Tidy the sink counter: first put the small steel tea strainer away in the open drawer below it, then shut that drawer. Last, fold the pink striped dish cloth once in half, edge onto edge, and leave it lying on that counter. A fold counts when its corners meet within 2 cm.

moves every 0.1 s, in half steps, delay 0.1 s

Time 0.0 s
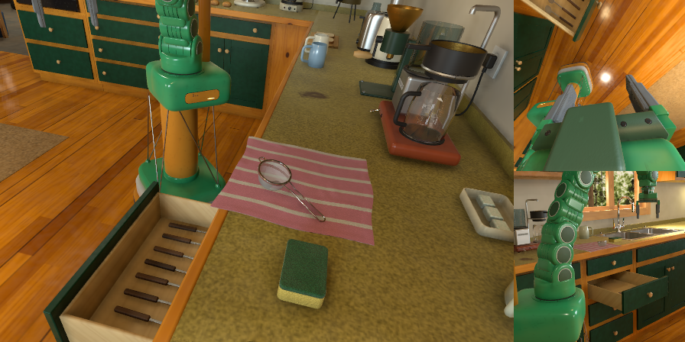C534 R397549452500600500416500446094e411467517

hold
R508500497
R517504493499500498500
R538508485496498498500
R560514474495498496500
R579520465491498494500
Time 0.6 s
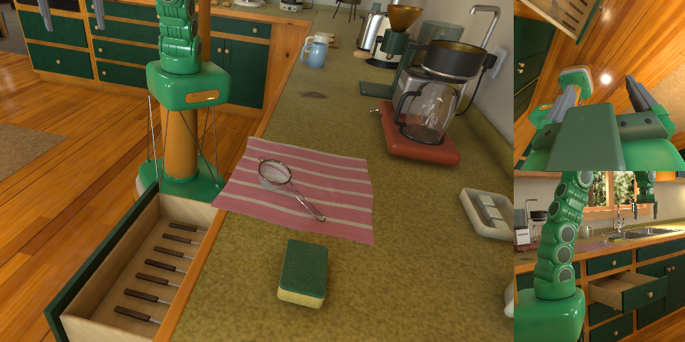C534 R403551450501600498416500445094e413468516

R592522460490498493500
R597524459490498493500
R598526458490498493500
R598526458490498493500
R600526457490496493500
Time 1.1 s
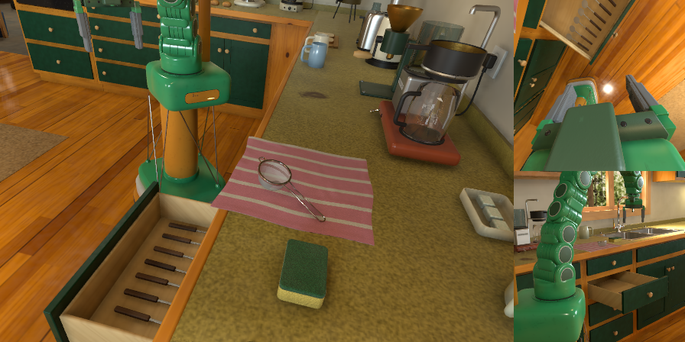C534 R428557438507599489418500443094e424471511

R598528458491496491500
R598528458491498491500
R600526457490498493500
R600526457490498493500
R598526458489498491500
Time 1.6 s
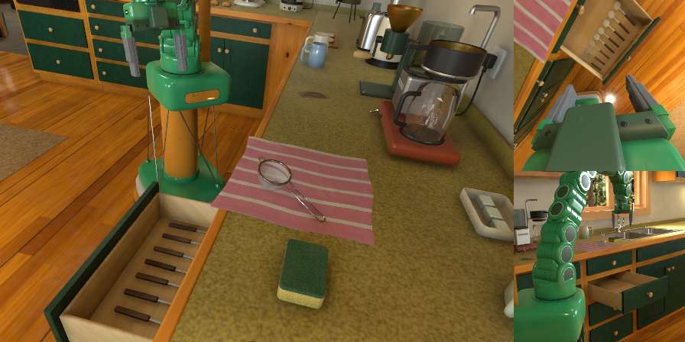C534 R455564427513597482419500441094e438478504

R597524457489498491500
R600524457490496493500
R600526457490496493500
R597526457489498491500
R596528455489498491500
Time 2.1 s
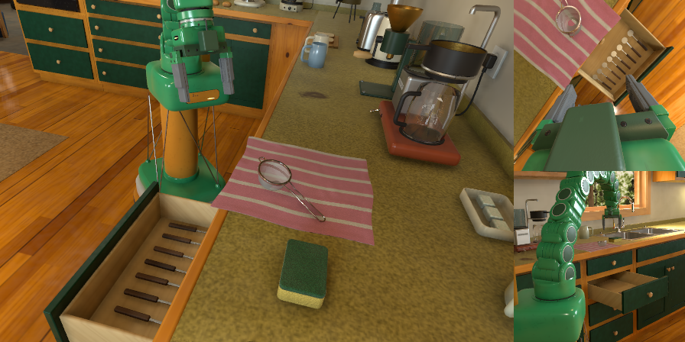C534 R482571415520594474421500439094e452486497

R595534453491498494500
R592534453492498496500
R584536452
R571538455498500497500
R554530466
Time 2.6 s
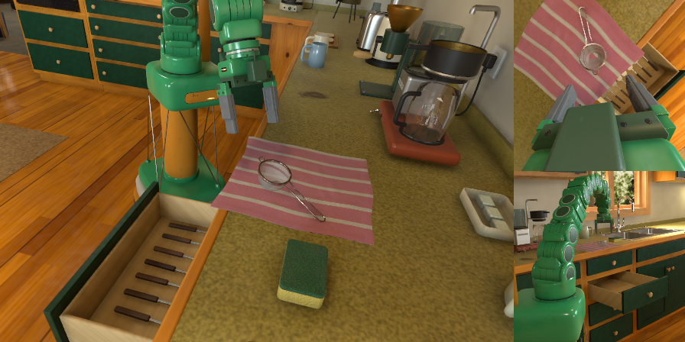C534 R507579403524592469422500438094e466500487

R535522477
R519510486
hold
hold
R499502498
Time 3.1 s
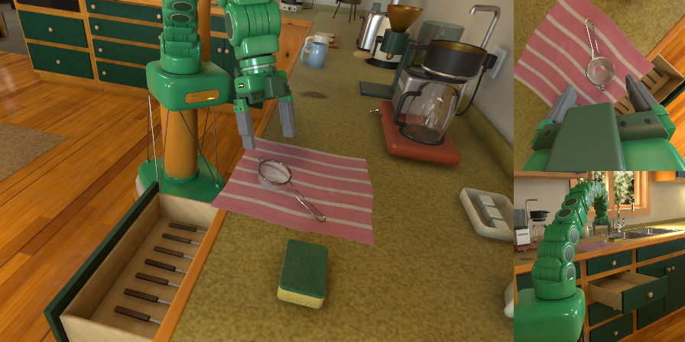C534 R513583399525592469422500438094e471509481

R502510496
R507520490500498500500
R515536484500496500500
R519548479498494501500
R518548480497494500500
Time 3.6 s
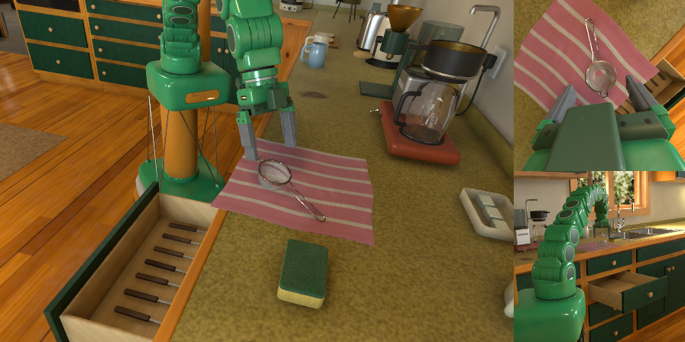C534 R516589396526592469423500436094e472513478

R514546482499496498500e501548477
R512544486
R511536487
R510526490
R507522493
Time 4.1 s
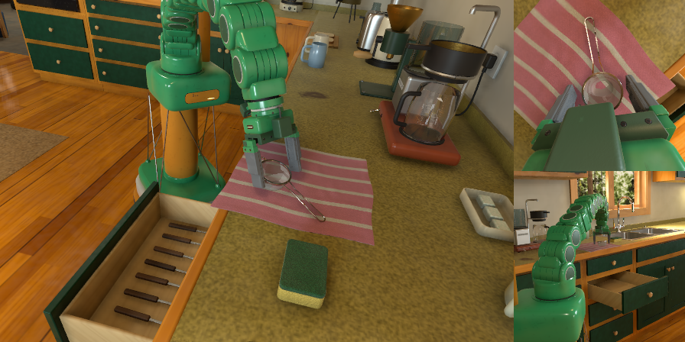C534 R519601391527591469425500434094e474525473

R504512495
hold
hold
R500502503500500500496
hold
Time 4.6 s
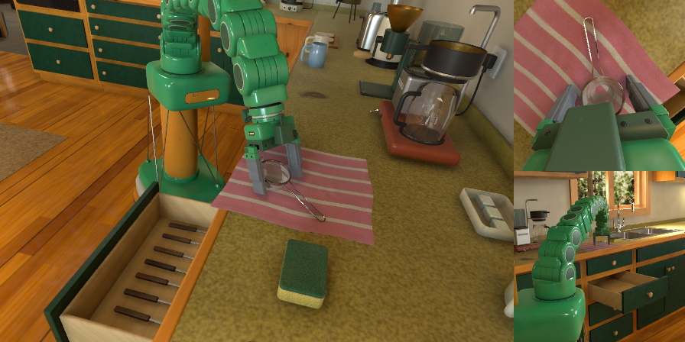C534 R520603391527591469425500434094e474528472

R500500500
hold
R500500500500500500496
hold
R500500500500500500496
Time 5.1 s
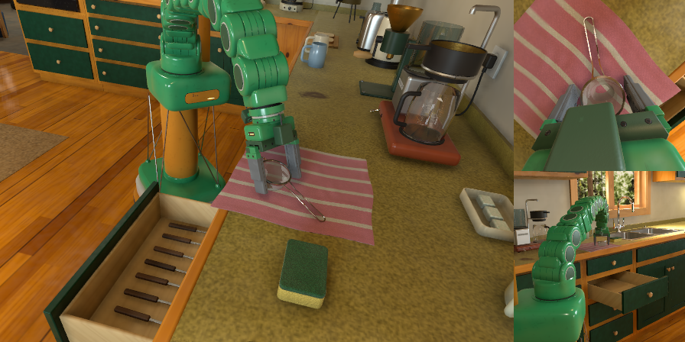C534 R520603391527591469425500434087e474528472

hold
R500498500500500500496
hold
R500500500500500500496
hold
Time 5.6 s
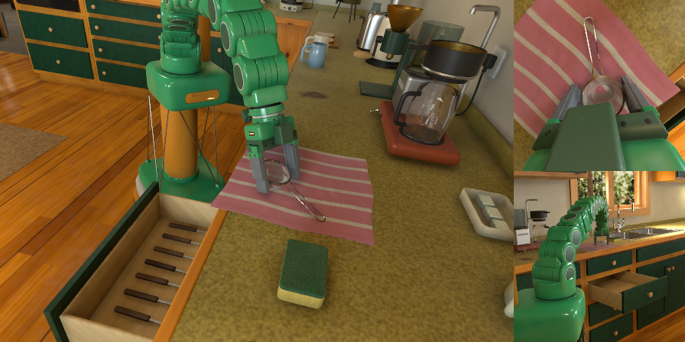C534 R520603391527591469425500434075e474528472

R498500501500500500496
hold
R500500500500500500496
hold
R500498500500500500496
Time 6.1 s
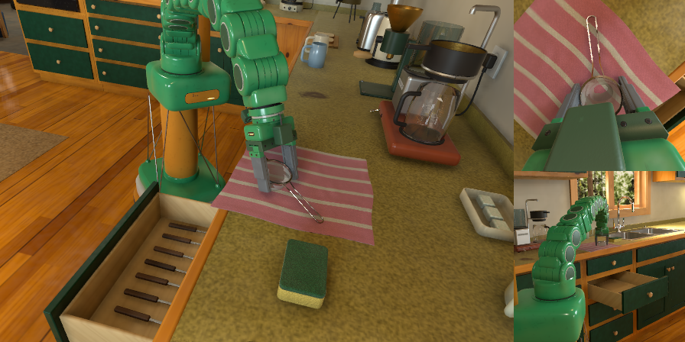C534 R520603391527591469425500434069e474528472

hold
R500500500500500500496
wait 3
R498492501
R498482501
R500470503
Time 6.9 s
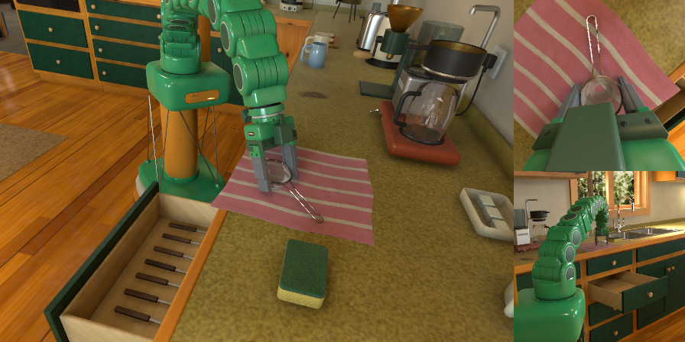C534 R520603391527591469425500434068e474527472

R498462504
R497466502
R498476501
hold
R501496502
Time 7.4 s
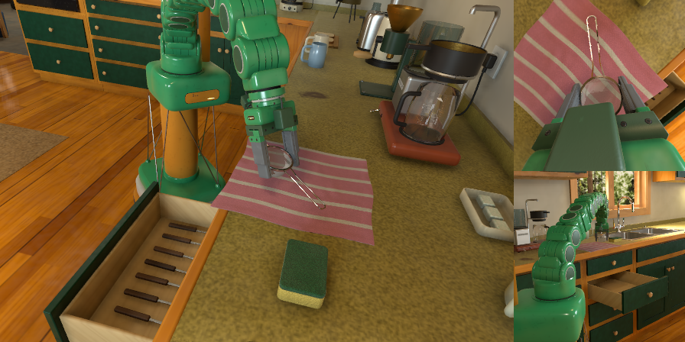C534 R519595391527591469425500434068e473523473

hold
hold
R490494503
R475486506
R450476509
R429472515500498500500
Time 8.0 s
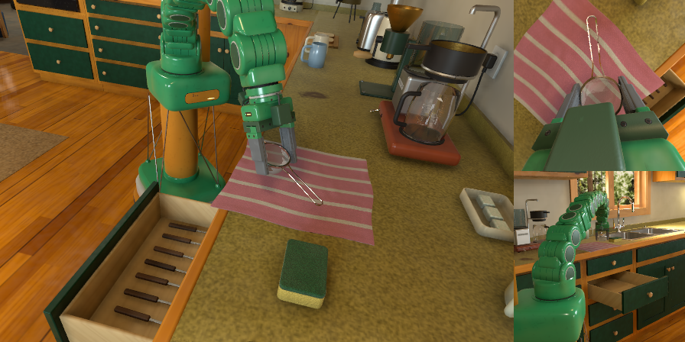C534 R517593392527591469425500434068e472521474

R409480517501492502500
R396490521503490500500
R393494523503490500500
R394500525501488502500
R392502524500488500500
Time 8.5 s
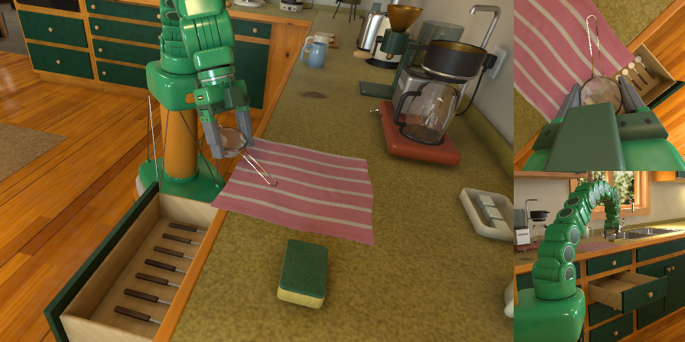C534 R493589397529591471429500430068e456508479

R395510522500488500500
R399530521501486502500
R408546520501484502500
R424568518501486502500
R442586515501486502500
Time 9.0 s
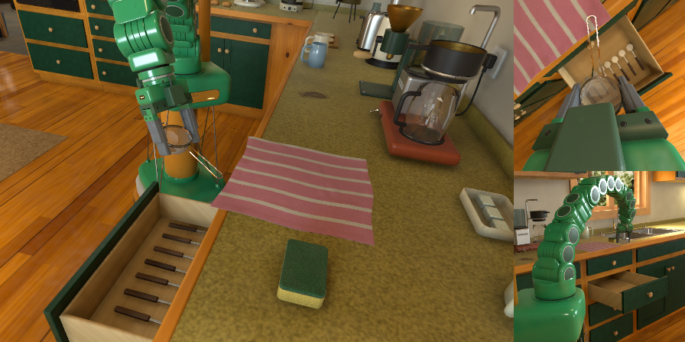C534 R465595403533591475439500421068e436505481

R464598509500486500500
R480604502500488500500
R494600502501490502500
R500586503498492501500
R501562502498494501500
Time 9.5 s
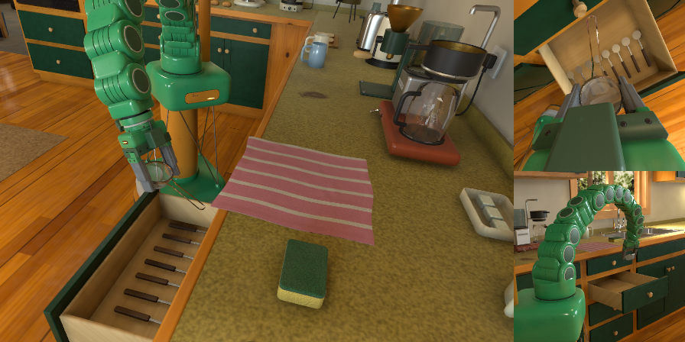C534 R456622405535591480449501414068e427521474

R500538500500496500500
R498518501
hold
hold
hold
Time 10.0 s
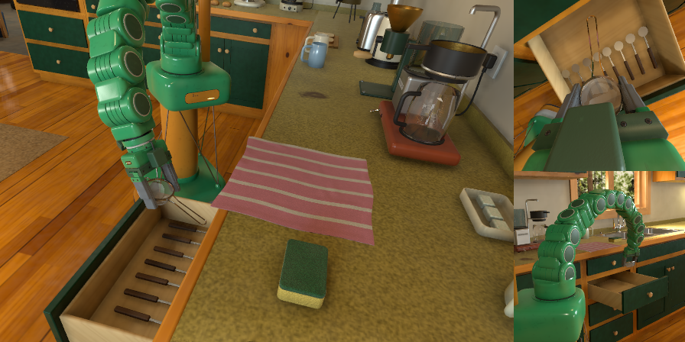C534 R456631405536591480452500413068e427528471

R503512500
R506528498
R510554497
R516578498
R520596498
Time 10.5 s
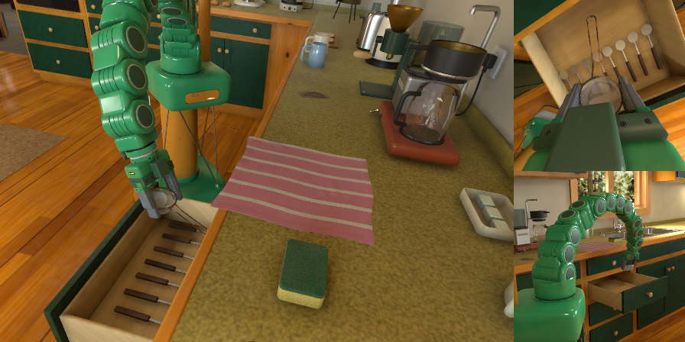C534 R457640405536591481452501412068e428533469

R526604496
R540596491
R551582488
R565566487
R571550485
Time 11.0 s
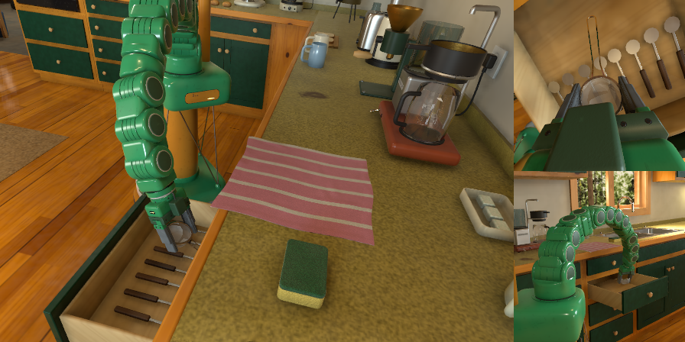C534 R468665403536592481452501412068e437554463

R578540485
R583528482
R583524482
R574528486
R552528490e532536494
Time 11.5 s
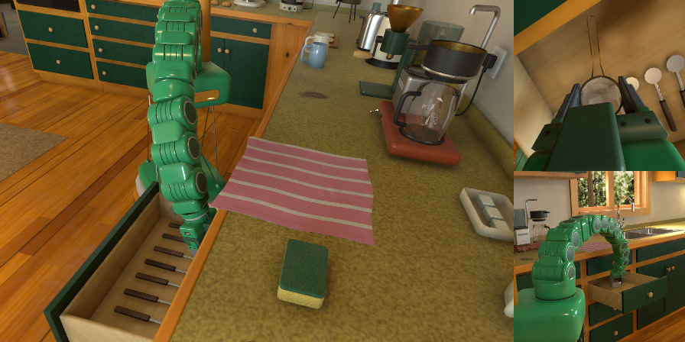C534 R489675398535592481452501412068e454567460

R531528495e516530495
R513532498e505532496
R506534501
R500530500
R500522500
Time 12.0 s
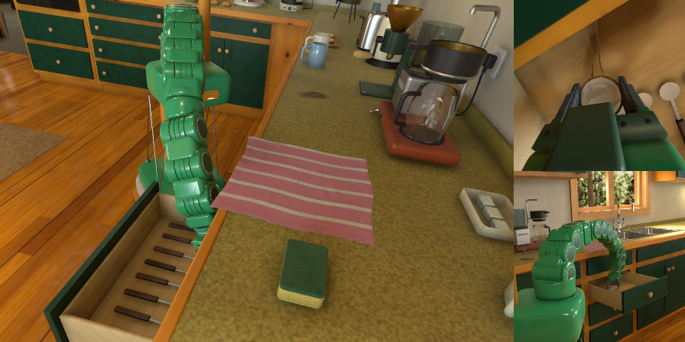C534 R495684397536591481452501412068e459577459

R500512497
hold
hold
hold
R500498500500500500520
hold
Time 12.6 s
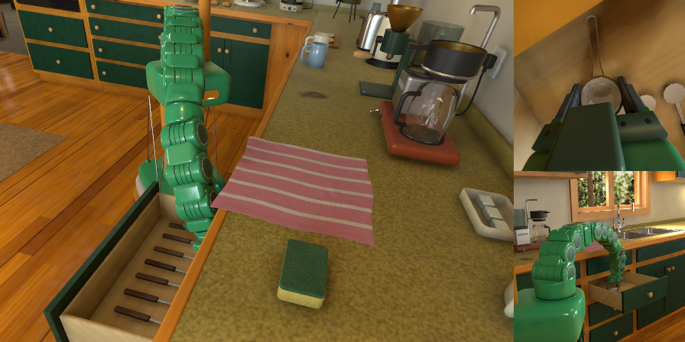C534 R495686397536591481452500412068e459580459

hold
hold
R498498501
R497488502
R491472504
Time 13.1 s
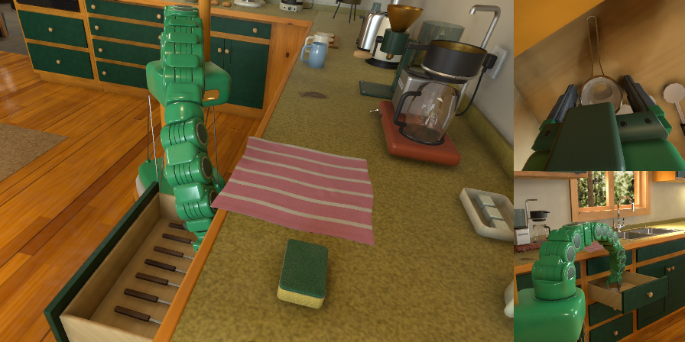C534 R495686397536591481452500412088e459579459

R484448509
R477432512500500500496
R466426517500498500500
R454418519499496496496
R440422526499492491496
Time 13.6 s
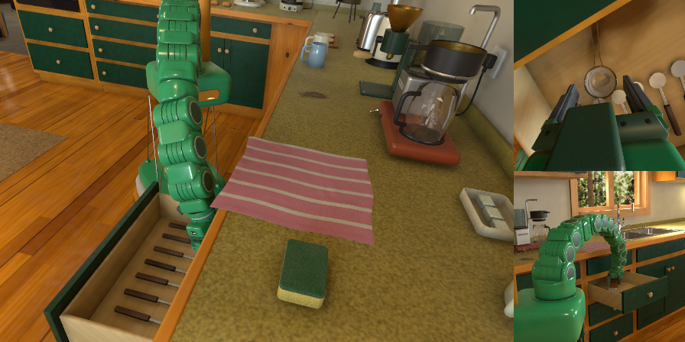C534 R490671400536591480452500412084e454564461

R431424528497490490500
R421432530496490488496
R415436532496488488500
R407452535498488487496
R401466535498488487500
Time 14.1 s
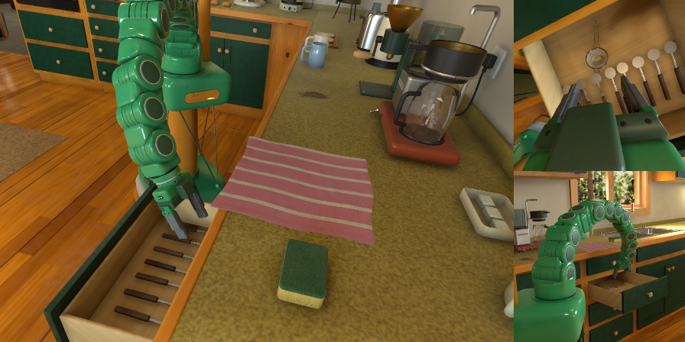C534 R470652407546586479459500409076e432545467

R399480534496488488496
R396492534496488488500
R394498535498488487496
R393500536498488487500
R391504534496490488496
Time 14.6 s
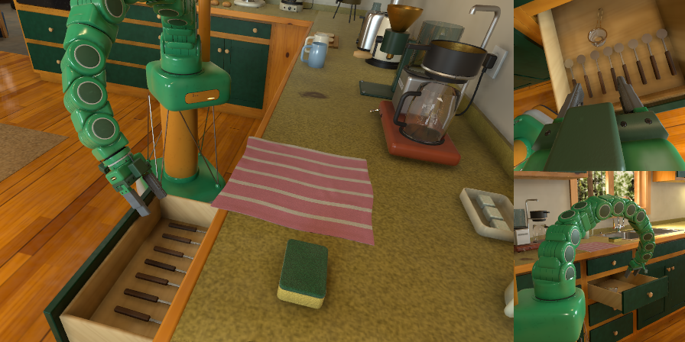C534 R443646417559579482469501405064e403543474

R396510534496490488500
R405534532496488488496
R426560527497490490500
R456578517498494494496
R483584507e495574484
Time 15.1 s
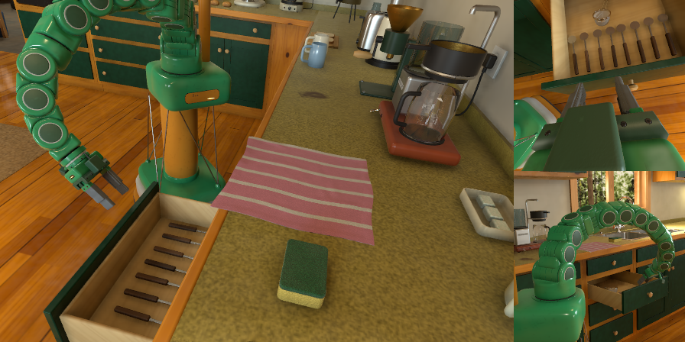C534 R418653425568571485478500402056e381555480

R502566503502500499496e507552483
R504542502
R502518499500500500496
R500502497498500501500
R500498500500500503496
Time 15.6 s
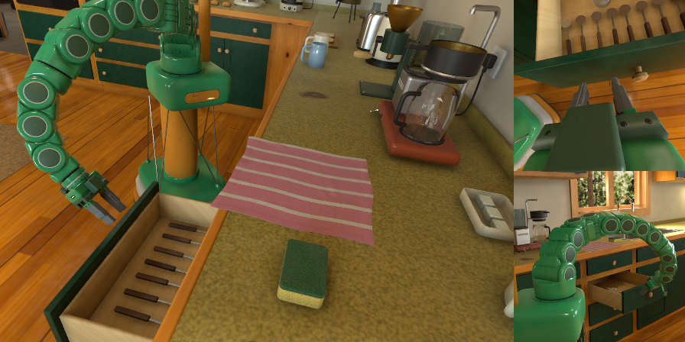C534 R416668426570570486479500402044e381568477

hold
R500500500500500500496
hold
R500498500500500500496
hold
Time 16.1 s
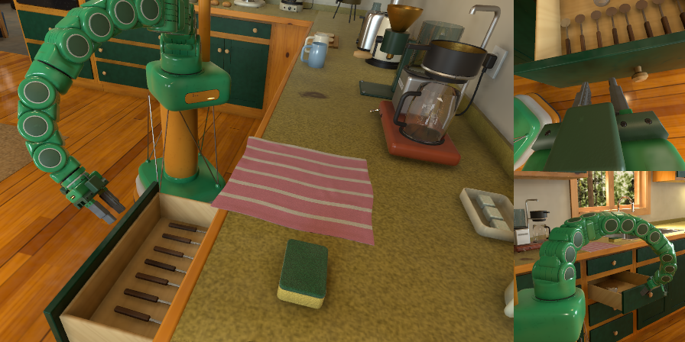C534 R416668426569571485479500402036e381567477

R500500500500500500496
R500500500
R500498500500500500496
hold
R500500500500500500496
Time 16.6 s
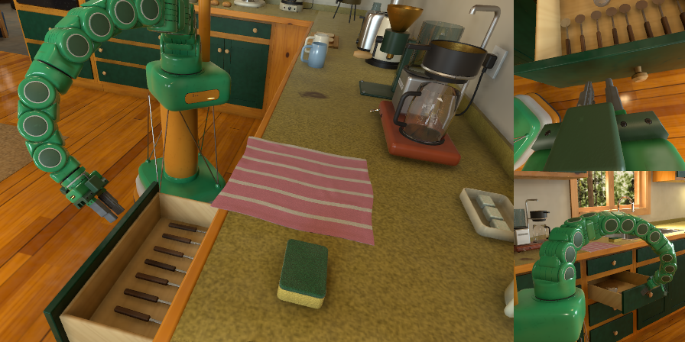C534 R416668426569571486479500402024e381567477

hold
R500500500500500500496
hold
R502498499500500500495
R510498497
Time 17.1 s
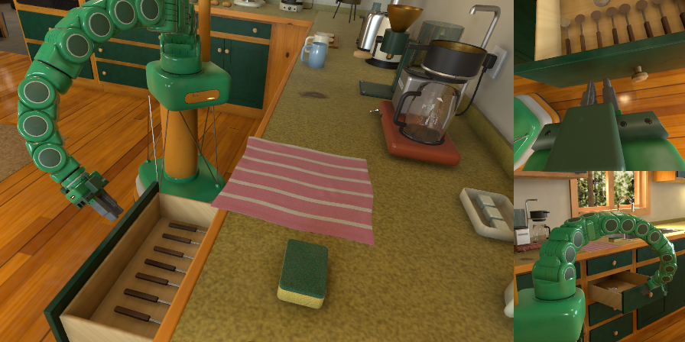C534 R416668426569571486479500402016e381567477

R521500495
R532500494
R540500493
R543500491
R547500490
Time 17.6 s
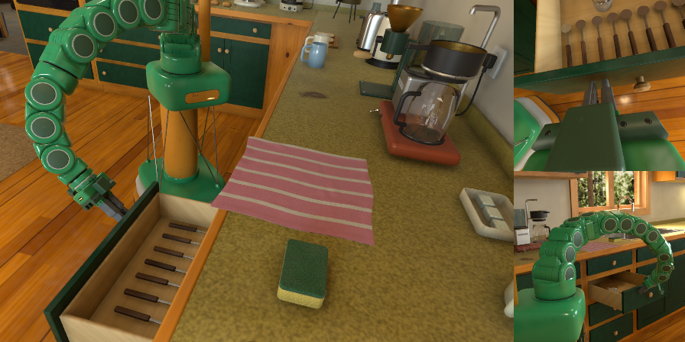C534 R423668424569571486479500402011e386567475

R565500487
R580500484
R595500481
R604500479
R606500480
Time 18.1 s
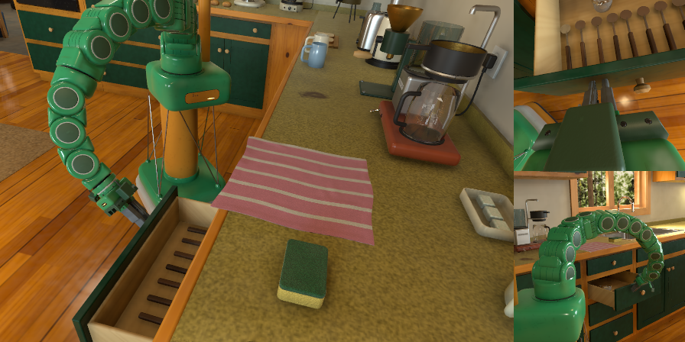C534 R440668420569571486479500402011e398566471

R608500478
R611500479
R611500479
R606500480
R605500478
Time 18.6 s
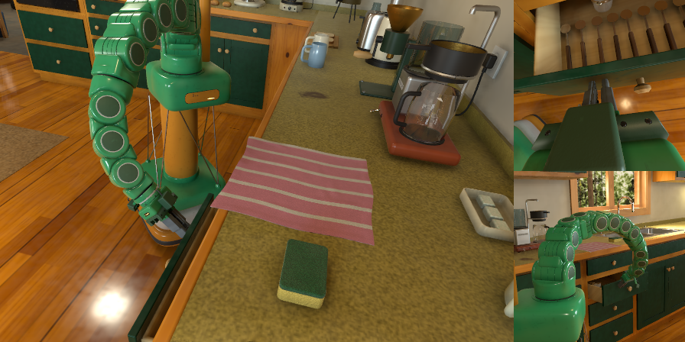C534 R469668414569571486479500402011e420567466

R604500479
R597500481
R578500485
R562500487
R546500489
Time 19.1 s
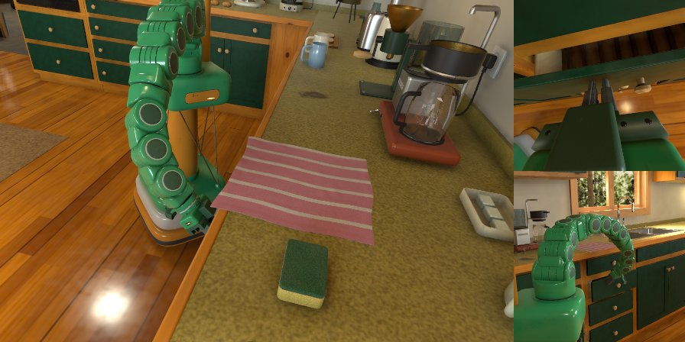C534 R495668409569571486480500402011e441570464

R539500492
R528500494
R520500498
R512500499
hold
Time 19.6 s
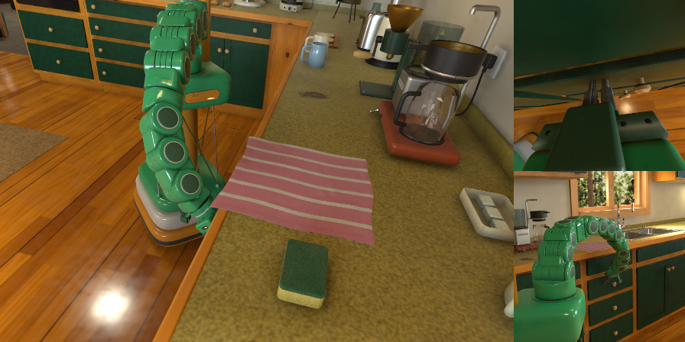C534 R503668407569571486479500402011e448571463

hold
R499494498500502500500
R483486497500504500503
R454472494501508502500
R430456489504512505503
R426436480503516508500
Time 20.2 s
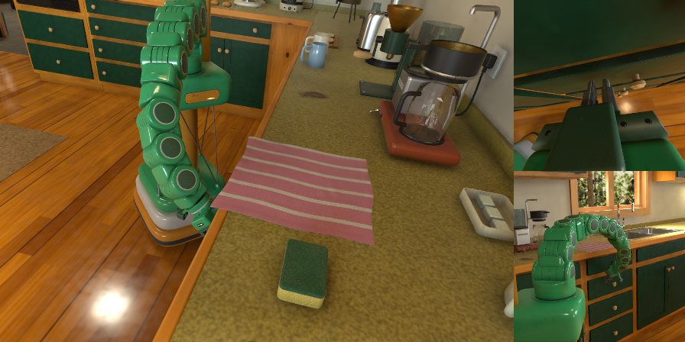C534 R499665406568572483476500403014e445568464

R432418471503518508503
R451406464503518508500
R469402461503518508500
R484396457502518506500
R491398457504518505505
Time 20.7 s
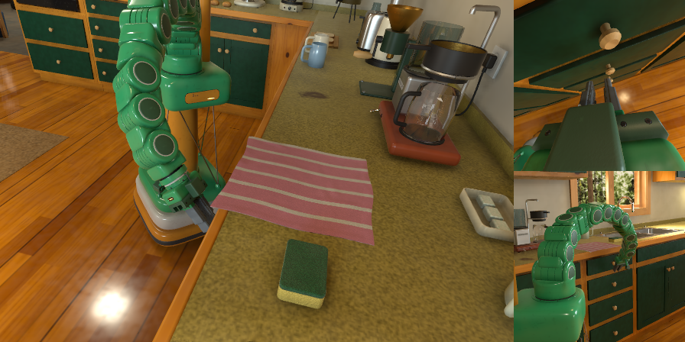C534 R484642398559576475460501408020e436547466

R493398456505516506500
R494396455503516508500
R494394455502518506500
R494398455502518506505
R508410450502516506500
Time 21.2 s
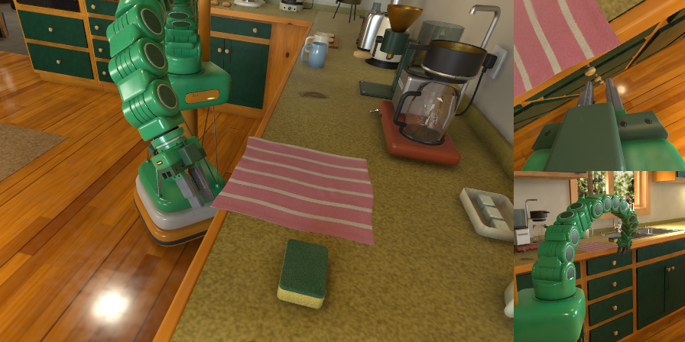C534 R481614386550581469446501416025e439529467

R524426445502516506500
R546454447
R556482452500504500500e534550468
R550504466
R536506479
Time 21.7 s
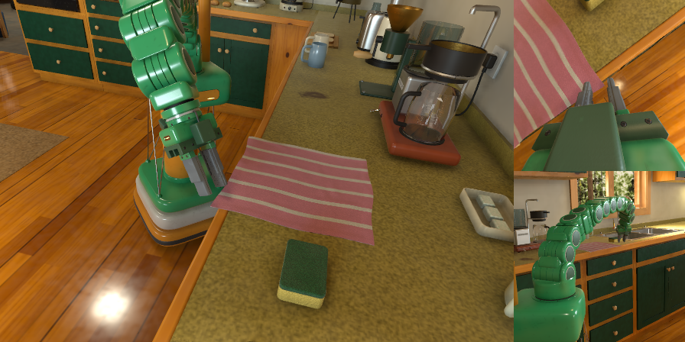C534 R490598373543584465437500422030e448531462

R519508489
R506502495
hold
hold
R500508500
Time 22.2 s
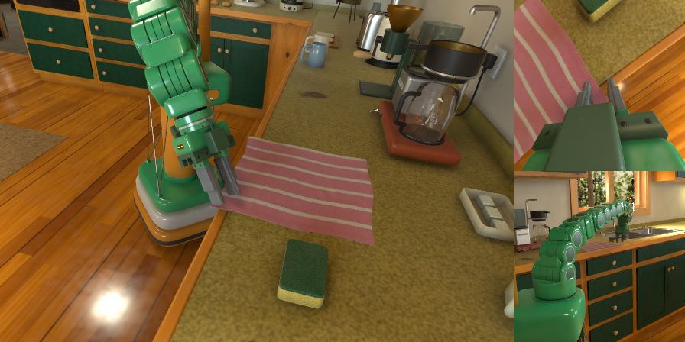C534 R494599370543583465437500422030e450537460

R500516497
R500520497
R500522500
R498522501
R500516500
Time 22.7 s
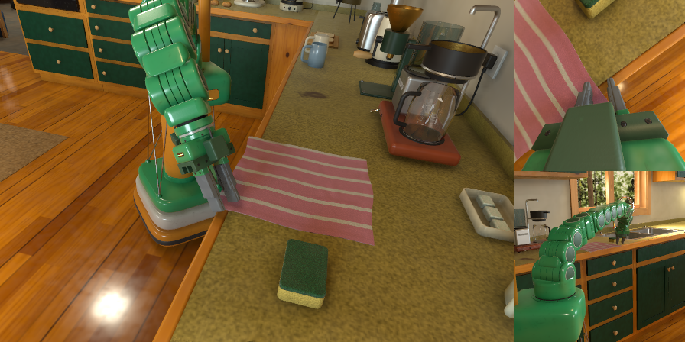C534 R495603370543583465437500422030e450540459

R500510500
hold
hold
R502508503
R505506506498500501490
R507506507
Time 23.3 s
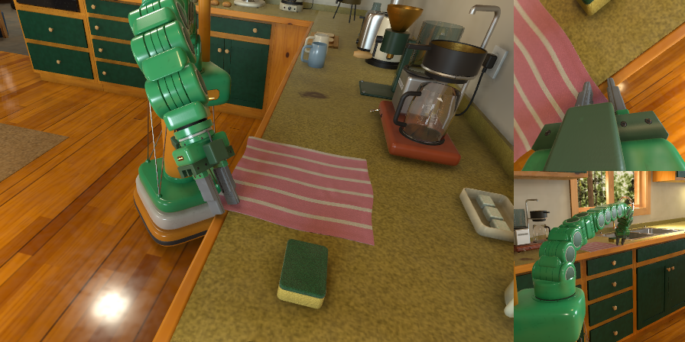C534 R495604370544583465437501422029e450540459

R507506507500500503487
R507508510
R506508508501500502495
R505506506500500500495
hold
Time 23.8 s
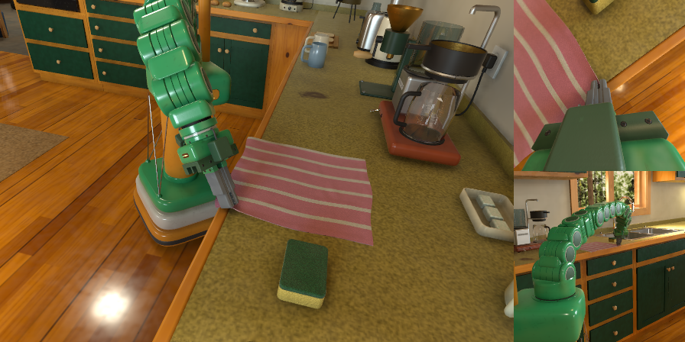C534 R496604372543583464437500423002e451536461

hold
R503506500
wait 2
R505494504
R510480507
R522458516
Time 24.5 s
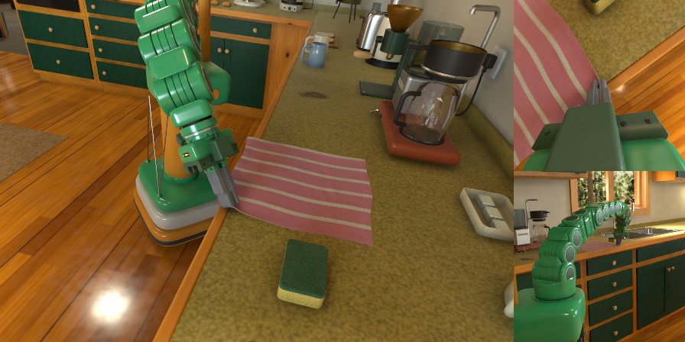C534 R497603373543583464437500423002e452535462

R533444525500500503500
R550448538495500506500
R561464550488500511500
R566482556485500513500
R570494563483498515500
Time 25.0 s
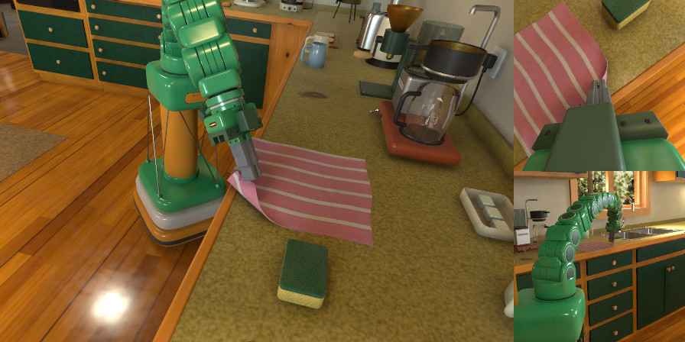C534 R507592381540583460437493423002e461521470

R572506569483496515500
R575506572485490516500
R572510576489484513500
R569508581497478507500
R562508589502472503500
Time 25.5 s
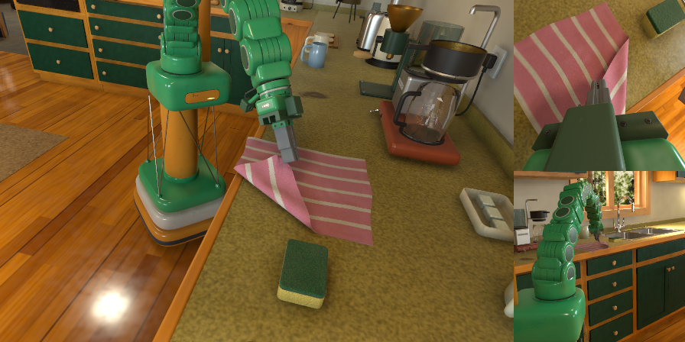C534 R527593400533581451445474421002e480511489

R552508596502472503500
R536504597502472503500
R521508601504468505500
R502508598502466503500
R485506595502464503500
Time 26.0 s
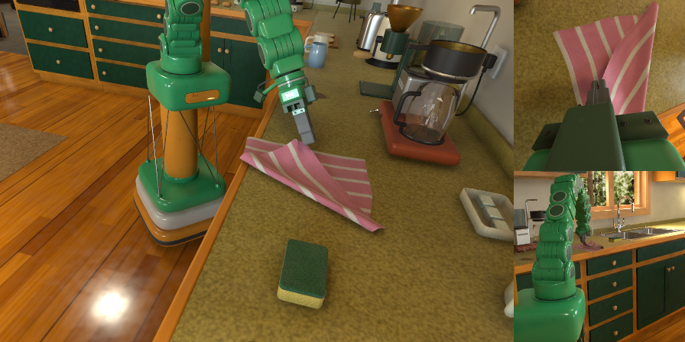C534 R539595425541583462468473409002e484503501

R463506581502462503500
R443506564501462502500
R430504536503464500500
R425502505503466500500
R435502488503474500500e438508469
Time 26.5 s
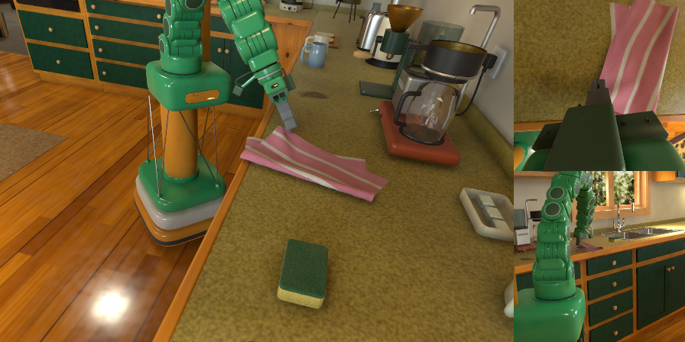C534 R528597445550583477501473404002e464498503

R455502486501482502500
R476502490501490502500
hold
hold
hold
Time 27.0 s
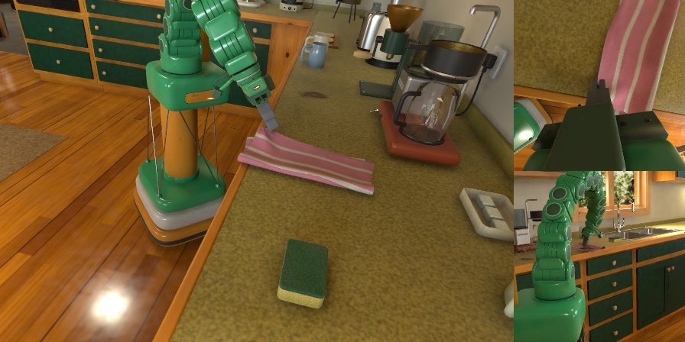C534 R518597443553584486515474405002e455500498

hold
R493504500
R487512502
R481518504
R479520505
R481518504
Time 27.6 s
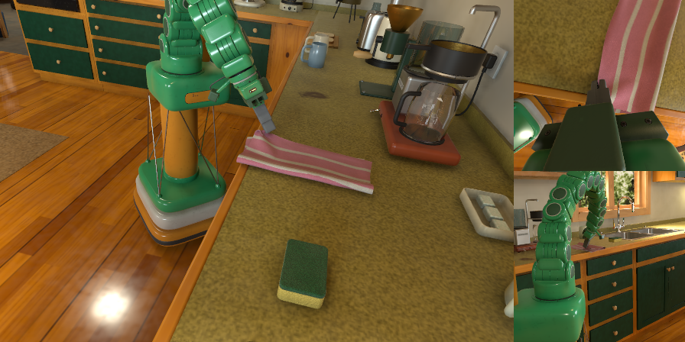C534 R516600443553584485515474405002e453501498

R485514503500500500512
R492506503
R497498502500500500519
R498494501
R500490503500500500505
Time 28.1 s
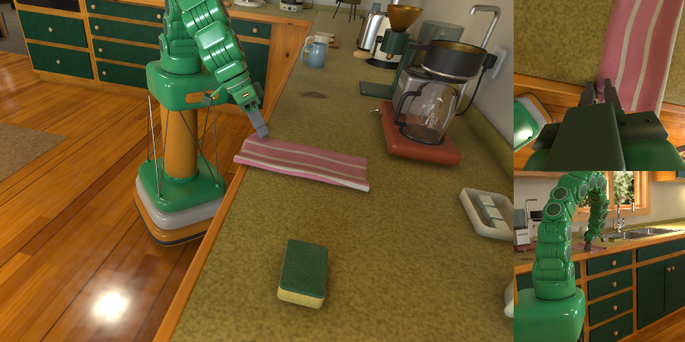C534 R512603444553584485515474405028e449502497

R501484502
R500478500500500500508
R495462504
R490444510
R476436522
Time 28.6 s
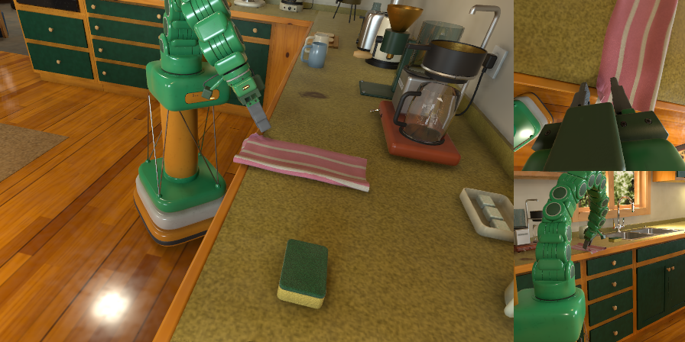C534 R512597445553584485515474405041e449498500

R463438534
R459448539
R461462538
R471474531
R482486520
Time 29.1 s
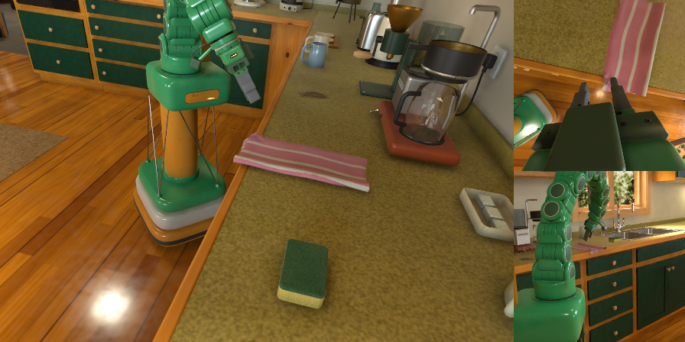C534 R503582453553583485514473405041e440487511

R491496509
hold
hold
hold
R504506495504498505500
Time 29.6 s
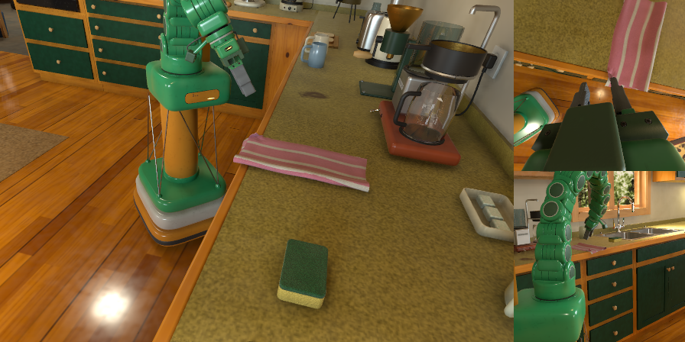C534 R501580456553584485515474405041e437485513

R507514490505496511497
R510526480507494517500
R513536473509494523496
R514540472510492527500
R516542471511492529500
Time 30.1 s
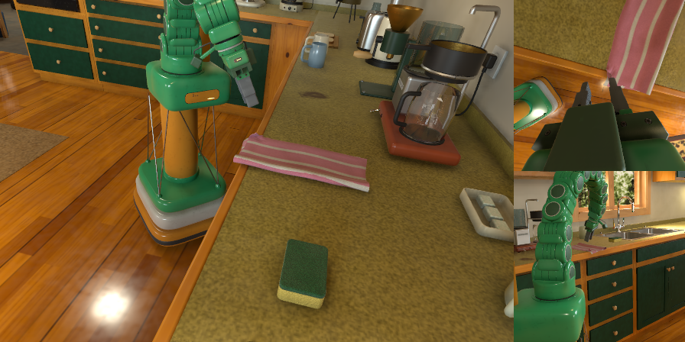C534 R503586451540591493522483404036e449487507

R518538470511492529500
R516538474512492526497
R511528477507494520500
R507520485505496514500
R504508495
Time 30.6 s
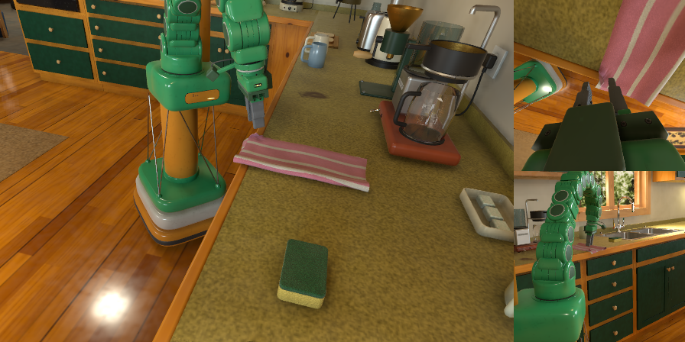C534 R507596444518598505531499405033e470497496

hold
hold
hold
R500508500
R500518500
R500526500
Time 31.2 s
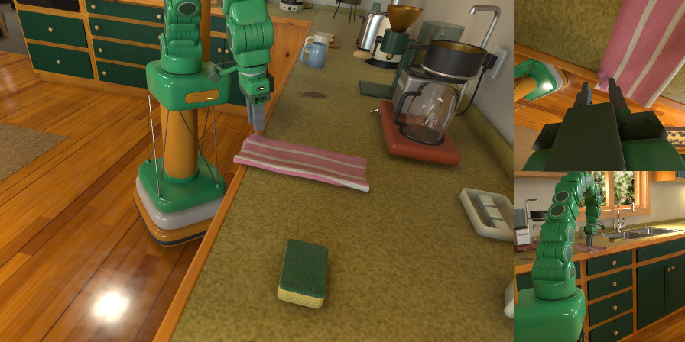C534 R508598444517598506532500405033e472499494

R500530500
R498528501
R500522503500500500487
R500512503
R500504503500500500485
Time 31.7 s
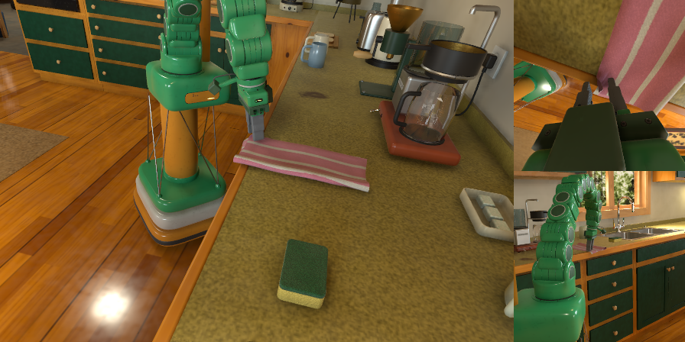C534 R508604444517598505532500405025e473503493

R500500503
R501500504500500500490
hold
R500498503
hold
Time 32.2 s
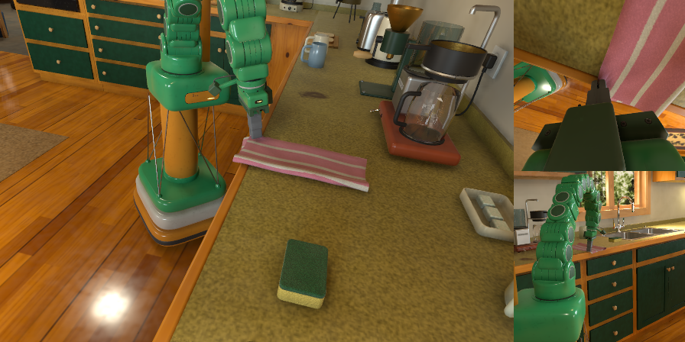C534 R508605444517598505532500405002e473503493

hold
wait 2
R499498498493500497500
R499494496484500495500
R500488493475500493500
R500484493469500491500
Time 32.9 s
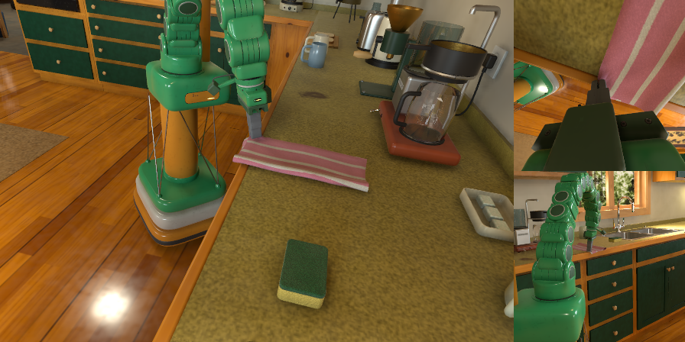C534 R507605444519598500532494405002e472501495

R498486494465500489500
R498488494465500489500
R496482491465500489500
R495486494465500489500
R495488494465500489500
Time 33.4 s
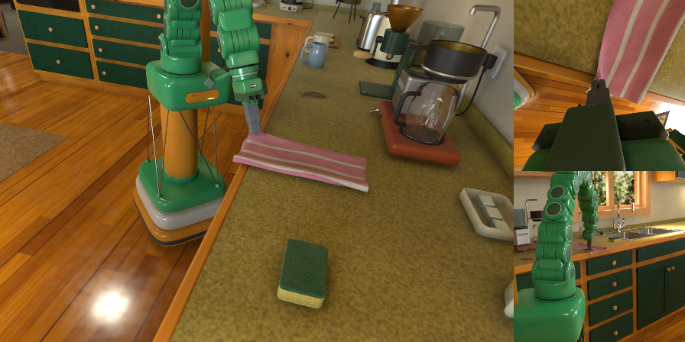C534 R507601442528591470530462412002e466494507

R494486492465500489500
R494490495465500489500
R496492495465500489500
R496494495465500489500e452530502
R495494496467500489500e446538497
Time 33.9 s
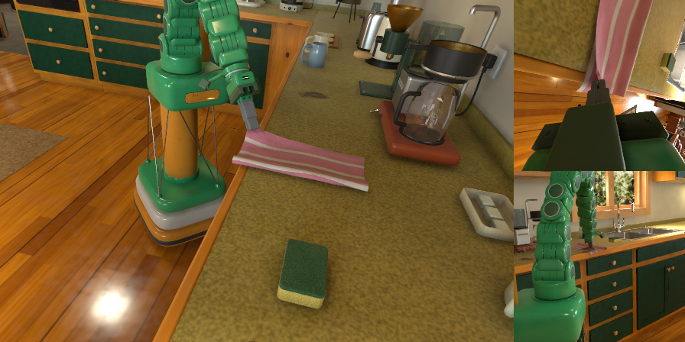C534 R505598440537573443524433430002e456496513

R496496498470500490500e451542494
R497502502477500492500
R494516509497500500500
R493530515520500508500
R496530515526500508500
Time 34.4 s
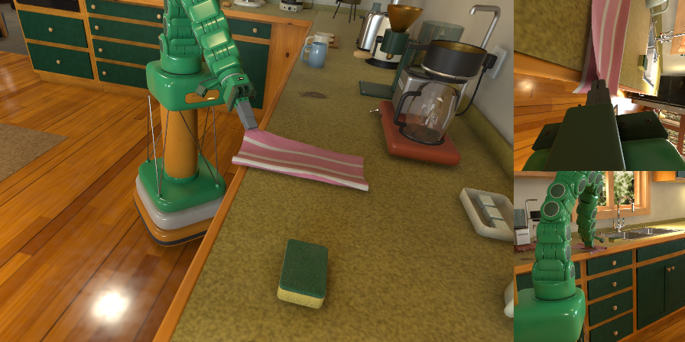C534 R504599440541558430519419445002e446504512

R498520511522500506500
R499510506
hold
hold
hold
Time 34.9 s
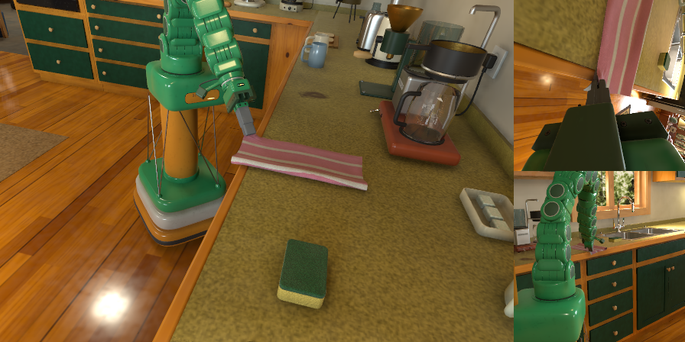C534 R503604443538569439523429433002e451502511

R500500500500500500511
hold
hold
hold
R496494505500500500504
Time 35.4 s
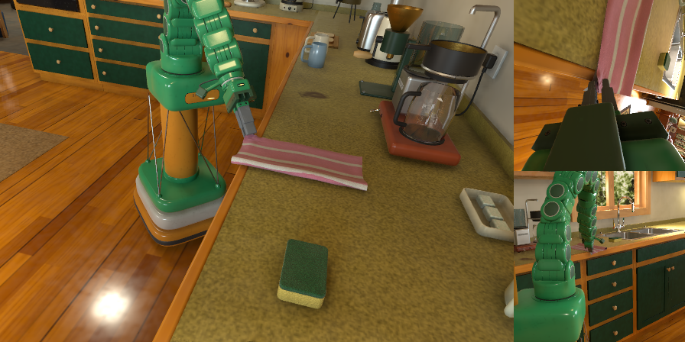C534 R503604443538569439523429433013e451502511

R492486513
R486474522501500502510
R479460532504500502500
R472450540512500503529
R468444541525500507500
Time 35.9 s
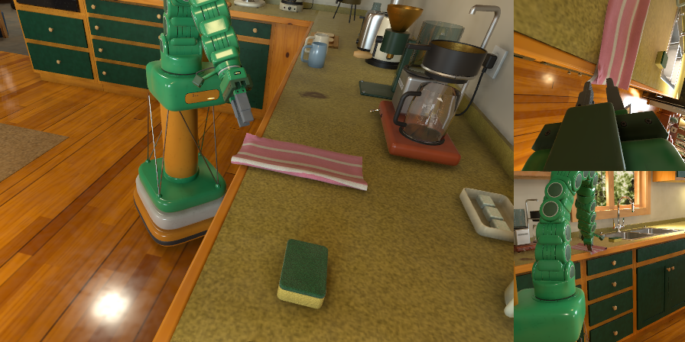C534 R500597449538571441524431432034e449496517

R466438542533500511540
R469440545537500513528
R472448540533500511525
R482458526523500508500
R490478517514500505500
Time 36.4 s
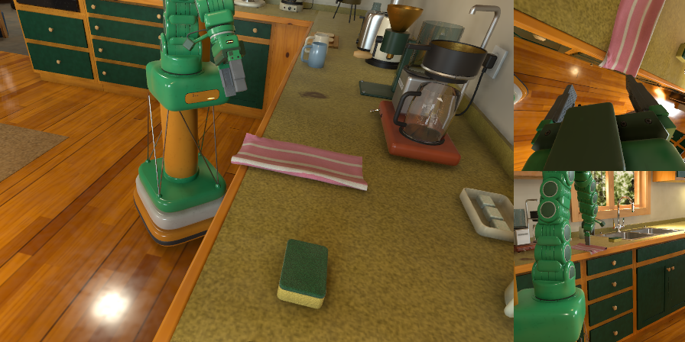C534 R492582460531587462528454416094e450479530

hold
R500498500
hold
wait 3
R499498498
hold
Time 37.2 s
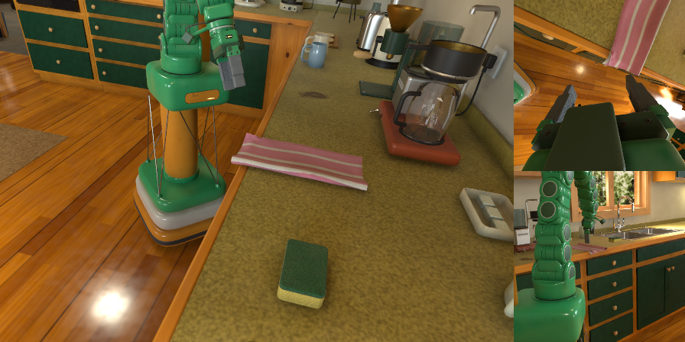C534 R491580461529589466529458414094e450476531

hold
hold
R503504493506506501491e521504492
R505512486511512502473e535508484
R508518480517518503500
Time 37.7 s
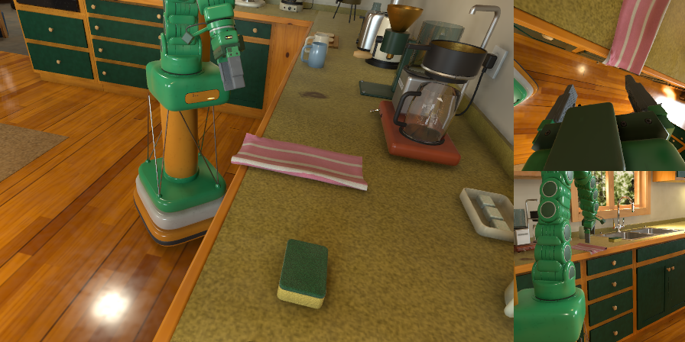C534 R491581460528590467527460412084e452476530

R511524477521524502472
R512526472521528502500
R513526473522528504478
R513524473522528504500
R513524471521526502478
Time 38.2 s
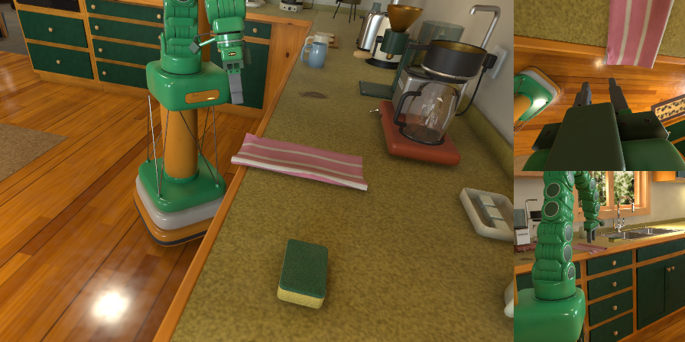C534 R494587453519596480505479402031e464482520

R513524473521526502500
R511524475521526502483
R511528477518524501500
R510532483516520501500
R509540489508510501500
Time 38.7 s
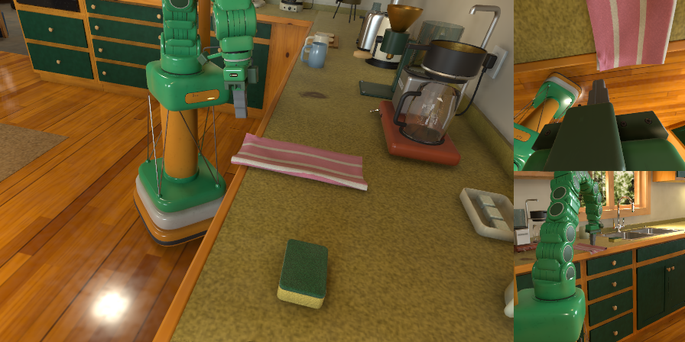C534 R498594447514599495482498402000e471491506

R505544496
R500542500
R498538501
R498534501
R500530500
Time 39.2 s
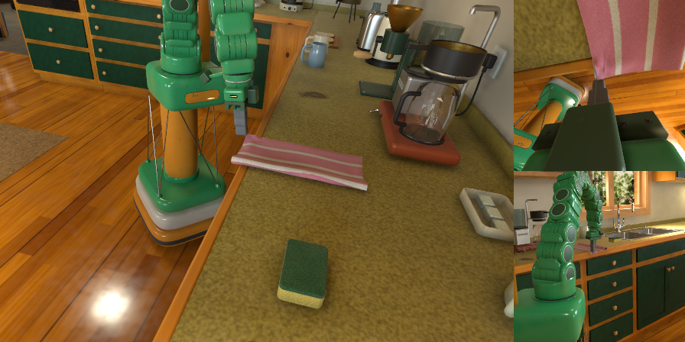C534 R498606446514599497480500402000e473499500

R502526499
R503522500
R502512499
hold
R500500500
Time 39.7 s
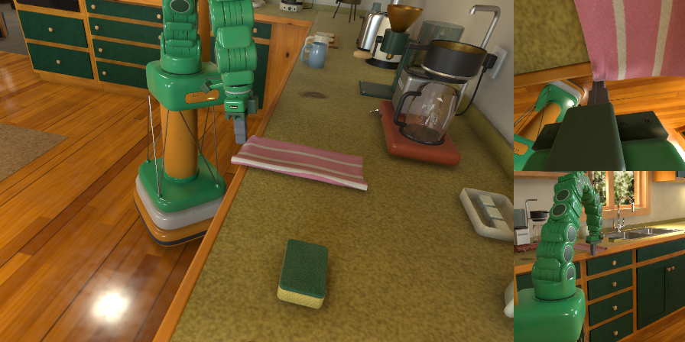C534 R499611445514599497480500402000e474503498

hold
hold
hold
R488498501
R476494505500502500510
R468486506499502496507
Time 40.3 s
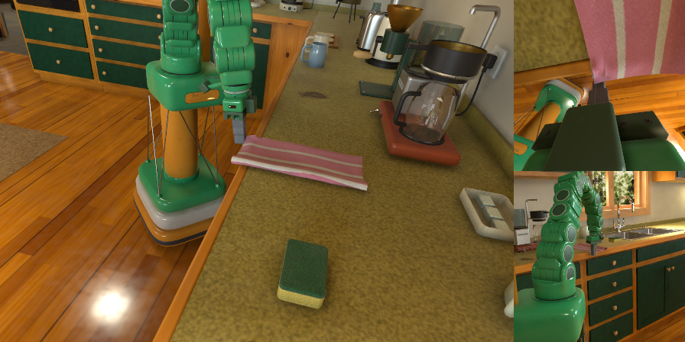C534 R497611446514599497480500402000e473503498

R465476506497500490516
R477466502496498481500
R492454496494500472523
R503450493494500468500
R509450491495500469516e429480505
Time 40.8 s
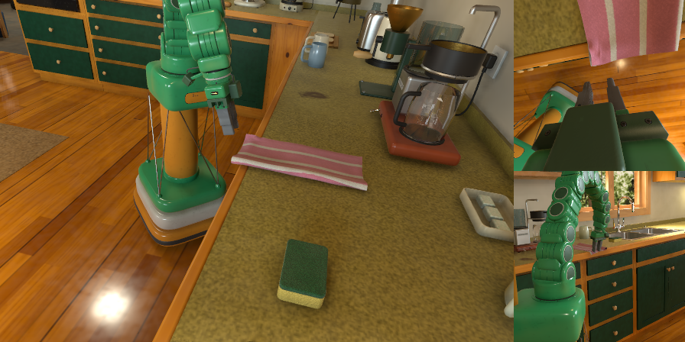C534 R491602446531595493479500402029e458496500

R512448486497500482500
R516446481498500494508
R518458484
R513474491
R508486494
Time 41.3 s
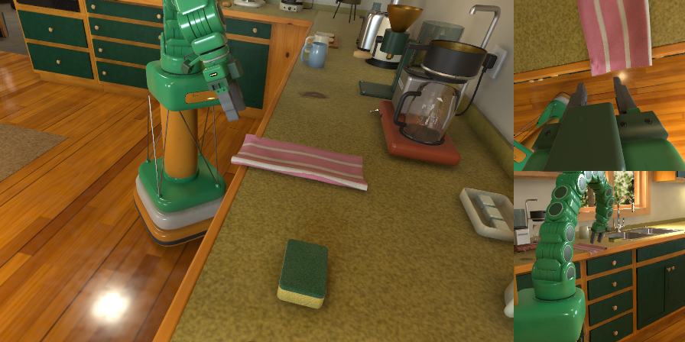C534 R495590442541591491479500402051e450490501

hold
hold
hold
R509500496
R522502489
R544504478501500502500
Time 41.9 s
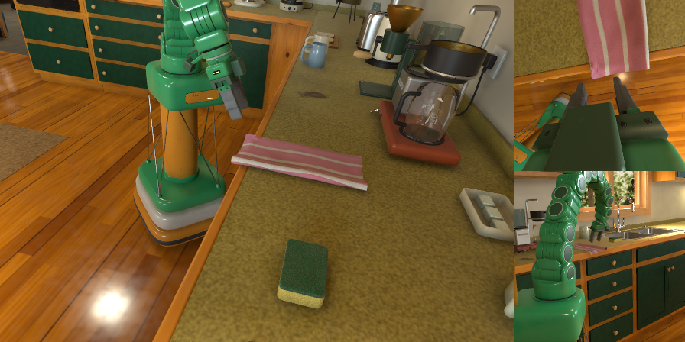C534 R497589441541591491479500402051e452490501

R562506470
R578506461500500503500
R589502455500502503500
R593506455
R593506455498500501500
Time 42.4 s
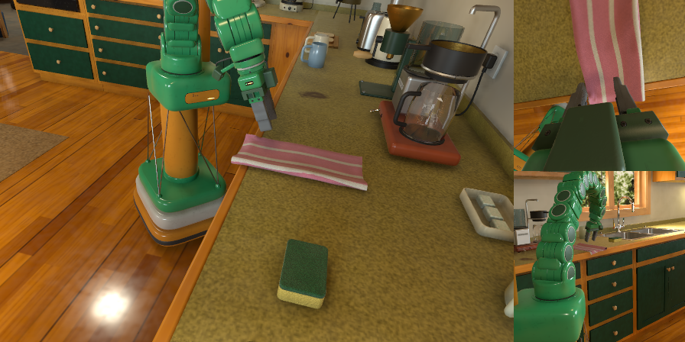C534 R517590431538592492479501402051e466497494

R593508455500500503500
R590510457
R576520465500502500500
R564528476
R553538481
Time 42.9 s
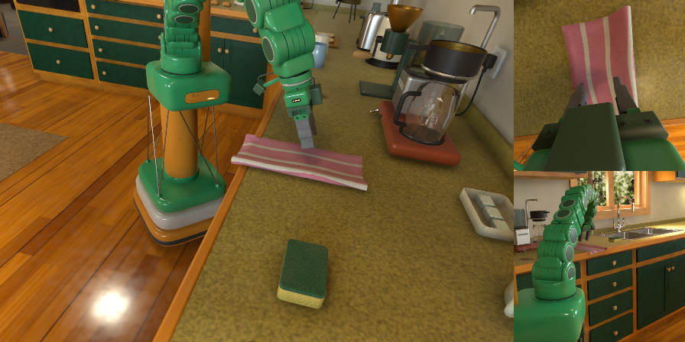C534 R540594421536593493478501402051e482513483

R545538487
R530540493
R519530496
R508520497
R502516499
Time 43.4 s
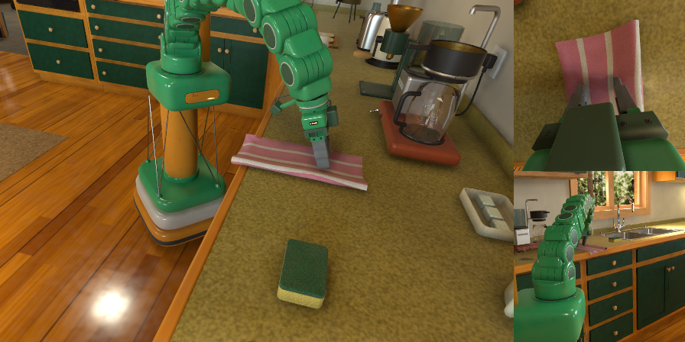C534 R549604418537593493478501402051e488525479

R499510498
hold
hold
hold
R509506499
R519506496
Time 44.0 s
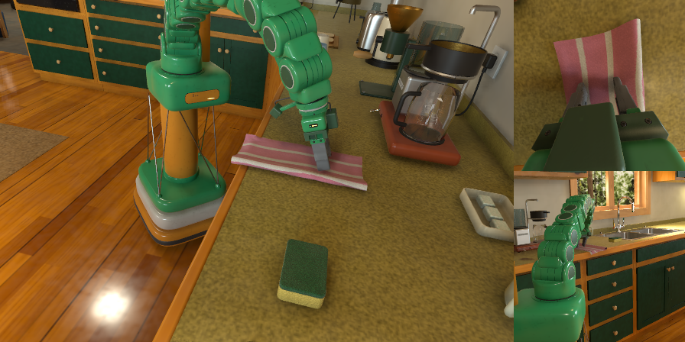C534 R549604418537593492478500402051e489525479

R530506493
R533506491500500500500
R529506496
R523506498
R515506497
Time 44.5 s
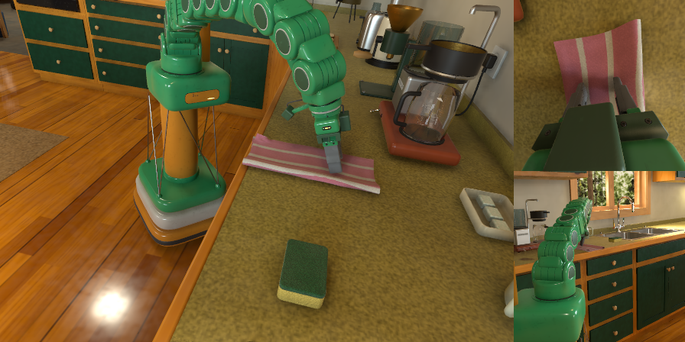C534 R556604417536593492478500402051e493531477

hold
hold
R501506502
R501504502500500500503
R501494502500500500503
R501478502500500497504
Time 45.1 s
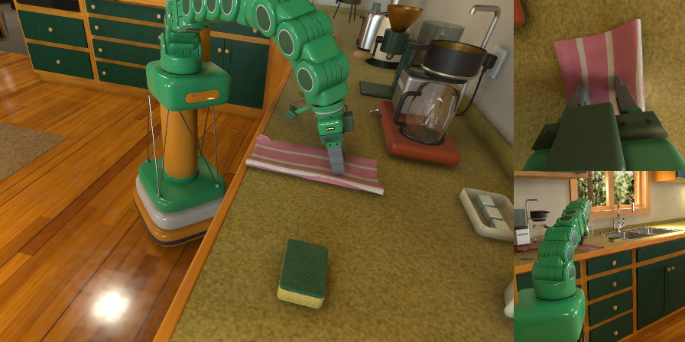C534 R557604416536593492478500402054e494533477

R497452502499500496500
R488434507498498494507e475456510
R473444517498498494500e463442520
R460464527501500494500
R452476530501500494506
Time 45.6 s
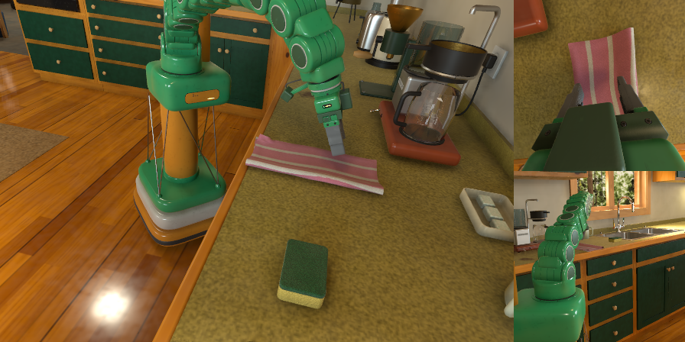C534 R553592419541591491479500402065e489523480

R447480536501500494500e461440541
R441490541499500496500e461446545
R432494542499500496506
R429492545498500494500
R425494550500498493505
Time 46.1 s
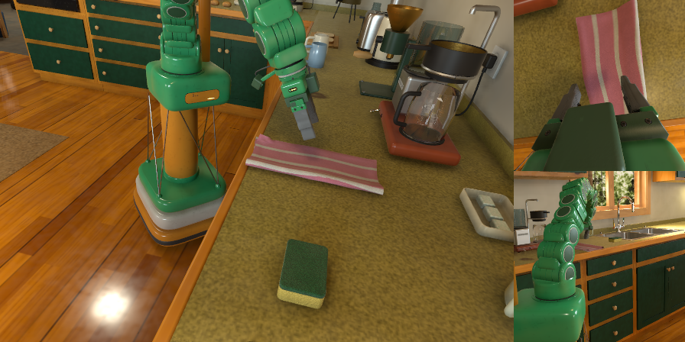C534 R537589429546588489478500402077e479506491

R420490553500498493500
R415492557501498494506
R412492559499498496500
R412492559498498494505
R419494559501498494500
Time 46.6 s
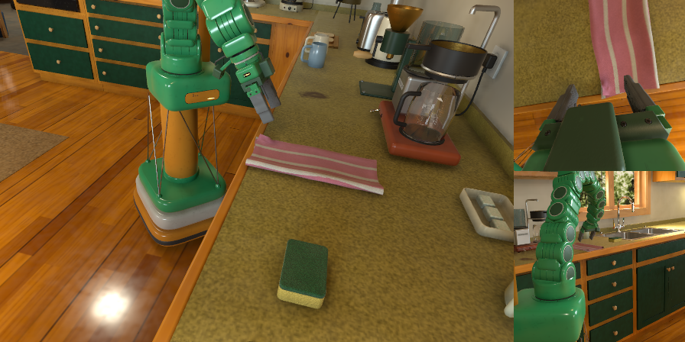C534 R514587444552584488479499402093e463492503

R426494551501498494500
R443494537
R463498524502500499500
R483496510
hold
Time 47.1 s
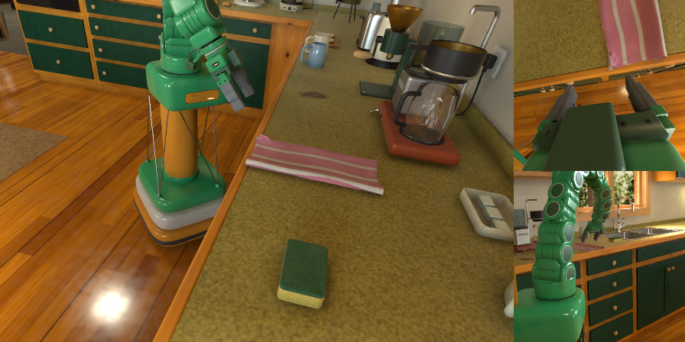C534 R498586454556582488479500402093e445486511

R498500501500498500500
hold
hold
R508504494500496507490
R517508485501490514469
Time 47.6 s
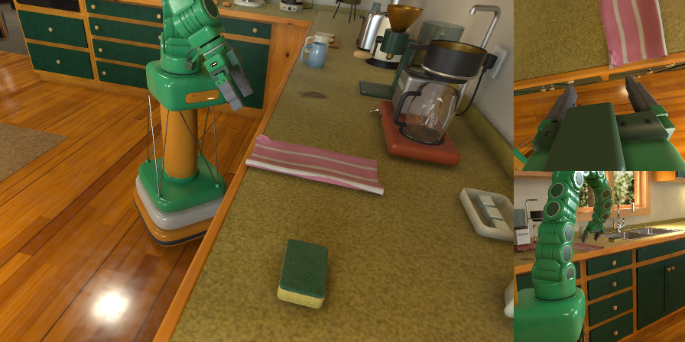C534 R498586454556582488480500402093e444486511

R525512477501484522500
R529518472500482527464
R532524472501480529500
R530520470501480529471
R532518469501480529500
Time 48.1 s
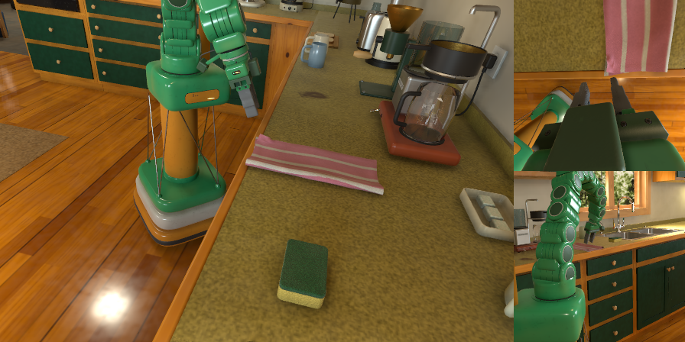C534 R506590448536593497496498400034e464491506

R530522470501478529473
R529522472498478528500
R525526477498480528500
R517534485499486526500
R509544491495492521500
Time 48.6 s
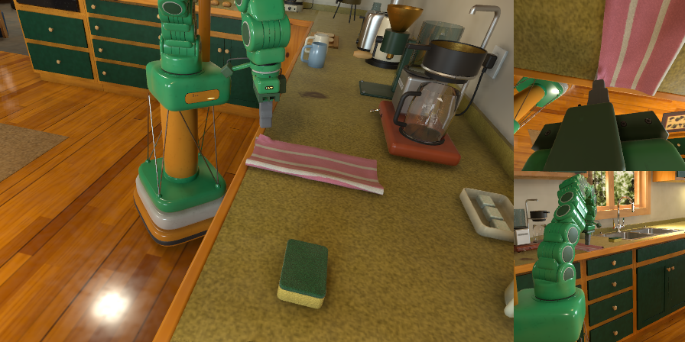C534 R513596441509600501516500401000e480503497

R503540500497496512500
R497532507499498506500
R496524505
R498516501
R502508499
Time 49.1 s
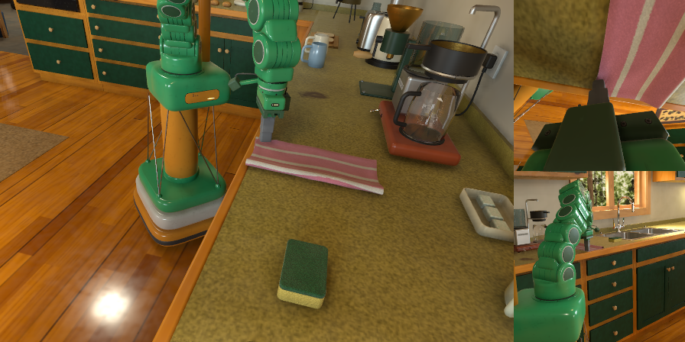C534 R514606441500600500519500402000e485511496

Re497512500
hold
hold
R498494501500500497500
R497480502501502494510
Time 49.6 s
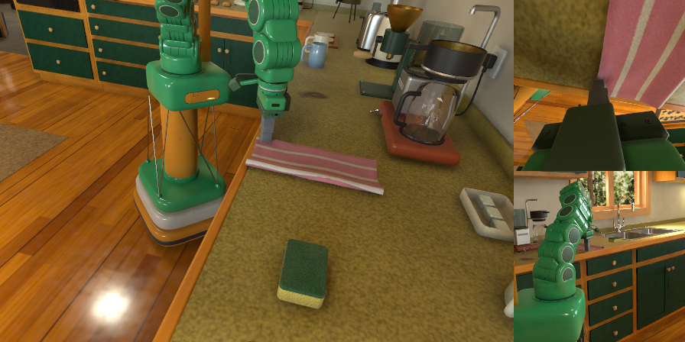C534 R514606441500600500519500402000e485512496

R492460506502506486507
R488446511503510480526
R479450518501512474500
R468464528503514470540
R460466534502516469535
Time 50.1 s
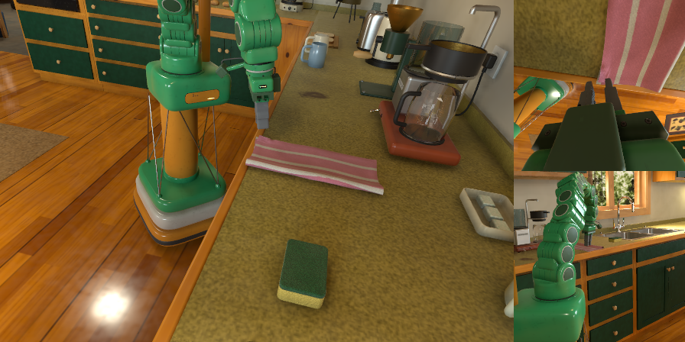C534 R510595444518598501511499401030e478501500

R460472537502516469540
R458472538502516469532
R460474534502516469528
R468478528502512476500
R479486518502508486500
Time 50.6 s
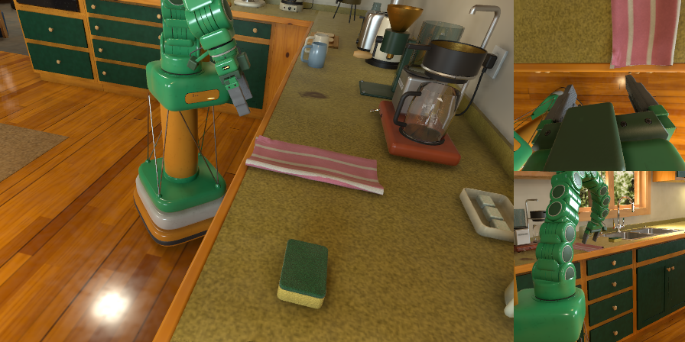C534 R499587454546589497495499400094e457488508

R491494509501504494500
R497498502
hold
hold
hold
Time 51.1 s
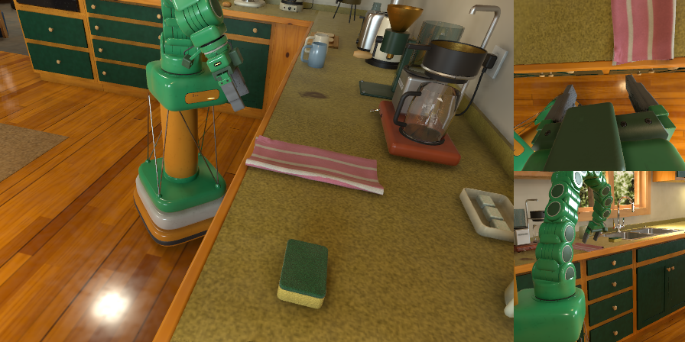C534 R497586455550587496493500400094e451486510

hold
hold
hold
hold
hold
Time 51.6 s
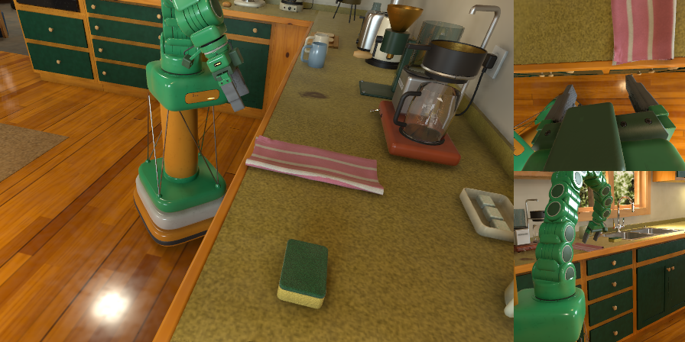C534 R497586455549587496493500400094e451486510

hold
hold
hold
hold
hold
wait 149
done
